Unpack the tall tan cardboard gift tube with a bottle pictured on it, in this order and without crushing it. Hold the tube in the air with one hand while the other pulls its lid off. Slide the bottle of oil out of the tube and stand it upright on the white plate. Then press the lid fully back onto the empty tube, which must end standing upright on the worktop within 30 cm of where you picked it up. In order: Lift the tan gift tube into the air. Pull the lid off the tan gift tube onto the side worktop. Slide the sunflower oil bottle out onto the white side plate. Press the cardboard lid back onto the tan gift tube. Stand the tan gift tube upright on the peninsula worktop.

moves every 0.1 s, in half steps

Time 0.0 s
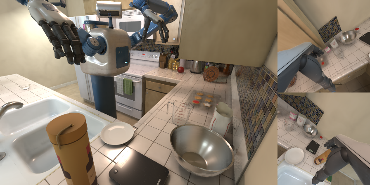C524 R430524376499600501583501445136t521485675i530648677m506649678r482650673l460647646e329446470 L527510485500600500417500555136t521516675i530351677m506351678r482350673l460353646e574458590

R498498504 L499498505
R494500494502502496500t500503501i500497501m500496500r500497500l500498501
R490504478506504490500t500506502m500498500
R480510458510506482500t500501500i500499500r500499500l500499500
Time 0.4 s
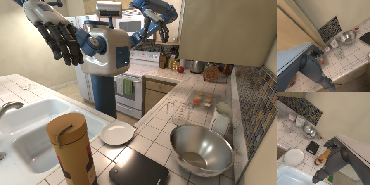C524 R429524373504600504582499443136t521489676i530646678m506647678r482647673l460645647e328448468 L527510486500600500417500555136t521516675i530351677m506351678r482350673l460353646e574458590

R469518439515508475500t500503501i500498501m500498500r500499500l500499500 L498498501
R465522428519510468500t500499500i500499500m500499500l500499501
R465522425519510468500i500499500l501497502e467594436
R466522427518510471500i500501500l500499501e475590438
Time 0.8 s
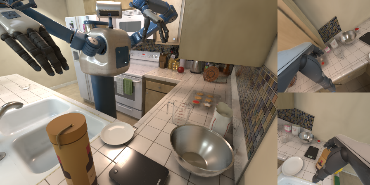C524 R423529358527595516577489437136t521488676i530644678m506646678r482646673l461643648e320466457 L526510485500600500417500555136t521516675i530351677m506351678r482350673l460353646e574458590

R469522430518512471500l500501499e483586443
R471524434518512471500
R472530436518512471500
R474536436518512471500l499504498
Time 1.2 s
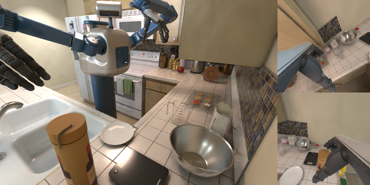C524 R419535343549584526568482429136t521488676i530646678m506646678r482646673l461640649e317483446 L527510486500600500417500555136t521516675i530351677m506351678r482350673l460353646e575459591

R477542441518510471500t500501500i500501500l499502499
R480550447518510471500t500503500i500498500m500496500r500497500
R483556452518512471500t500503501i499500500m500499500
R489562458518512471500t500509502i500498500m500497500e508576463
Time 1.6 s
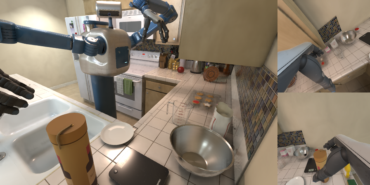C524 R416546331568566532558479421131t521491677i529642679m506644678r482644673l461639650e317499438 L526510485500600500417500555136t521516675i530351677m506351678r482350673l460353646e575459591

R492568463518512471500t500501500i500503499r500499500
R498576469518512471500t500499500i501503499m500499500
R501584474518512471500t500504500i500499500m500497500
R506592478520512470500t500498499i500498500m500499500
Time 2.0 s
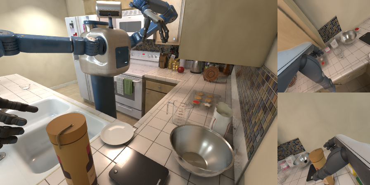C524 R416562324583545533546478414124t522496678i530642679m506641678r482643673l461639650e319513431 L527510485500600500417500555136t521516675i530351677m506351678r482350673l460353646e575459591

R509596481520510470500t500497499m500501500
R511598484518510471500m500501500e537558455
R511598484518512471500e546556452 Le498504489
R513596486521512472500e557546446
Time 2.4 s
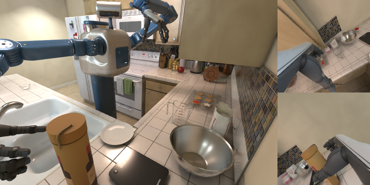C524 R419582320593521531535481408130t521491677i530642678m506642678r482643673l461639650e326525423 L527510485500600500417500555136t521516675i530351677m506351678r482350673l460353646e575459591

R514590487519510473500
R513582490516508477500
R509564492512508481500
R507544496509506488500
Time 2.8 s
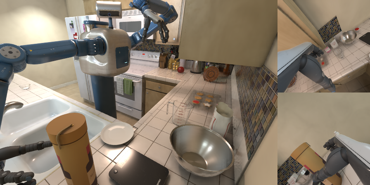C524 R421597316597502526526486405130t521491677i530642678m506642678r482643673l461639650e341530411 L527510485500600500417500555136t521516675i530351677m506351678r482350673l460353646e575459591

R503520501506502494500
hold
hold
hold
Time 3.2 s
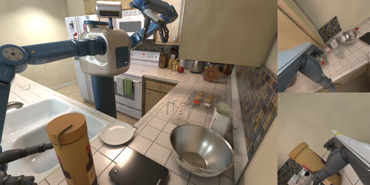C524 R421598316597500526525487404130t521491677i530642678m506642678r482643673l461639650e345531408 L526510485500600500417500555136t521516675i530351677m506351678r482350673l460353646e575459591

R500496504
hold
R501494506
hold
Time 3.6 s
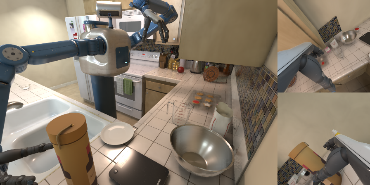C524 R422598316597500526526487404130t521491677i530642678m506642678r482643673l461639650e345531408 L527510485500600500417500555136t521516675i530351677m506351678r482350673l460353646e575459591

R500492507
hold
hold
R502496503
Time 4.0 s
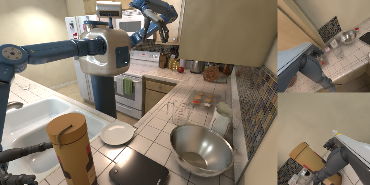C524 R422598317597500526526487404130t521491677i530642678m506642678r482643673l461639650e344531408 L527510485500600500417500555136t521516675i530351677m506351678r482350673l460353646e575459591

R514498508
R531498514
R551496519e510494489
R564496525e514492487
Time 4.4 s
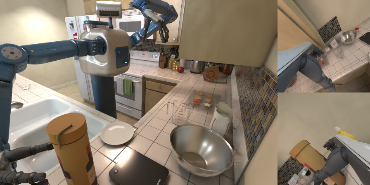C524 R429598319597500526526487404130t521491677i530642678m506642678r482643673l461639650e344530408 L527510485500600500417500555136t521516675i530351677m506351678r482350673l460353646e575459591

R569500527
R568500525t500502500i500499500m500498500r500498500l499499500
R564498523t500505500i500496500m500495500r500495500
R558498519i500496500
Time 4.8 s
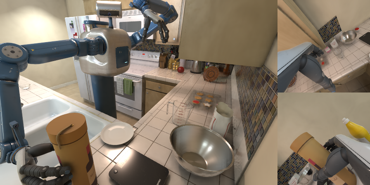C524 R444599324597500526526487404123t522495677i530639678m506638678r482639673l461634652e346529407 L527510485500600500417500555136t521516675i530351677m506351678r482350673l460353646e575458590

R548496518t500501500i501500500m500499500
R541496515t500507501i500497500m500498500l499505498
R530496512t499500500i500501500m500499500
R521496508t500504500i500499500
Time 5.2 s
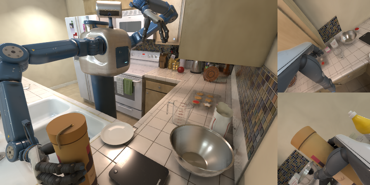C524 R452599326597500526526487404118t521498677i530638678m506636678r482638673l461637651e348530406 L527510485500600500417500555136t521516675i530351677m506351678r482350673l460353646e575458590

R509496507t500497499
hold
hold
R499496503t500502500m500498500r500498500l500498501
Rt500506500i500496500m500495500r500495500l500496502
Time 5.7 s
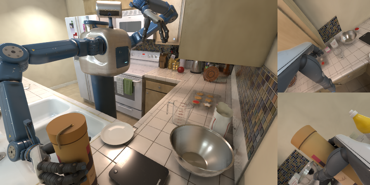C524 R453599326597500526526487404119t521497676i530637678m506636678r482638673l460638651e348529406 L527510485500600500417500555136t521516675i530351677m506351678r482350673l460353646e575458590

Rm500495500r500495500l500496502
Rt500505500i500497500m500495500r500495500l500496502
Rt500505500i500497500m500495500r500495500l501496502
Rt500505500i500501500m500495500r500495500l500496502
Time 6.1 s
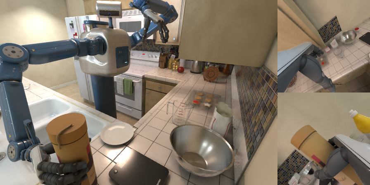C524 R453599326597500526526487404105t521504677i530633678m506629678r482631673l461632653e348530406 L527510485500600500417500555136t521516675i530351677m506351678r482350673l460353646e575458590

Rt500505500m500495500r500495500l500496501
Rt500505500m500495500r500495500l500496501
Rt500505500i500501500m500495500r500495500l500495501
Rt500505500m500495500r500495500l500493500
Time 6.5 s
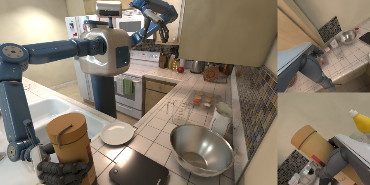C524 R453599326597500526526487404097t521511677i530634678m506623678r483624673l461626655e348530406 L527510485500600500417500555136t521516675i530351677m506351678r482350673l460353646e575458590

Rt500504500i500501500m500495500r500495500l500499500
Rt500504500m500495500r500495500
Rt500504500i500501500m500495500r500495500
Rt500504500m499500500r500495500
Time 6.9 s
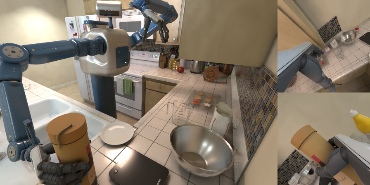C524 R453599326597500526526487404090t521516677i530636678m506618678r483618673l461625655e348530406 L527510485500600500417500555136t521516675i530351677m506351678r482350673l460353646e575458590

Rt500504500i500501500m500501500r500495500
Rt500504500r500501500
Ri500501500r500501500
Ri500499500m500499500r500506500l500501500
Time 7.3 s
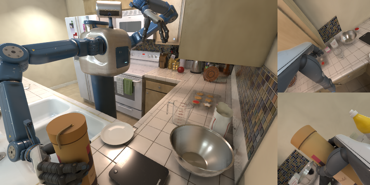C524 R453599326597500526526487404087t522520677i530637678m506619678r482617673l461625655e348530406 L527510485500600500417500555136t521516675i530351677m506351678r482350673l460353646e575458590

Rt500510499i500494501m500496499
Rt501519498i499489501m500494499l500499500
Rt501521497i499489501m500493499r499500500l500498501
Rt501521497i500490501m500491499r500497500l500497501
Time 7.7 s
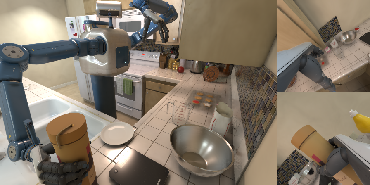C524 R453599326597500526526487404080t522524676i530631679m506618678r482622673l461626655e348530406 L527510485500600500417500555136t521516675i530351677m506351678r482350673l460353646e575458590

Rt501521497m500490499
Rr500497500
Rr500498500
hold
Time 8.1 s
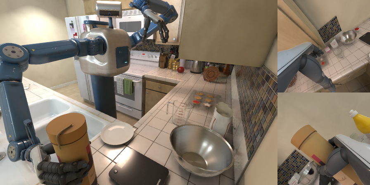C524 R453599326597500526526487404078t522524676i530630679m506617678r482618673l461624655e348530406 L527510485500600500417500555136t521516675i530351677m506351678r482350673l460353646e575458590

Rr500501500
hold
hold
hold
hold
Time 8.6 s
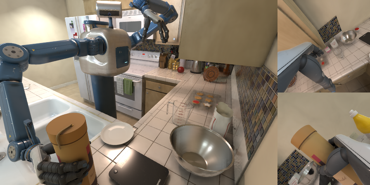C524 R453599326597500526526487404078t522524676i530630679m506617678r482619673l461624655e348530406 L527510485500600500417500555136t521516675i530351677m506351678r482350673l460353646e575458590

R497494502
hold
hold
hold
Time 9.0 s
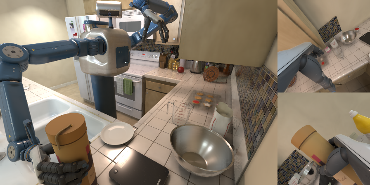C524 R453599326597500526526487404078t522524676i530630679m506617678r482619673l460624655e348530406 L527510485500600500417500555136t521516675i530351677m506351678r482350673l460353646e575458590

R499480505 L492504491497502502500
R499462505497500499500 L485512474493504504500
R500442507496502500500 L476520456487504505500
R500432512494504501500t502521497i500493500r500497500 L472526444483506507500t500499500i500501500m500502500r500502500l500501501
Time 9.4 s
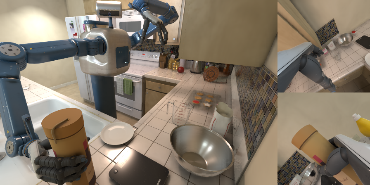C524 R453592326597500525525486404076t520525676i529629679m505614678r482619673l460625655e343528409 L523513477497600494418501558136t521515675i530352677m506351678r482350673l460353646e575461586

R503440521488508503500 L467532436480508509500t500496501i500505501m500505500r500505500l500503502
R507456531481512504500e469488523 L465534428478508510500t500495501i500505501m500505500r500505500
R511472535478516506500i501496501r500502500e474490520 L463538422477508511500t500494501i500505501m500505500r500505500l500502501
R512482537476520507500e478496518 L460540417476508514500t500496501i500502500m500501500r500504500l500503502
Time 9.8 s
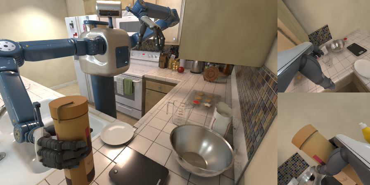C524 R455585331599506514516474405075t521525676i529628679m505614678r482618673l460625655e334526415 L515521460489598481422503563129t522509677i530358678m506357678r482357673l461358649e577468576

R513490541475520508500e481500516 L459544415476508514500t500491502i500504501m500502500
R515492545473520509500t502520497i501494501r500499500 L459542415475508512500t499500500i500499500m500501500e500550440
R516494546473520509500 L459542415475508512500t500497500i500501500m500502500
R516494546472520507500 L460540417475506512500t500493501i500504501m500502501
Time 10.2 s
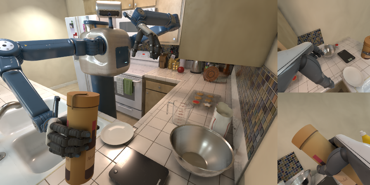C524 R458585339599513497502457410075t521525676i529628679m505614678r482618673l460625655e329525420 L506530440478592468426506567123t521504677i530360679m506359678r482359673l460359649e577478564

R516496546470520508500 L460542417475506512500t500490501i500505501m500503500
R517498545471520510500r500501500 L459542415475508512500t500504499i500498499m500500499l500499500
R518498547471520510500 L459544415475508512500t500509499i500497499m500499500
R518498547471520510500 L461544414473508513500t500509499i500497499m500499500
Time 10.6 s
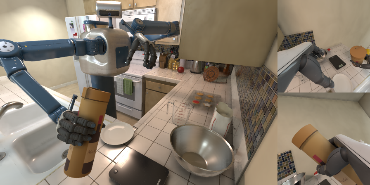C524 R461586347596517477492439421075t522525676i529628679m506614678r482618673l460624655e329526420 L497539421468584456430510570125t521507677i530360678m506359678r482359673l461360650e575491552

R518498547471520510500 L461544414473508513500t500503499
R520498546471520510500e539498463 L461544414475506512500
R520500546471520510500e549498457 L459542415475506512500
R519502544473520509500t499520497r500499500l502499500 L460542417475506512500
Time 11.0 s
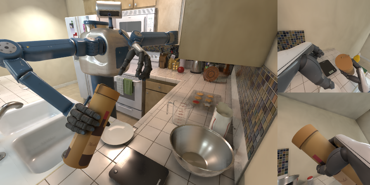C524 R464587355589517458484424436075t522525676i529628679m506614678r482618673l460624655e335526415 L488548401458573447433515573126t521508676i530360678m506360678r482359673l461360650e572508541

R517498537476514507500 L468536433478504510500
R514496529482508506500 L477524453482502508500
R508494518489504504500 L488510479
L496500498
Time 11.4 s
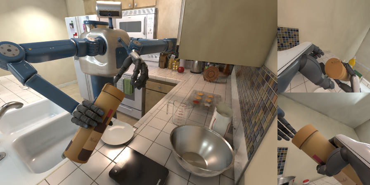C524 R466587358585515449482418445075t522525676i529628679m505614678r482618673l461624655e340528411 L483552391454566442434519573126t521508676i530360678m506360678r482359673l461360650e568520534

Rr500501500l500499500
L500496504498500501500
hold
hold
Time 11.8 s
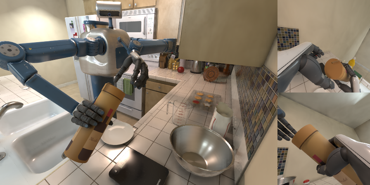C524 R466587359585515450482418445075t522525676i529628679m505614678r482618673l461623655e341528411 L483552391453566441434519573126t521508676i530360678m506360678r482359673l461360650e568521534

hold
hold
L498496508
R500494504 L498494508
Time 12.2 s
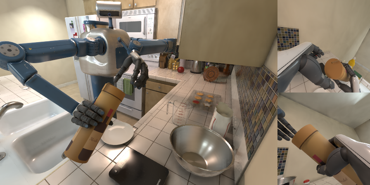C524 R466587359586515450482418445075t522525676i529628679m505614678r482618673l461623655e341528411 L483552392453566441434519573126t521508676i530360678m506360678r482359673l461360650e568521534

L498494508
hold
L500496504
Rt498520497i502494500r500499500l499499500
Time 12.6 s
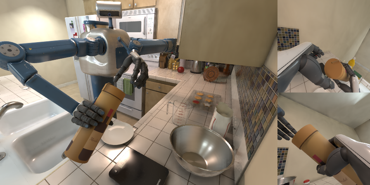C524 R466587359586515450482418445075t522525676i529628679m505614678r482618673l461623655e341528410 L483552392453566441434519573126t521508676i530360678m506360678r482359673l461360650e568521535

L497498502t500499500r500502500l500499500
L486502492t500495501i500502500m500501500
L476510479501500497500t500499500i500501500r500501500
L465518467502500496500m500501500
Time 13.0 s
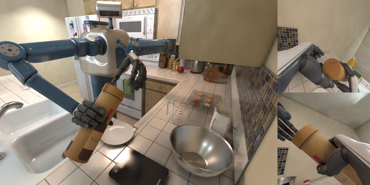C524 R466587359585515450482418445074t521525676i530627678m505614678r482618673l460623655e341528410 L480554388454567441435519573123t521505677i530361678m506360678r482360673l461360649e565522532

Rt500520497i501496501r500501500l500499500 L462522462
L465524467501498497500
L474524476
L482518485
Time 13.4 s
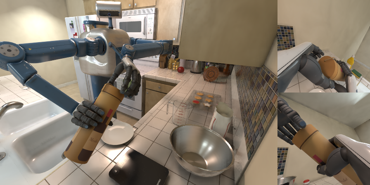C524 R466587358586515450482418445075t521525676i530628678m505614678r482618673l460622655e341528410 L474559381455568442435519573124t521506676i530361678m506360678r482360673l461360649e558524524

L490512492
L495504499
L499500503
hold
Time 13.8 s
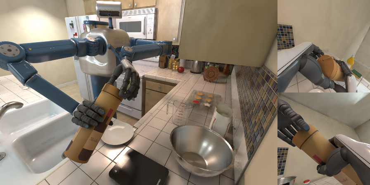C524 R466587359586515450482418445075t521525676i530628678m505614678r482618673l460622655e341528410 L473561379455568442434519573124t521506676i530361678m506360678r482360673l461360649e556525522

Lt500497500i500502500m500502500r500502500l500498499
Lt500494500i500505500m500505500r500505500l500499500
Lm500505500r500505500
Lt500495500i500504500m500505500r500505500l500502501
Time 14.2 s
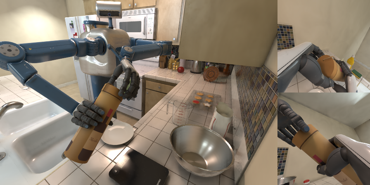C524 R466587359586515450482418445075t521525676i530628678m505614678r482618673l460622655e341528410 L473561379455568442434519573113t521500677i530366678m506365678r482365673l461360650e556525522

L499496505t500495500i500504500m500505500r500505500l500503502
Lt500495500i500504500m500505500r500505500l500505502
Lt500495500i500504500m500505500r500505500l500503501
Lt500501500i500504500m500505500r500505500l500499500
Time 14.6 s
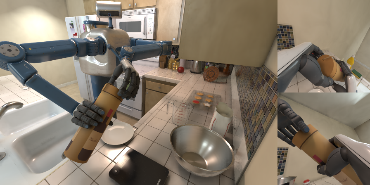C524 R466587359585515450482418445074t521525676i530628678m505614678r482618673l460622655e341528410 L473561380455568442434519573102t521495676i530371678m506372678r483372672l461365652e556525522

R499494505 Lt500501500i500505500m500505500r500505500l500501501
Li500505500m499500500r500505500l500505502
Li501500500m500499500r500505500l500502501
Lt500490501i500502500m500502500r500503500l500501500
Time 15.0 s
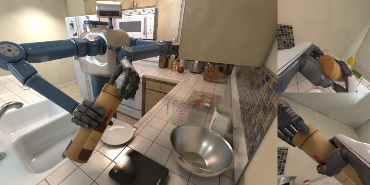C524 R466587359586515450482418445074t521525676i530628678m505614678r482618673l460622655e341528410 L473561380455568442434519573103t521498676i530373678m506373678r483378672l461368653e556525522

Lt501482501i500507501m500505500l500501501
Lt501478500i499511500m500506499l500506502
Lm500506500l500507502
Li499512500m500507500
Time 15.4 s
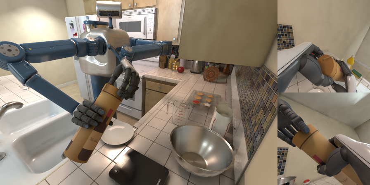C524 R466587359586515450482418445074t521525676i530628678m505614678r482618673l460622655e341528410 L472561380455568442434519573098t521494677i530374678m505374678r483379672l462379657e556525522

hold
Ll499496498
hold
L500496504
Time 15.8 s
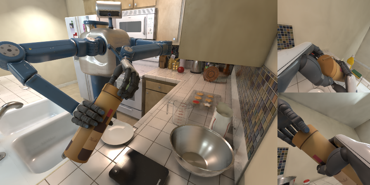C524 R466587359585515450482418445074t521525676i530628678m505614678r482618673l460622655e341528410 L473561380455568442434519573098t521494677i530374678m505374678r483379672l462381657e556525522

L502492508
L508486514
L517474525
L523464535
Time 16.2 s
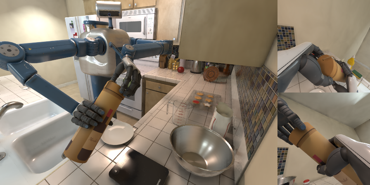C524 R466587359585515450482418445074t521525676i530628678m505613678r482618673l460622655e341528411 L475558382455568441434519573098t521494677i530374678m505374678r483379672l462381657e558524524

R499490503497500502500 L529458541
R498486497t500519497i499494501r500499500l501499500 L539468542505504497500
R496476489496502500500 L546508531512508488500
R492468482493504500500 L552548518517512481500
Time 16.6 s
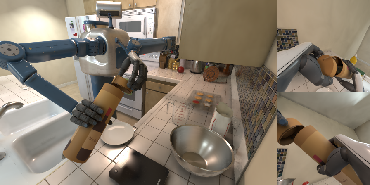C524 R466584357585513449481418447075t521525676i529629678m505613678r482618673l461622655e340527411 L484557389457573446438519576098t521494677i530374678m505374678r483379672l462381657e565518531

R489462474491506501500 L556574509521514476500e506502506
R487458470491508501500 L559580505523514475500e503534501
R488456472493508500500m501495499r500501500l499501500e497496502 L558584508523516475500e501540497
R490456476493506500500e495496503 L559582510523516475500e495544496
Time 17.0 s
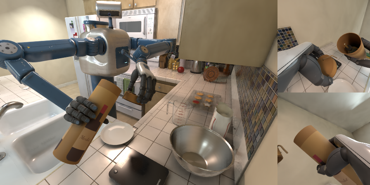C524 R463577349583510445477416451075t521525676i529629678m505613678r482618673l460622655e338526412 L497575390467587464450516585098t521494677i530374678m505374678r483379672l462381657e567521533

R490456476493506500500e495498503 L557582511523514475500e490546492
R489454474493506500500i501493501l501499500e495500503 L554584510522514473500e485554486
R488456472493508500500e498500501 L554582505522514473500e481546483
R488460475491508501500e500502500 L555586507522514473500e477552481
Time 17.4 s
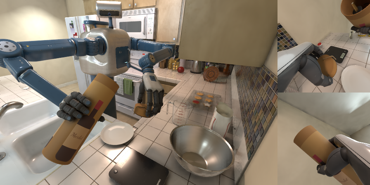C524 R461568343580506441473414456074t521525676i529629679m506613678r482618673l461622655e336525414 L510594392481597482462509592098t521494677i530374678m505374678r483379672l462381657e565531532

R490458476491506501500 L554584505520514474500e476550482
R491460477493506500500 L551586507518512476500e472556479
R492464479495506499500 L546586508517510478500t499481500m501507499e470550480
R493470483494504501500 L535588508513508483500e468560481
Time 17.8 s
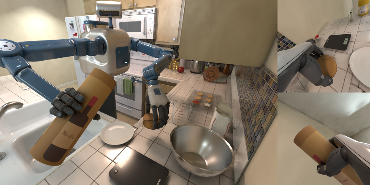C524 R460562337578502437470413460074t521525676i529629679m506613678r482618673l461622655e335525415 L521613393496600498472501596098t521494677i530374678m505374678r483379672l462381657e561541529

R495474491494502501500 L521584504507506489500e468570489
R496486498497502502500 L509584507503502494500
Rr500499500l499500500 L503572505
L500554504
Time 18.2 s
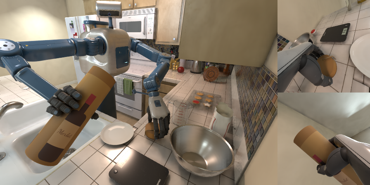C524 R459560335577501437470413461074t521525676i529629679m506613678r482618673l461622655e335525415 L524631394499600501474499597098t520494677i530374678m506374678r483379672l462381657e557553528

R499494505 L496534505
L498516504t501487500i500508500m500505499l500499500
Lt500496500i500502500m500501500
Lt500499500i500499500m500499500l500499500
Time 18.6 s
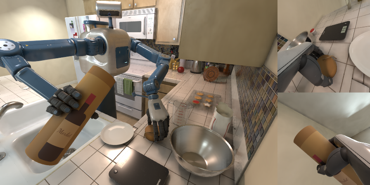C524 R459560336577501437470413461074t521525676i529629679m506613678r482618673l460622655e335525415 L524634394500600500474500596100t520495677i530373678m505373677r483379672l462380657e556555529

L500504504500500500500t500500501i500499500r500499500
Lt500501500i500499500m500499500r500498500l500499500
Li500499500m500499500l500498500
L498496504t500502499i500496500m500496500r500496500l500497499
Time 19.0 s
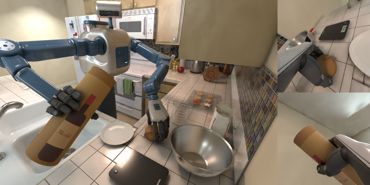C524 R459560335577501437470413461074t521525676i529629679m506613678r482618673l460622655e335525415 L524635394500600500474500596103t520497677i530371678m505372677r483377672l462379657e556556529

Lt500507500i500493500m500493500r500491500l499489497
Lt501508500i500492500m500491500r500486500l499486495
Lr500489500l499488496
Ll499493497
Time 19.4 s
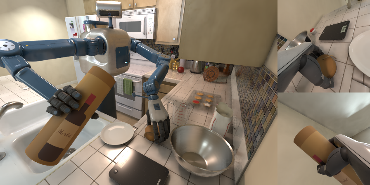C524 R459560335577501437470413461074t521525676i529629679m506613678r482618673l460622655e335525415 L523635394500600500474500596121t521505676i530363678m505362677r482363673l461364651e556556529

Ll499496499
hold
hold
L500474504
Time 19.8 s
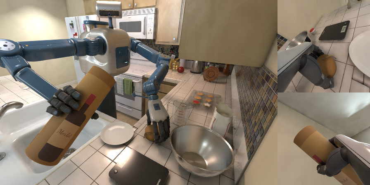C524 R459560335577501437470413461074t521525676i529629679m506613678r482618673l460622655e335525415 L523634394500600500474500596121t521505676i530363678m505362677r482362673l461363651e556556529

L500450504l500498499
R502494508496500505500 L499426505497500502500
R507494512494500506500 L496418509492500507500e520480514
R513494518491500508500 L499422514484502512500
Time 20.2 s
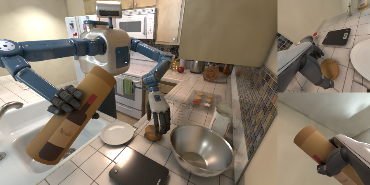C524 R460560336577501437471412463074t521525676i529629679m506613678r482618673l460622655e335525415 L523620394497600495474504596121t521505676i530363678m505362677r482362673l461363651e560550531

R517494525490500511500 L498434517480502517500
R521494527488500512500 L498444520475502521500
R521494527486500513500 L496448521472502523500
R521496527486498513500 L497452523472500523500
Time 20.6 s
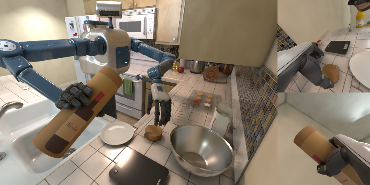C524 R464560341577501436477407470074t521525676i529629679m506613678r482618673l460622655e337525414 L522608397483596477473518595121t521505676i530363678m505362677r482362673l461363651e569553542

R521496527486498513500 L494452522473500525500
R521496527486498513500 L492454521471502526500
R521496527487498514500 L493454520470502524500
R522496529486498515500 L494454522470502524500
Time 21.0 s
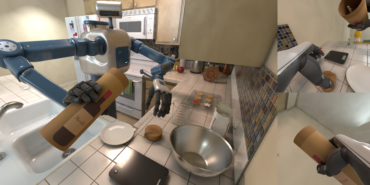C524 R469560346578502437485404478074t522525676i529629679m506613678r482618673l460622655e338526413 L520597399468585458470533590121t521505676i530363678m505362677r482362673l461363651e574563555

R520496530485498514500 L494454522470502524500
R519496528486498513500i502494500m500495499r500501500l501500500 L492456521470502524500
R521496527486500513500 L491456519470502524500
R523496528485500514500 L492456518470502524500
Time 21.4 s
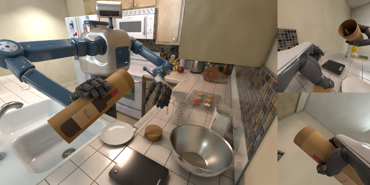C524 R474561352577502437492401487073t522526676i530627678m506613678r482618673l461622655e339526412 L518586402454568443465546582121t521505676i530363678m505362677r482362673l461363651e574576565

R522496529485498514500 L492456518470502524500
R521496527487498514500 L493456520470500524500
R521496527487498514500 L491456519470500524500
R520494530486498513500 L491458519469502525500e447578517
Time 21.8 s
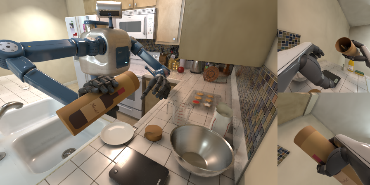C524 R478561357578502437500400496073t522526676i530628678m506612678r482618673l461622655e341526411 L516576405444546431457555572121t521505676i530363678m505362677r482362673l461363651e568590573

R520496530486498513500 L490458518469502525500e439580510
R521496527486498513500 L491458517470500524500e434574506
R521496527485498514500 L489456516470500524500e436564501
R522496529486498515500 L489456516469502525500e440554496
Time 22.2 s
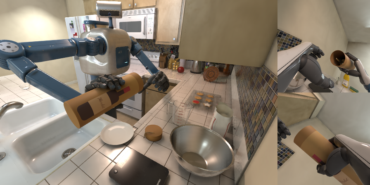C524 R483561362578502437508400506073t522526676i530628678m506612678r482618673l461622655e342526410 L514565408438521425448561560121t521505676i530363678m505362677r482362673l461363651e556605575

R522496529487498514500 L490460515470502524500
R519494524490498511500 L494464513474500520500
R513494518492498510500t497518497r500499500 L494474510481500516500
L497488506
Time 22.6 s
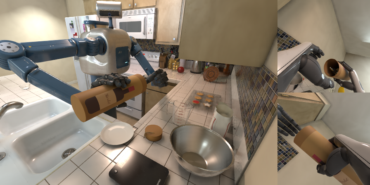C524 R486562366578503438513402511073t522526676i531628678m506612678r482618673l461622655e342526409 L512558409436501423441563551121t521505676i530363678m505362677r482362673l461363651e548612575

L498494504
L499496505498500501500
R499494505498500504500
hold
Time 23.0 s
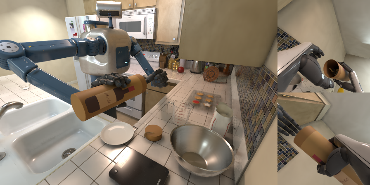C524 R486562366578504438514402512073t522526676i531628678m506612678r482618673l461622655e342526410 L512558409436500423440563550121t521505676i530363678m505362677r482362673l461363651e547612575

hold
L489496493t500499500i500501500m500501500r500501500l500499500
R499496503498498504500 L479494480t500498500m500502500
L467492464i500501500
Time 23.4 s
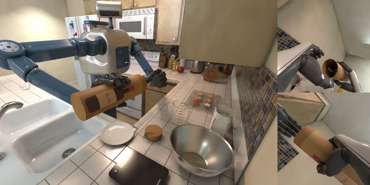C524 R486562366579504438514402512073t522526676i531628678m506612678r482618673l461622655e342526410 L510558406436500423440563550118t521503676i530364678m505363677r483363673l461362651e546612572

R498496501498496504500 L459492454
R500494504 L456492452
R501492506495498507500 L458492455498498501500
R504486514490498511500 L468496473492498507500e465500460
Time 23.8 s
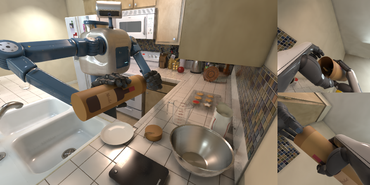C524 R487562366580504440516402514073t522526676i531628678m506612678r482618673l461622655e341526410 L501556395435499424440563550117t521503676i530364678m505364677r483363673l461362651e538612561

R504478519485498514500 L480500493484498512500
R505472527479498519500 L496508514478498518500e500496493
R508466533473500525500 L502510524475500521500e510492497
R508464533473500525500e472496523 L503510526475500524500e514486492
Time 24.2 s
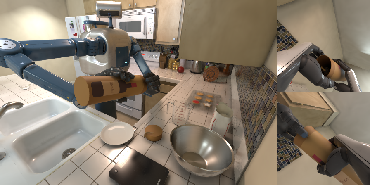C524 R488557371579505439528408529073t522526676i531628678m506612678r482618673l461622655e337524413 L500558398438478425431561539117t521503676i530364678m505364677r483363673l461362651e537612560

R506466529474498522500e474498522 L501506522475500521500e513480483
R502470527477498520500 L498506517478500518500e512478477
R502474524479498519500 L497504515480502517500e507478473
R504474523481498518500 L496504514480502517500e503478470
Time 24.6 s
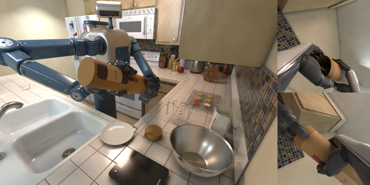C524 R489552375579506438540419543073t522526676i531628678m506612678r482618673l461622655e331523418 L500558401442458430423557529117t521503676i530364678m505364677r483363673l461362651e538610558

R504474523481498518500 L498502513481502516500e500478468
R503476521485498514500 L497502511486502513500e497482471
R500482516490498511500 L499500510489502509500e498486476
R502490511 L498496508493500504500e498490480
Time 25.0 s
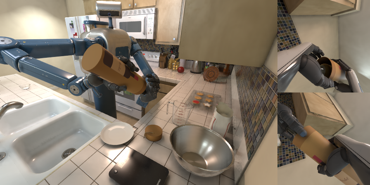C524 R490548378578507438546428551071t520527676i531627678m506612678r482618673l462624654e327522422 L501559403446447434419553524117t521503676i530364678m505364677r483363673l461362651e538607554

Rt501517498i499496501m501496499r500501500l499497501
L496494500
R498496504502500499500t502517498 L497494499
R496496498508500493500r500499500 L497486495504502495500
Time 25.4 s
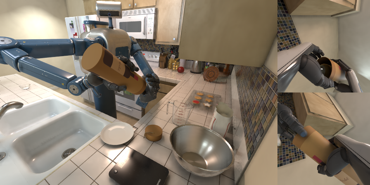C524 R490548378579506438546427551072t520526676i531627678m506612678r482618673l461624654e327522422 L500559403446447434419553524117t521503676i530364678m505364677r483363673l461362651e538607553

R490496487515500489500 L493476488513500490500e527474491
R487498473520500483500t502518498 L492466479519500484500e546456492
R481500463526500480500t503518498r500501500 L491460473524502481500e554446489
R481500460529500478500 L495458475526504485500e553446492
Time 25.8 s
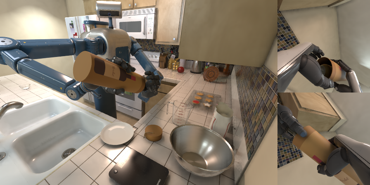C524 R487549371580506440536416540072t520526676i531627678m506612678r482618673l461624655e329522421 L499554397441464428425557533119t521504676i530364678m505364677r482363673l461362651e547600553

R482498462528500477500i499495501 L500458484525508492500e542460501
R482496464526500478500r500499500 L510460497526510501500t501498501e528480512
R480496465526502480500 L518464508527512510500i500502500m500502500r500502500l500498499
R481496467526502480500 L522468515525514515500i500506500m500506500r500505500l500501500
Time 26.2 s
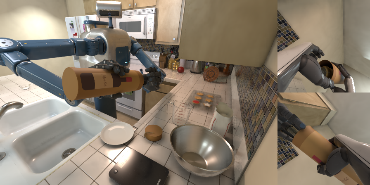C524 R483549362580505441523405523072t521526676i530627679m507611677r482617673l461623655e331523418 L501547395435476428427547550116t522503677i530365678m505365677r483364673l461361650e554595555

R483496471526502480500r500501500 L525474515523514516500t499500500i500509500m500509500r500508500l500504502e532480516
R488494475520502483500 L521486513520512514500t500501499i500510500m500510500r500510500e543462510
R490494483515502489500t502518498m499497500 L515496510515508510500i500510500m500510500r500510500l500505502e538460506
R493494492 L507500508507504505500t500501500i500510500m500511500r500511500l500506503e518476499
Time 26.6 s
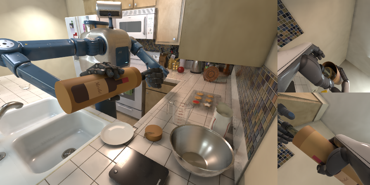C524 R481549357581504441513402511072t521526676i530627679m506611678r482618673l461623655e333524417 L505546397431479430428532561103t521504676i530379678m505378677r483377673l461368653e561589559

R496494500503500498500r500499500 Li500510500m500511500r500511500l500508503e504490495
L496496505500500500500i500505500m500505500r500505500l500509502
R499494505503502498500 Lt500499500i500500501m500499500r500504500l500509501
Rr500501500 Lt500493501i500501500m500499500l500509499
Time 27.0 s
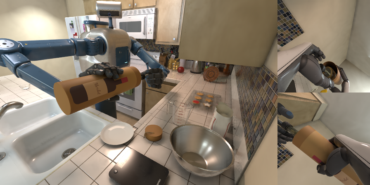C524 R480549357580503441512401511072t521526676i530627679m506611678r482618673l461623655e333524416 L504546397431479430428532561098t521504677i530384678m506384678r483385673l461380655e563588559

L500496504t500499500m500501500r500501500l500498499
Lt500497500i500503500m500504501r500501500l500499500
Rr500499500 Lt500496499i500502500m500503500l500502500
Lt500492500l500506500
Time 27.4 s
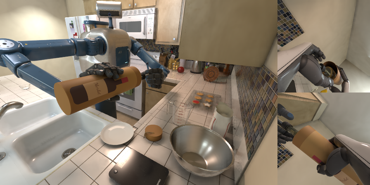C524 R481549357580503441512401511072t521526676i530627679m506611678r482618673l461623655e333524416 L505546397431479430428532561088t521497677i530388678m506388678r483387673l461382655e563588559

Lt500490500
Rr500501500 Lt500489500
Lt500489500
R499494503504500500500 Lt500499500
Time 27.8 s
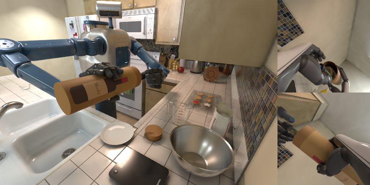C524 R481549357580503440512401511072t521526676i530627679m506611678r482618673l461623655e333524416 L505546397431479430428532561075t522485677i530388678m506388678r483387673l461385655e563588559

Rr500499500 Lt500493500i500504500m500502500
Lt500499500i500501500m500500501l500501500
L499500505t500495500i500503500m500503500r500504500l500505500
Rr500501500 L498508508t500494500i500505500m500506500r500508500l500508500e498498497
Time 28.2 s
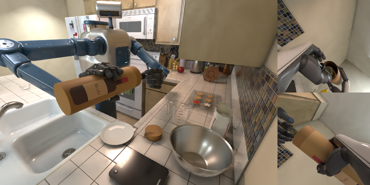C524 R481549357580504441512401510072t521526676i530627679m506611678r482618673l461623655e333524416 L505546397431479430428532561069t522481677i530391678m506390678r483389673l461388655e563588559

L496512509t500491500i500509500m500510500r500510500l500510500e502494496
L496512509t500490500i500510500m500511500r500510500l500505500e504492495
Rr500499500 L495508507t500489500i500505500m500505500r500505500l500505500e501496495
R499494505 L499500505t500495500i500501500r500504500l500504500e499498494
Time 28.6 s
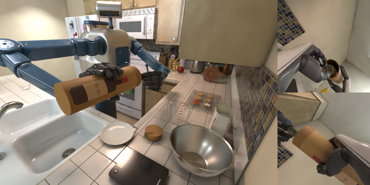C524 R481549357580504441512401510072t521526676i530627679m506611678r482618673l461623655e333524416 L504549398432479430428532561046t522468677i530401678m506401678r483400673l461397655e564587560

Lt500493498i500505499m500503499
Rr500501500 Lt500499500i500503500m500503500
Ri500496500 Lt499497500i500504500m500505500r500504500l500504500
Li500504501m500504501r500505500l500505500
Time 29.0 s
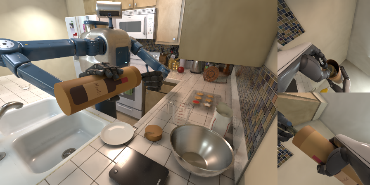C524 R481549357580504440512401510072t522526676i530627679m506611678r482618673l461623655e333524417 L504549398431479430428532561038t521465676i530405678m506405678r483404673l461401655e564587560

Rr500499500 Lt500496500i500505500m500505500r500505500l500505500
Lt500496500i500506500m500505500r500505500l500505500
Lt500496500i500506500m500506500r500505500l500505500
Rr500501500 Lt500496500i500505500m500505500r500505500l500505500
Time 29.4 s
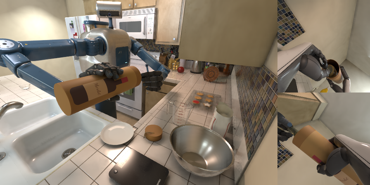C524 R481549357580504441512401510072t522526676i530627678m506611678r482618673l461623655e333524417 L504549398431479430428532561026t521460676i530413678m506412678r483411673l461408655e564587560

Lt500496500i500506500m500505500r500505500l500505500
Lt500496500i500506500m500505500r500505500l500505500
Rr500499500 Lt500495500i500506500m500505500r500505500l500505500
Lt500501500i500501499m500506500r500505500l500505500
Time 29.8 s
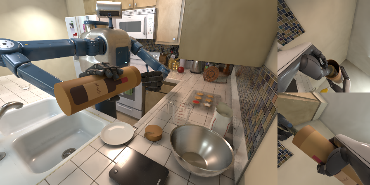C524 R481549357580504441512401510072t522526676i530627678m506611678r482618673l461623655e333524417 L504549398431479430428532561018t521458677i530417679m506418678r483417673l460415655e564587560

Lm500506500r500505500l500505500
Rr500501500 Lm500506500r500505500l500505500
Lt500494499i500503499m500501499r500505500l501505500
Lt501483496i500507498m500502498
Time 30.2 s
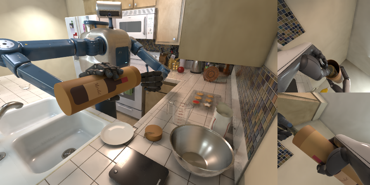C524 R481549357580504441512401510071t522526676i530627678m506611678r482618673l461623655e333524417 L504549398431479430428532561017t521458677i530417678m506422678r483424673l461421655e564587560

Rr500499500 Lt502475493i499512496m500504497
Lt502479494
Lt502481495m501506497
Rr500501500
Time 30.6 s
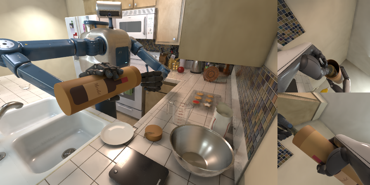C524 R481549357580504440512401510071t522526676i530627678m506611678r482618673l461623655e333524417 L504549398432479430428532561014t521455676i530417678m505421678r483424673l461422655e564587560

hold
hold
R497502506507498496500t501518498r500499500 L496488509503502494500e516470495
R494510510517498493500 L495480515507502484500e540436497
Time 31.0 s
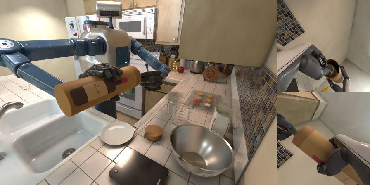C524 R480550357581504441510401507071t522527676i530627678m506611678r482618673l461623655e333524416 L504548399431482430429533562014t521455676i530417678m506421678r483424673l461422655e566585560

R492516514523498489500 L496470521510502478500t502480494i499513496e562396499
R490520518527498487500t500517498r500501500 L495468524513504474500t502478493i499515495m500507497e564378499
R487522517530498485500m501498499 L495462524512506470500t501475491i499517494m500508496e560362500
R487526517530498485500 L492462526514506469500t501474491i499518493m501508496e551354500
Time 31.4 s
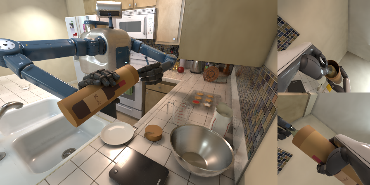C524 R478556360582507443499401488071t522526676i530627678m506611678r482618673l461623655e334525415 L502544402428501430437540566013t522454676i530416678m505422678r483424673l461422655e579560561

R486524515529498486500r500499500 L494460525515506470500e539350500
R487522514527498487500 L493458523513508471500e527344498
R489520513525496488500 L493458520513508474500e515346498
R489522513526496489500r500501500 L493456520513506474500e503348498
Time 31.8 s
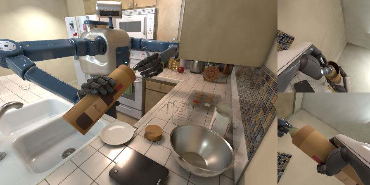C524 R476562363583508445490405470071t522527676i530627678m507611678r482618673l461624655e336525414 L500538406428521434447544572013t522454676i530416678m506421678r483425673l461422655e585528561

R487522514526496489500e509502495 L492450518513508474500e491342501
R487522514525496488500e505510497 L491446519514508473500e480342502
R486528515527494487500r500499500l500497501 L489444520516508472500e469346507
R486520515527494487500 L486430520516510472500e458346508
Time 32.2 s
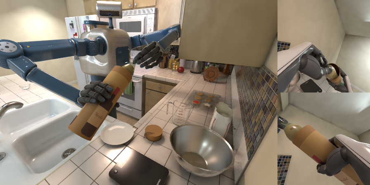C524 R474567366586510449482414453071t522527676i530627678m507611677r482618673l461624655e336526414 L499529409431541440459546579013t521454676i530416678m506421678r483425673l461422655e582495562

R486530515527494487500l500496501 L483432519516510472500e447350508
R487528517529494486500r500501500l500497501 L479424512516510472500
R487530517529494486500t499517498 L475418505518512471500
R484532516530494485500 L469408499520514470500
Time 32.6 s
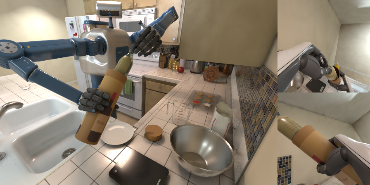C524 R471574369589510454475427436071t522527676i530627678m507611678r482618673l461625655e337526413 L494516411437561452474542587013t520454676i530416678m506421678r483425673l461422655e569464565

R484532516529492483500r500499500 L463400496520514470500
R484534516529492483500 L457394490521512469500e415420482
R483534515528492484500 L455396487522512471500
R481528504525490488500r500501500 L462406490522512471500e455484459
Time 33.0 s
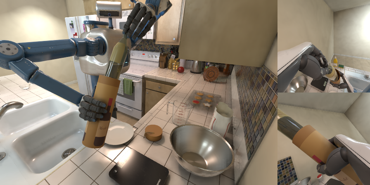C524 R467582372592506461470446421071t522527676i530627678m507612677r482618673l461625655e338527413 L486497409449580469491531595013t520454676i530417678m506420678r483425673l461422655e552446563

R479516484518488494500 L469432499518510476500t504475491i498518493m501510495e475502457
R472496452504486507500i500495501l501496501 L484498516515504482500e490508471
R463478424490486518500r500499500 L494550529514500487500
R458464416483486522500t498516498 L494578534511498491500t501476492i499521492m500508496
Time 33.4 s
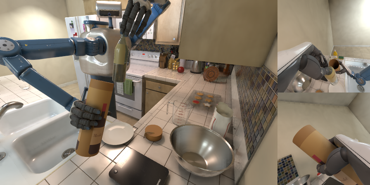C524 R462581360595511471482445419072t523527676i530629678m507612678r482618673l461625655e331523419 L484501412459589481497519598013t522453676i529416678m506421678r483425673l461422655e548444559

R459460422483488522500 L490584527510498494500
R466452439487490517500e473490530 L485588506509498492500
R475448454490494511500r500501500e477494525 L482592485509498492500e490538439
R483444466492496510500e482494520 L476596470508498493500e504566424
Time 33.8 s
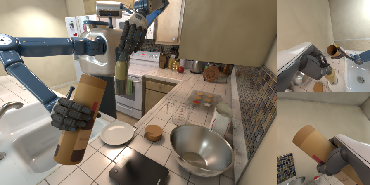C524 R456573348596518478494437423071t523528676i530629678m507612678r482618673l461624655e323520426 L481522412465593488496512599013t522454676i530416678m505422677r483425673l461422655e545446553

R488442475493498509500e483492519 L477596465509498495500e511580420
R488438479492498507500e487492517 L478594466506498494500e508584419
R486438480492498507500e489494513 L477596469506498494500e507592422
R486438480492498507500 L473596470506498494500e505604421
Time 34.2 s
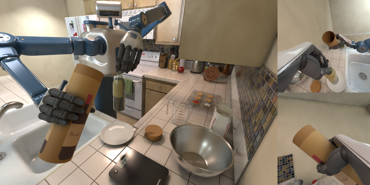C524 R454562342595522480500434425072t523528676i530629678m507612678r482618673l461624655e319517431 L476543404469595493496506600013t521454676i530416678m505422677r483425673l461422655e547462538

R486438480494496506500 L472596468506498494500e501614423
R485442479493496504500t497516498i501494501m499497500r500499500l502497501 L473596465506498494500e498626425
R487444478493498504500 L476592467506498494500e495628431
R493454483495498503500 L479574475504498495500m501507497e489606446
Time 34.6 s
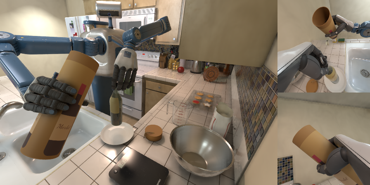C524 R452551337595525482504431428072t522527677i530629679m506612678r482618673l461626655e316515435 L471564396473596499495500600013t521453676i530416678m505422677r483425673l461422655e548486524

R492464491497498502500 L485550486502498496500e487580461
L493520495
L498500504
R500494507
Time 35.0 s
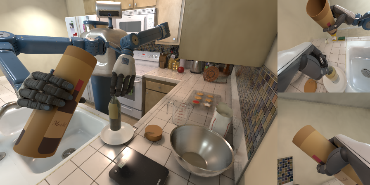C524 R451548336595526482506430429072t522527677i530629679m506611678r482618673l461626655e316515436 L470569395474597499494499600013t521453676i530416678m505422677r483425673l461422655e547496520

hold
hold
hold
L499494503
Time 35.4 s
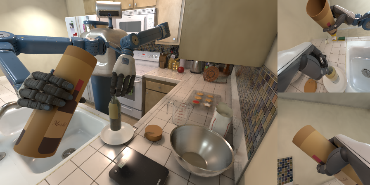C524 R451548336595526482505430429072t522527677i530629679m506612678r482618673l461626655e316515435 L470569395474597499494500600013t521453676i530416678m505422677r483425673l461422655e547496520

hold
hold
hold
hold
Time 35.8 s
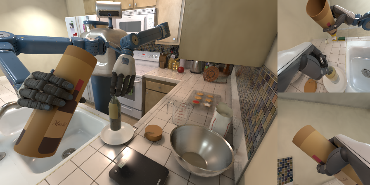C524 R451548336595526482505430429072t522527677i530629679m506612678r482618673l461626655e316515435 L470569395474597499494500600013t521453676i530416678m505422677r483425673l461422655e547496520

hold
hold
hold
Rt496517497r500501500l502496501 L499496505e494516490
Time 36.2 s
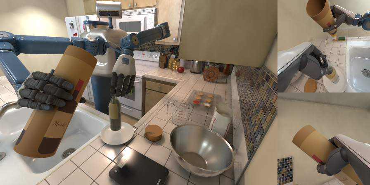C524 R451548336595526482505430429072t522527677i530629679m506611678r482618673l461626655e316515435 L470569395474597499494500600013t521453676i530416678m505422677r483425673l461422655e547496520

L499500505e500528493
L499504505497500499500e499528491
L500506504t504476492i499521492m501506497e497524490
L500506504496500498500e498524492
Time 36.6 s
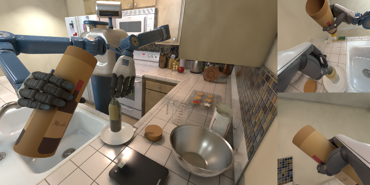C524 R451548336595526482505430429072t521527676i530628679m506611678r482618673l461626654e316515435 L470571395475597498494501600013t521454676i530416678m506422677r483425673l461422655e548499520

Rt498517497m501498499r500499500 L499506505e498524492
L497506506499500498500e498528492
L499504505497500499500e497526490
L499506505497500499500e498526492
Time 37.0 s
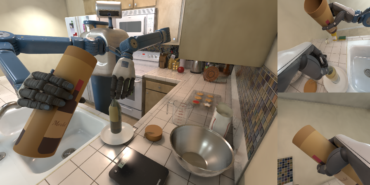C524 R451548336595526482505430429072t522527676i530628679m506611678r482618673l461626654e316515435 L470574395476597496494503600013t521454676i530416678m506422677r483425673l461422655e550503520

L499506505499500498500e494526490
L499506505499500498500e494528490
L498506504e495530491
L500506504e499536494
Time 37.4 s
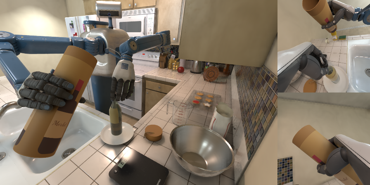C524 R451548336595526482505430429072t522527676i530628679m506611678r482618673l461626654e316515435 L470576395477597495494504600013t521454676i530416678m506422677r483425673l461422655e550508519

L500506504e495532491
L500506504e495534491
L499506505
L499506505
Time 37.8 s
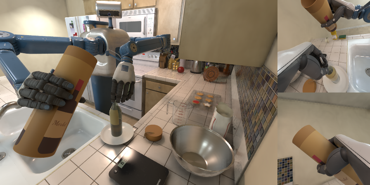C524 R451548336595526482505430429072t522527676i530628679m506611678r482618673l461626654e316515435 L470579395477597495494504600013t521454676i530416678m506422677r483425673l461422655e551514519

L499506505
R499494505503500501500 L500494504
hold
R499496503500500500500 L499494503
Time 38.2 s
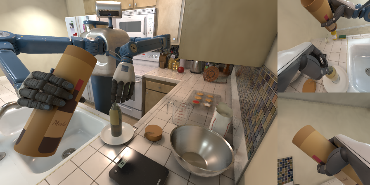C524 R451548336595526482505431428072t522527676i530628679m506611678r482618673l461626654e316514436 L470579395477597495494504600013t521454676i530416678m506422677r483425673l461422655e551514519

hold
hold
hold
L499498505t504480494i498520492m500505498
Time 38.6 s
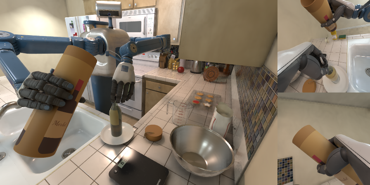C524 R451548336595526482505431428072t522527676i530628679m506611678r482618673l461626654e316514435 L470579395477597495494504600013t521454676i530416678m506422677r483425673l461422655e551514519

Lt502490497i499509497m500502499
Lt499500500i501500500m500499500
Lt499500500i501499500r500499500l500499500
Li500499500m500499500
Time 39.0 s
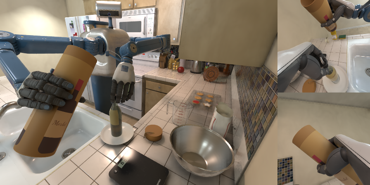C524 R451548336595526482505431428072t522527676i530628679m506611678r482618673l461626654e316514435 L470579395477597495494504600016t521456676i531414678m506421677r483424673l461422655e551514519

Lt500500499m500499500r500498500l500498500
Lt500501500i500499500m500497500r500497500l500497500
Lt500505500i500495500m500493500r500493500l500493500
Rt499516498i500495500m500498500r500501500l501496501 Lt501509500i500491499m500487500r500490500l499487500
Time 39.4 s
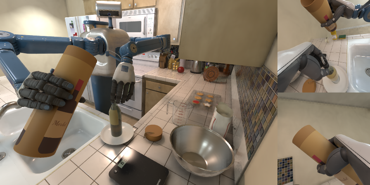C524 R451548336595526482505431428072t522527676i530628679m506611678r482618673l461626654e316514435 L470579395477597495494504600025t521460676i530411678m506416677r483418673l461416655e551514519

Lt501512500i499490500m500485501r500482500l501488500
Lt500510500i500490500m500486501r500487500l500484500
Lt500507500i500491500m500489500r500488500l500486500
Rr500499500l501496501 Lt500503501m500494500r500491500l499490500
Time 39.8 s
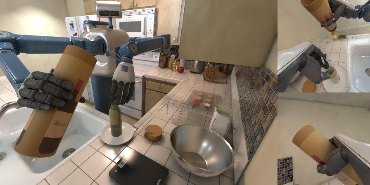C524 R451548336595526482505431428071t522527676i530628678m506612678r482618673l461626654e316514435 L470579395477597495494504600052t521471676i530398678m506398678r483401673l461396655e551514519

Lt500500501
Lt500498500
Rr500501500l501496501 L506494503t500502500i500497500m500496500r500496500l500496500
L516490504t500506500i500494500m500493500r500493500l500493500
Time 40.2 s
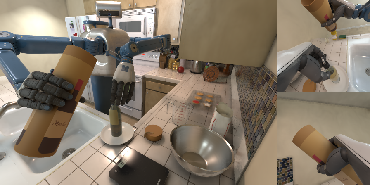C524 R451548336595526482505431428071t522527676i530628678m506612678r482618673l461626655e316514435 L471579395477597495494504600056t521472677i530395678m505395678r483394673l461391655e551514519

L531484505t500509500i500491500m500491500r500491500l500491500
Rt498516498r500499500 L546480508t500510500i500490500m500490500r500490500l501492500
L562482508t500511500i500489500m500490500r500490500l501493500
L574490508t500511500i500489500m500489500r500490500l501492500
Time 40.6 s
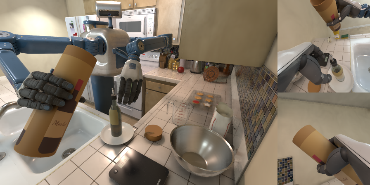C524 R451548336595526482505431428071t522527676i530628678m506612678r482618673l461626655e316514435 L481576395477597495494504600082t521485677i530381678m505382678r483381673l462380655e556513523

Rr500501500l502496501 L574510508501496497500t500511500i500490500m500489500r500490500l499489499
L565532508502494492500t500511500i500490500m500489500r500489500l499489498e512524509
L555556507503490489500t500511500i500490500m500490500r500489500l499490496e504550500
Rr500499500 L550574506504488486500t500511500i500490500m500490500r500489500l500491496e500566496
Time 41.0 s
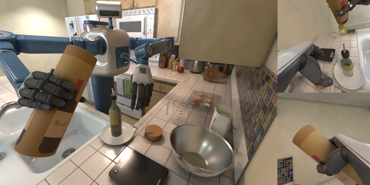C524 R451548336595526482505431428071t522527676i530628678m506612678r482618673l461626654e316515435 L496584396483598495489503599111t521500677i530367678m505367678r483366673l461368653e561518527

L549582504505488485500t500511500i500491500m500490500r500490500l500491496e495574496
Re507502489 L554578501504490486500t500509500i499494501m500491500r500492500l499491496e493564492
L557576499505490488500i499495500l499493497e488574495
Rr500501500 L562568496502490487500e488562495
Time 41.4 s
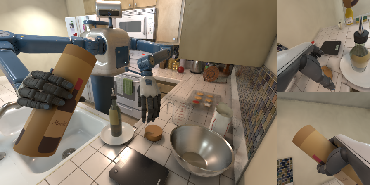C524 R451547336595526482505431428071t522527676i530628678m506612678r482618673l461626654e316514435 L508601395491600498481500598131t521510677i529358678m505357678r482357673l461359649e561532528

L563578498503490489500e486550492
L568572493502490487500l500499499e485548495
L556556493503492489500e481554495
L541546499502494492500e482548492
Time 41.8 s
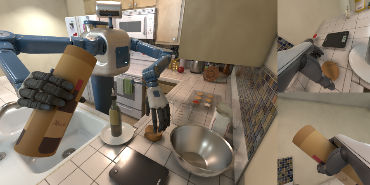C524 R451548336595526482505431428071t522527676i530628678m506612678r482618673l461626654e316514435 L521615394498600500475499597132t521511677i529357678m505357678r482356673l460357648e559543528

L523524500e487526494
L508506502498498497500e490510494
hold
hold
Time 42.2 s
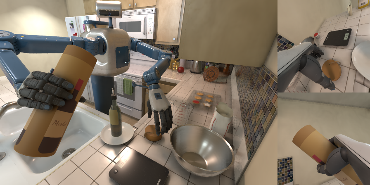C524 R451548336595526482505431428071t522527676i530628678m506612678r482618673l461626654e316514435 L524618393500600500474500596132t521511677i529357678m505357678r482356673l460357648e559546528

hold
hold
hold
L498498501
hold
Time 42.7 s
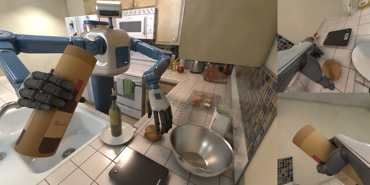C524 R451548336595526482505431428071t522527676i530628678m506612678r482618673l461626654e316514435 L524618393500600500474500597132t521511677i529357678m505357678r482356673l460357648e559546528

hold
hold
L500510504t501498500i500502500m500502500r500501500l500497499
L500526504i501500500m500499500r500504500l500500501
L499540503t500495501i500502501m500501500l500504502
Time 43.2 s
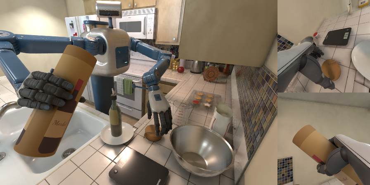C524 R451548336595526482505431428071t522527676i530628678m506612678r482618673l461626654e316514435 L524621393500600500474500597129t521509677i530358678m505357678r483358673l460355647e558548528

L499546503t500499500i500501500r500500499l500499499
L500548504i500499500m500499500r500501500l500499499
L500542504t500493501i500502500m500501500l500501501
L500532504t500485502i500507501m500504500r500501500l500504503e484534496
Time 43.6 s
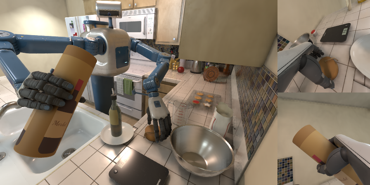C524 R451548336595526482505431428071t522527676i530628678m506612678r482618673l461626654e316514435 L524631393500600500474500597126t521506677i530359679m505357678r483360673l460356648e556553528

L499524505t500481502i500510502m500505500e484538500
L499512503t500507499i500497499m501500500l500498499
L499502503t500513498i500495499m501500500l500501500
Ll500501501
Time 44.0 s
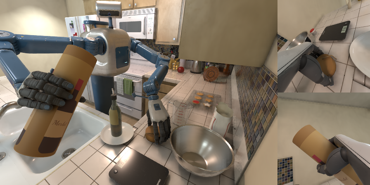C524 R451548336595526482505431428071t522527676i530628678m506612678r482618673l461626654e316514435 L524634393500600500474500597120t521502678i530361679m506360678r483360672l460359649e555557528

Lm500501500r500502500l500499500
Lt500497500i500503500m499504500r500505500
Lt500496500m499504500r500505500l500501501
Lm500505500r500505500l500504502
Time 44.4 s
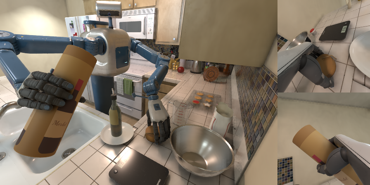C524 R451548336595526482505431428071t522527676i530628678m506612678r482618673l461626654e316514435 L524634393500600500474500597117t521503677i530363679m505364678r483365672l460359649e555557528

Lt500497500i500502500m500505500r500505500
Lt500497500m500505500r500505500
Lt500497500i500502500m500505500r500505500l500504502
Lt500497500i500502500m500505500r500505500
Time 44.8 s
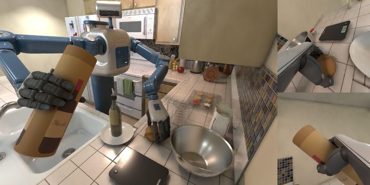C524 R451548336595526482505431428071t522527676i530628678m506612678r482618673l461626654e316514435 L524634393500600500474500597109t522499677i530366679m506370678r483371672l460364651e555557528

Lt500497500m500505500r500505500l500504502
Li500502500m500505500r500505500
Lt500497500m500505500r500505500l501504502
Rt497516497i501495501m499497499r500499500l501495501 Lt500502500m500499500r500505500l500505502
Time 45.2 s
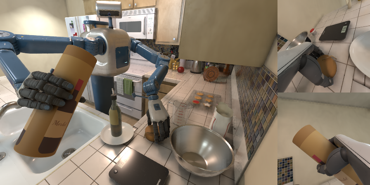C524 R451548336595526482505431428071t522527676i530628678m506612678r482618673l461626654e316514435 L524634393500600500474500597104t522497677i529368679m506375678r483378672l461369654e555557528

Li500502500r500505500
Lr499505500l500505501
Lt500501500r499505500l500504500
Rr500501500 Lt500501500i500502500r500505500l500504500
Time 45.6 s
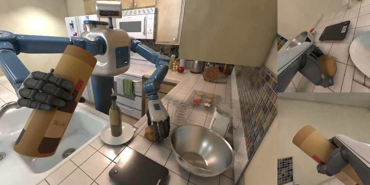C524 R451548336595526482505431428071t522528676i530628678m505611678r482618673l461625654e316514435 L524634393500600500474500597106t522499677i529370679m506373678r482384672l461377655e555557528

Lt500501500r500505500l500504500
Lt500501500r500505500l500504500
Lt500501500i500502500r500500501l500504500
Lt500501500r500499500l500504500
Ll500504500
Lt500501500i500502500l500504500
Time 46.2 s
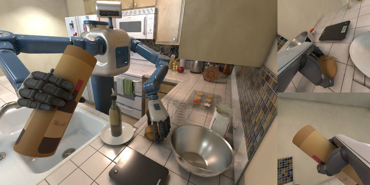C524 R451548336595526482505431428071t522528676i530628678m505611678r482618673l461625654e316514435 L524634393500600500474500597107t522502677i529373679m506373678r482387673l461386655e555557528

Ll500504500
Ll500504500
Lt500501500i501502500l500504500
Ll500504500
Li500502500l500504500
Lt500501500i500503500l500504500
Ll500504500
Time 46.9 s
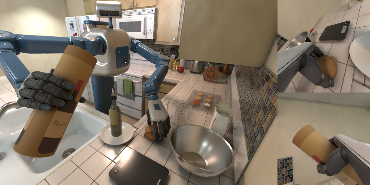C524 R451548336595526482505431428071t522528676i530628678m505611678r482618673l461625654e316514435 L524634393500600500474500597107t521504677i530378679m506373678r482387673l461394655e555557528

Li500503500l500504500
Lt500501500i500503500l500504500
Ll500505500
Li500503500l500505500
Li500503500l500505500
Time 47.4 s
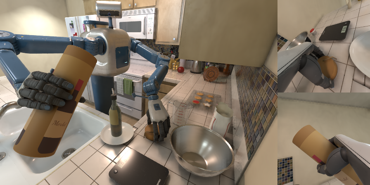C524 R451548336595526482505431428071t522528676i530628678m505611678r482618673l461625654e316514435 L524634393500600500474500597107t521505677i530381679m506373678r482387673l461402655e555557528

Li500499500r500494500l499493501
Lt500492501i500502499m500502499l500476500
Lt501484502i500506499m500504499
Lt501481502i499509500m500505500r501500500
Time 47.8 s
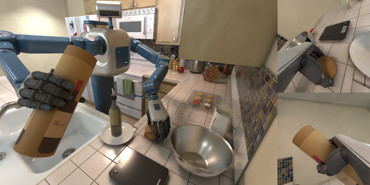C524 R451548336595526482505431428071t522528676i530628678m505611678r482618673l461625654e316514435 L524634393500600500474500597100t521500677i530380678m506376677r482382673l461380656e555557528

Li499511500r500502500
Li499514499m500504500l500501500
Lt500486501i500515499r500502500
Lr500503500
hold
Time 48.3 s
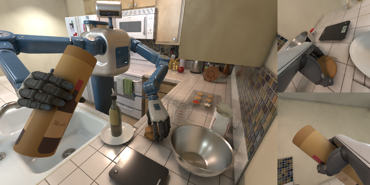C524 R451548336595526482505431428071t522528676i530628678m505611678r482618673l461625654e316514435 L524634393500600500474500597097t521498678i530380678m506379678r482385673l461380655e555557528

L499494503r500501500
L499478503r500498500
L499458503
R500494507 L498434504
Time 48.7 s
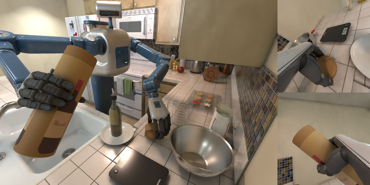C524 R451548336595526482505431428071t522528676i530628678m505611678r482618673l461625654e316514435 L524629393500600499474501596097t521498678i530380678m506379678r482384673l461380655e556555528

R503494512498500501500 L491418505498500504500t501485501r500501500
R505494516497500502500 L482406506495496507500
R508494518495500503500 L474404506492494510500e509474499
R510494522493500504500 L466402506487494514500e509486504
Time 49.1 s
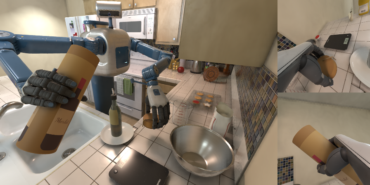C524 R453547338595527482506429430071t522528676i530628678m505611678r482618673l461625654e316514436 L519610393495600494471504595097t521498678i530380678m506379678r482385673l461380655e560548530

R510494524493500504500 L460404507486492515500e510482506
R511494526493500504500 L457404506486492515500e513454502
R511494526493500504500 L456404507487492517500e512450500
R512494528494500506500 L457402506485492518500e513442502
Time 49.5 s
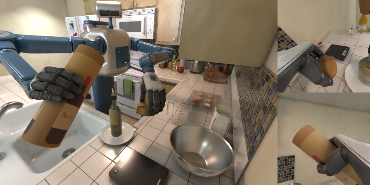C524 R455547343594528480508426433071t522528676i530628678m505611678r482618673l461625654e315514437 L510590393484597482464511593097t521498678i530380678m506379678r482385673l461380655e564540532

R512494528494500506500 L457402506485492518500t502486501r500499500e511442503
R512494528493500504500 L458402508484492516500e506438499
R511494526493500504500 L458404508485492518500e505438501
R512492528493500504500 L460404507483492519500r500501500l500501500e504436502
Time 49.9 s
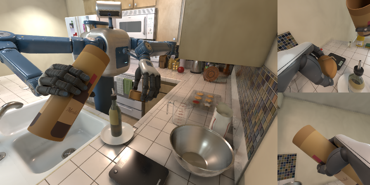C524 R457547348593531478511423437071t522528676i530628678m505611678r482618673l461625654e314515438 L501570394474592469456517588097t521498678i530380678m506379678r482384673l461380655e567527534

R512492528493498504500t498516498i500495501m501497500r500499500l500496501 L461404509483492519500e500440500
R513492527493498504500 L461402509482490520500e498440501
R513494527493500504500 L462404511482490520500e500452504
R512494528493500504500 L464404510480490521500e497450502
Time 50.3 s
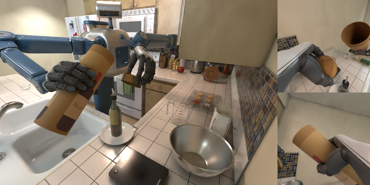C524 R460546353592532477513421441072t522527676i530629679m506611678r482618673l461624655e313515439 L492549394464582455447522582097t521498678i530380678m506379678r482385673l461381655e569514536

R512494528493500504500r500501500 L467404510480490521500e495446503
R512494528493500504500 L467404510478488522500e493442504
R511492526493500504500 L465404511476488523500e490442503
R512492528493498504500 L465404511476488523500e489450502
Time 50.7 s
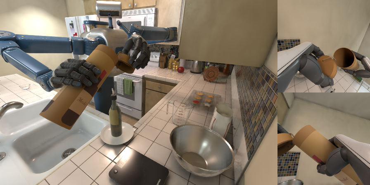C524 R463545358591534475515418445072t522527676i530629679m506611678r482618673l461624655e313514440 L485528395457567439436525573097t521498678i530380678m506379678r482385673l461381655e568502538

R511494526496498505500 L467408510478488522500e486450499
R510494522498500504500r500499500 L471424510482490520500e486464496
R507494517497500502500 L479446508486494515500e485470495
L489472504
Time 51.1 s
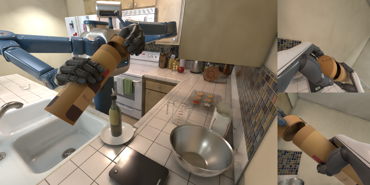C524 R464545361590535474517417447072t522527676i530629679m506611678r482618673l461624655e312514440 L479513396454553429428524565097t521498678i530380678m506379678r482385673l461381655e566493539

R501496506 L498488504
hold
hold
Rr500501500
hold
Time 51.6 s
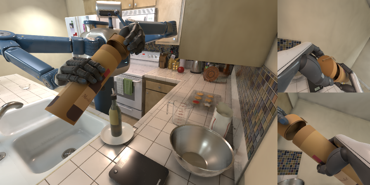C524 R465545361590535474517417447072t522527676i530629679m506611678r482618673l461624655e312514440 L479513395453553429428524566097t521498678i530380678m506379678r482385673l461381655e566492539

hold
L499498505
hold
Rr500499500l501496501
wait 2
L494500501499498498500
L486502496
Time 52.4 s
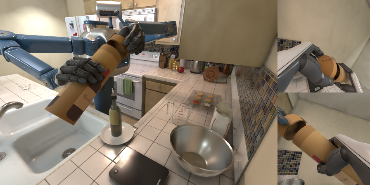C524 R465545361590535474517417447072t522527676i530629679m506611678r482618673l461624655e312514440 L479513395454553429428525565097t521498678i530380678m506379678r482385673l461381655e566492539

Rr500501500 L479504492501498497500
L478506490
L481508491
L488508491500498500500
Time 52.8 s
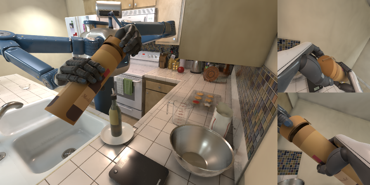C524 R464545361590535474517417447072t522527676i530629679m506611678r482618673l461624655e312514440 L475515393455554429428525565097t521498678i530380678m506379678r482385673l461381655e562492534

L492506491
Rt499516498r500499500 L491506493
L493506495
L494504497
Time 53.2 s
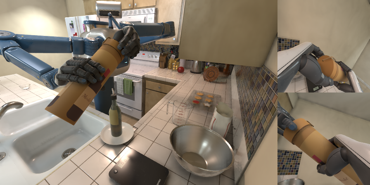C524 R465545361590535475517417447072t522527676i530629679m506611678r482618673l461624655e312514440 L474517390455554429428525564098t521499678i530380678m506379678r482385673l461381655e560493532

hold
hold
Rr500501500
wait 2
L495500499
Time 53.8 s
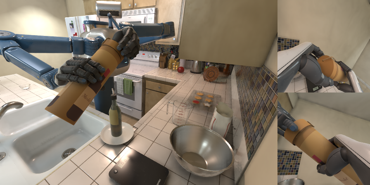C524 R464545361590535474517417447072t522527676i530629679m506611678r482618673l461624655e312514440 L473518390456554429428525564099t521500677i530380678m506379678r482385673l461381655e560494531

L490506492t500484501
Rr500499500 L486512485
L484514481
L486514485
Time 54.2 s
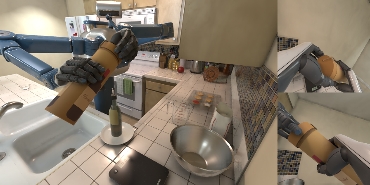C524 R464545361590535474517417447072t522527676i530628679m506611678r482618673l461624655e312514440 L471520386455554429428525564099t521500677i530380678m506379678r482385673l461381655e557496528

L488510488
L491506493
Rt499517498r500501500 L491508493
L491508493
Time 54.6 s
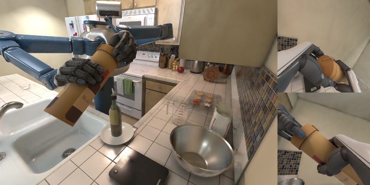C524 R464545361590535475517417446072t520527676i529628679m506611678r482618673l460624655e313514440 L470522383456554429427525564099t520500677i530381678m506379678r482385673l461381655e555497526

L491508493
Rt504518498m500498499r500499500l503497501 L491506496
hold
hold
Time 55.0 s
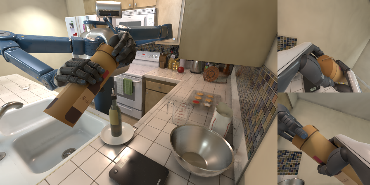C524 R464546361590535475517417447072t518526676i530628679m506611678r482618673l461625655e313514440 L469522382456554428427525564098t521500677i531381678m505379678r482385673l461381655e554497525

Rr500501500l502497501 L495504503
Lt501488501i499510500
Rt505518497 L498504504t500496500i499504500m500501500
L498502504t500499500i500501500
Rr500499500 L497500506i500501500
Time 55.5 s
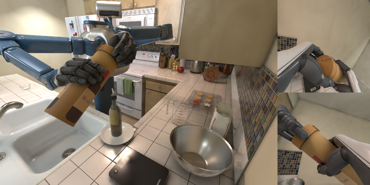C524 R464545361590535475517417447072t521526676i530628679m506611678r482618673l461625655e313514440 L469522382456554428427525564100t522501677i531380678m505379678r482385673l461381655e555498525

L498498508t499499500i500501500m500501500
Li500501500m500499500r500499500l500499500
L499498505t499502500i500499500m500498500r500497500l500497500
L499498505t499506500i500495500m500493500r500494500l500496501
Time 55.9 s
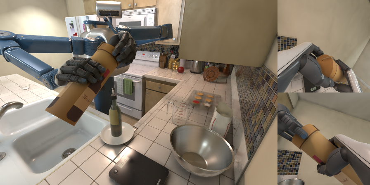C524 R464545361590535474517417447072t522527676i531628679m506611678r482618673l461625655e313514440 L469522383456554429427525564102t521501677i531378678m505377678r482384673l461380655e555497526

Rt501517498r500501500l501498501 Lt500510500i499488500m500487500r500488500l500490498
Lt500507500i498485500m500487500r500487500l500489497
Lt500502500m500493500r500488500l500490496
Lt500498500i500497500r500490500
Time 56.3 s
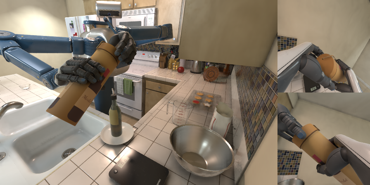C524 R465545361590535474517417447072t524527676i530629679m506611678r482618673l461627655e312514440 L469523383456554429427525564127t521511677i530362678m505363678r482369673l461369654e555497526

Lt500497500i500501500l499492497
Li500502500
Rt498517498r500499500l502497501 Lt500498500
Lt500498500
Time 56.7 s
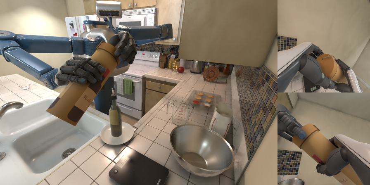C524 R464545361590535474517417447072t524527676i530629679m506611678r482618673l461628655e312514440 L469522383456554429428525564122t521507677i530363678m505363678r482363673l461363651e555497526

L501496506t500502500i500496500m500496500r500496500l500496498
Rm500499500r500501500l503497501 L507488517t500506499m500493500r500492500l500493497
R499498503 L514478529t500508498i500491499m500490500r500490500l500491496
R498500501502498499500 L520470539t500506499i500492499m500492500r500492500l499493496
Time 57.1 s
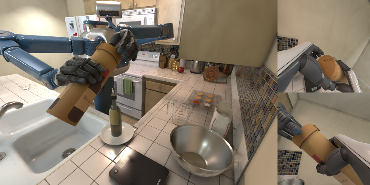C524 R464545361590535475517417447072t524526676i530629679m506611678r482618673l461629654e313514440 L471520386456554428427525564136t521513675i530355677m505354678r482353673l461355647e557496528

R497506495506498499500t497517497r500499500 L524468544
R493518481516494495500 L519472537
R489530469524492490500 L513478527
R487540459530490487500 L508486518
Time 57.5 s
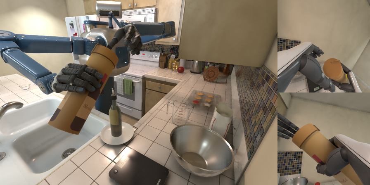C524 R463550357593533484516424437072t524527676i530629679m506611678r482618673l461629654e314514438 L475515393456554428427525564136t521516675i530352677m505351678r482350673l461357648e562493534

R485544455530488487500t496517498r500501500l503496501 L507488517e506490510
R487544454532488488500 L507488517e506490510
R486542457532490488500 L508486518e505492509
R487540459532490488500i500495500r500499500 L508486518e504494507
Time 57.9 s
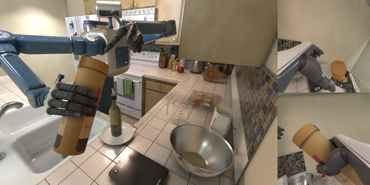C524 R461560347597525500515440422073t523526676i530628679m506611678r482618673l461628654e320515430 L477513396456554429427525564136t521516675i530352677m505351678r482350673l461357648e564491537

R487540459532490488500l504497501 L507488517e503496505
R486542457535488489500t495518497 L505490516e500484507
R486544457535488489500r500501500 L504490514e496474509
R488544456532490488500m500498499l503495501 L505488513e497470511
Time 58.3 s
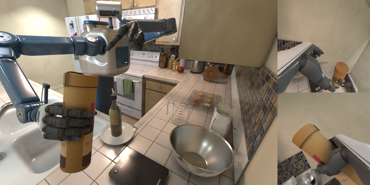C524 R458569338598514514519460410071t522527676i531628678m506611678r482618673l462629654e327516422 L478511398456554429427525564136t521516675i530352677m505351678r482350673l461357648e565487540

R489544458531492489500t497516498l503494502 L506488515e496472509
R488546460531490489500t498516498r500499500 L506488515e498480508
R489548465529492490500 L505490516
R492552470525494492500 L504492514
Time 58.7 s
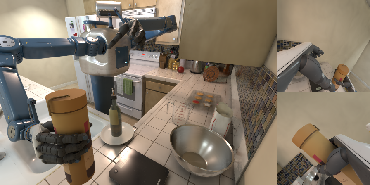C524 R456580329597502523523479405071t522527676i530628678m506611678r482618673l462629654e337521414 L480510400456554429427525564136t521516675i530352677m505351678r482350673l461357648e565482543

R494556478519494493500r500501500l503495502 L504492511
R497566488 L502494508
R500566496503500498500l503497501
R501554502r500499500l503496501
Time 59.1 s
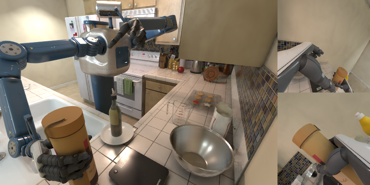C524 R455594327597497526525485404072t522527676i530628678m506611678r482618673l461629654e346527407 L480509401456554429427525564136t521516675i530352677m505351678r482350673l461357648e566482544

R500534504
R499518505l503495502
R500510504r500501500l503494502
Rl503494502
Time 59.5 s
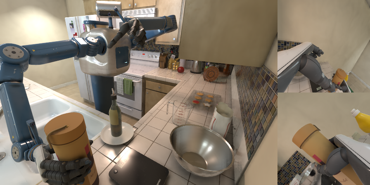C524 R455598327597497526525485404072t522527676i530628678m506611678r482618673l462629654e349530405 L480509401456554429428525564136t521516675i530352677m505351678r482350673l461357648e566482544

Rl503496501
Rr500499500
hold
Rt496517498
Rr500501500
hold
Rt495517497
Rr500499500
Rl503495501
hold
Rr500501500
Ri500497501l503498501
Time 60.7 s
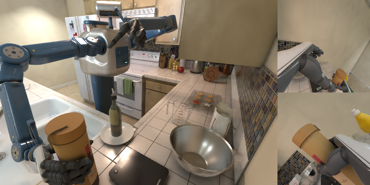C524 R455598327597497526525484404072t523526676i530627678m506610677r482618673l461628654e349530405 L480509401456554429428525564136t521516675i530352677m505351678r482350673l461357648e566482544

hold
Rr500499500l503496501
hold
hold
Rr500501500
hold
Rt494518497m500499500
Rr500499500
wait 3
Rr500501500
hold
hold
Rr500499500
hold
hold
R498498504r500501500
hold
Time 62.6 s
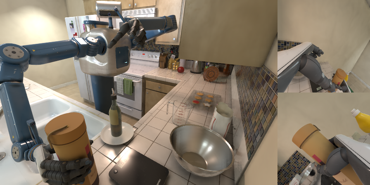C524 R455598327597497525525484404072t523526676i530628679m506611678r482618673l462628654e349530405 L480509401456554429428525564136t521516675i530352677m505351678r482350673l461357648e566482544

hold
R499500503t495513498i500496500r500499500l503497501
Rt498504500i500499500m500499500r500499500l501499500
Rt500499500i500501500m500501500r500501500l500501500
hold
R500500504500500500500t499501500i500501500m500502500r500502500l500501499
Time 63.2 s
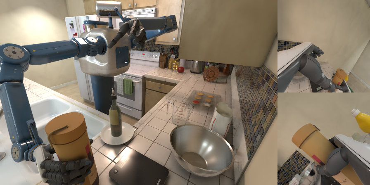C524 R455598327597498526525484404077t524522676i530629678m506612678r482619673l462629654e349530405 L480509401456554429428525564136t521516675i530352677m505351678r482350673l461357648e565482544

Ri500502500r500502500l500502499
Rt498500500i500504500m500503500r500503500l500504498
R498496504t497493500i500507500m500508500r500506500
Rt496483500i500510500m500515500r500509500l500505498
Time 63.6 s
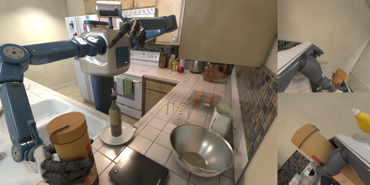C524 R455599327597498526525484404085t524519676i531634679m506616678r482623673l463629654e349530405 L480509401456554429428525564136t521516675i530352677m505351678r482350673l461357648e566482544

Rt496478500i499510500m500515500r500510500l498513494
Rt498481499i499505500m500513500r500511500l498512495
Rt500491500i500506499m500509500
R498496504t501498500m500506500l498508496
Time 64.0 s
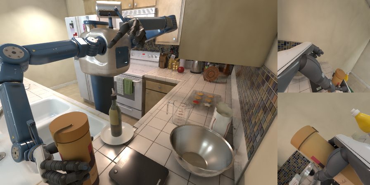C524 R455599327597498525525484404123t520495676i530645678m506634678r482636673l462638651e349530405 L480509401456554429428525564136t521516675i530352677m505351678r482350673l461357648e566482544

R487496501t501497501i500504499m500506500r500505500l498509496
R472498496t501494500m500508500r500507500l499508496
R450498490
R435494487
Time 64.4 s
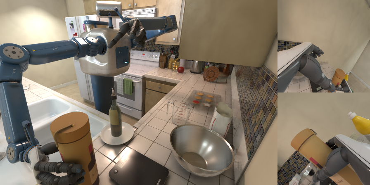C524 R449599325597498526525485404135t521490677i530649677m506643678r482643673l460647646e348529406 L480509401456554429428525564136t521516675i530352677m505351678r482350673l461357648e566482544

R421486484
R414480481l500499500
R407476480l500499501
R406472478l500499501
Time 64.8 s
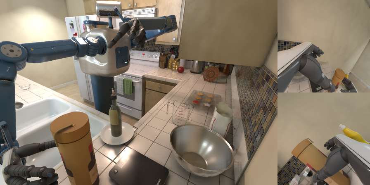C524 R431596321597498525525485404136t522489676i530649677m506644678r482644673l461646646e345527408 L480509401456554429428525564136t521516675i530352677m505351678r482350673l461357648e566482544

R421474484l500498501
R445480488
R472488496l499499500
Ri500499500
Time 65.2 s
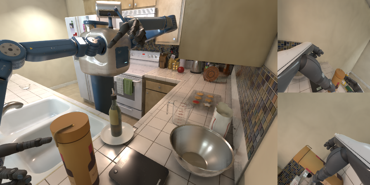C524 R419592317597498525525485404136t522489676i530649677m506644678r482644673l462639650e343526409 L480509401456554429428525564136t521516675i530352677m505351678r482350673l461357648e566482544

Ri500498501l499504498
hold
Ri500498501 L499496505
Ri500497501
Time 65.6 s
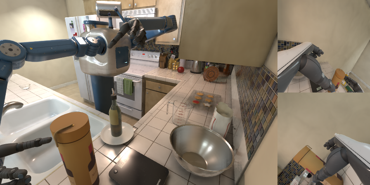C524 R419592317597498525525484404135t522489676i530647678m506644678r482644673l461640649e343526409 L480509401455554429428525564136t521516675i530352677m505351678r482350673l461357648e566482544

hold
Ri500498500
hold
R499496503
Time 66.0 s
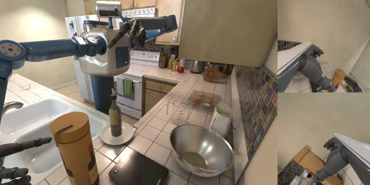C524 R419592317597498525525485404133t522489676i530643678m506644678r482644673l461641649e343526409 L480509401456554429428525564136t521516675i530352677m505351678r482350673l461357648e566482544

hold
hold
hold
hold
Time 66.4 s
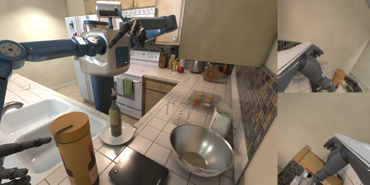C524 R419592317597498525525484404133t522489676i530644678m506644678r482644673l461641649e343526409 L480509401456554429428525564136t521516675i530352677m505351678r482350673l461357648e566482544

hold
hold
hold
hold
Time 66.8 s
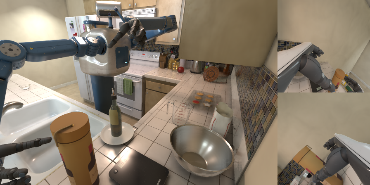C524 R419592317597498525525484404133t522489676i530644678m506644678r482644673l461641649e343526409 L480509401456554429428525564136t521516675i530352677m505351678r482350673l461357648e566482544

done
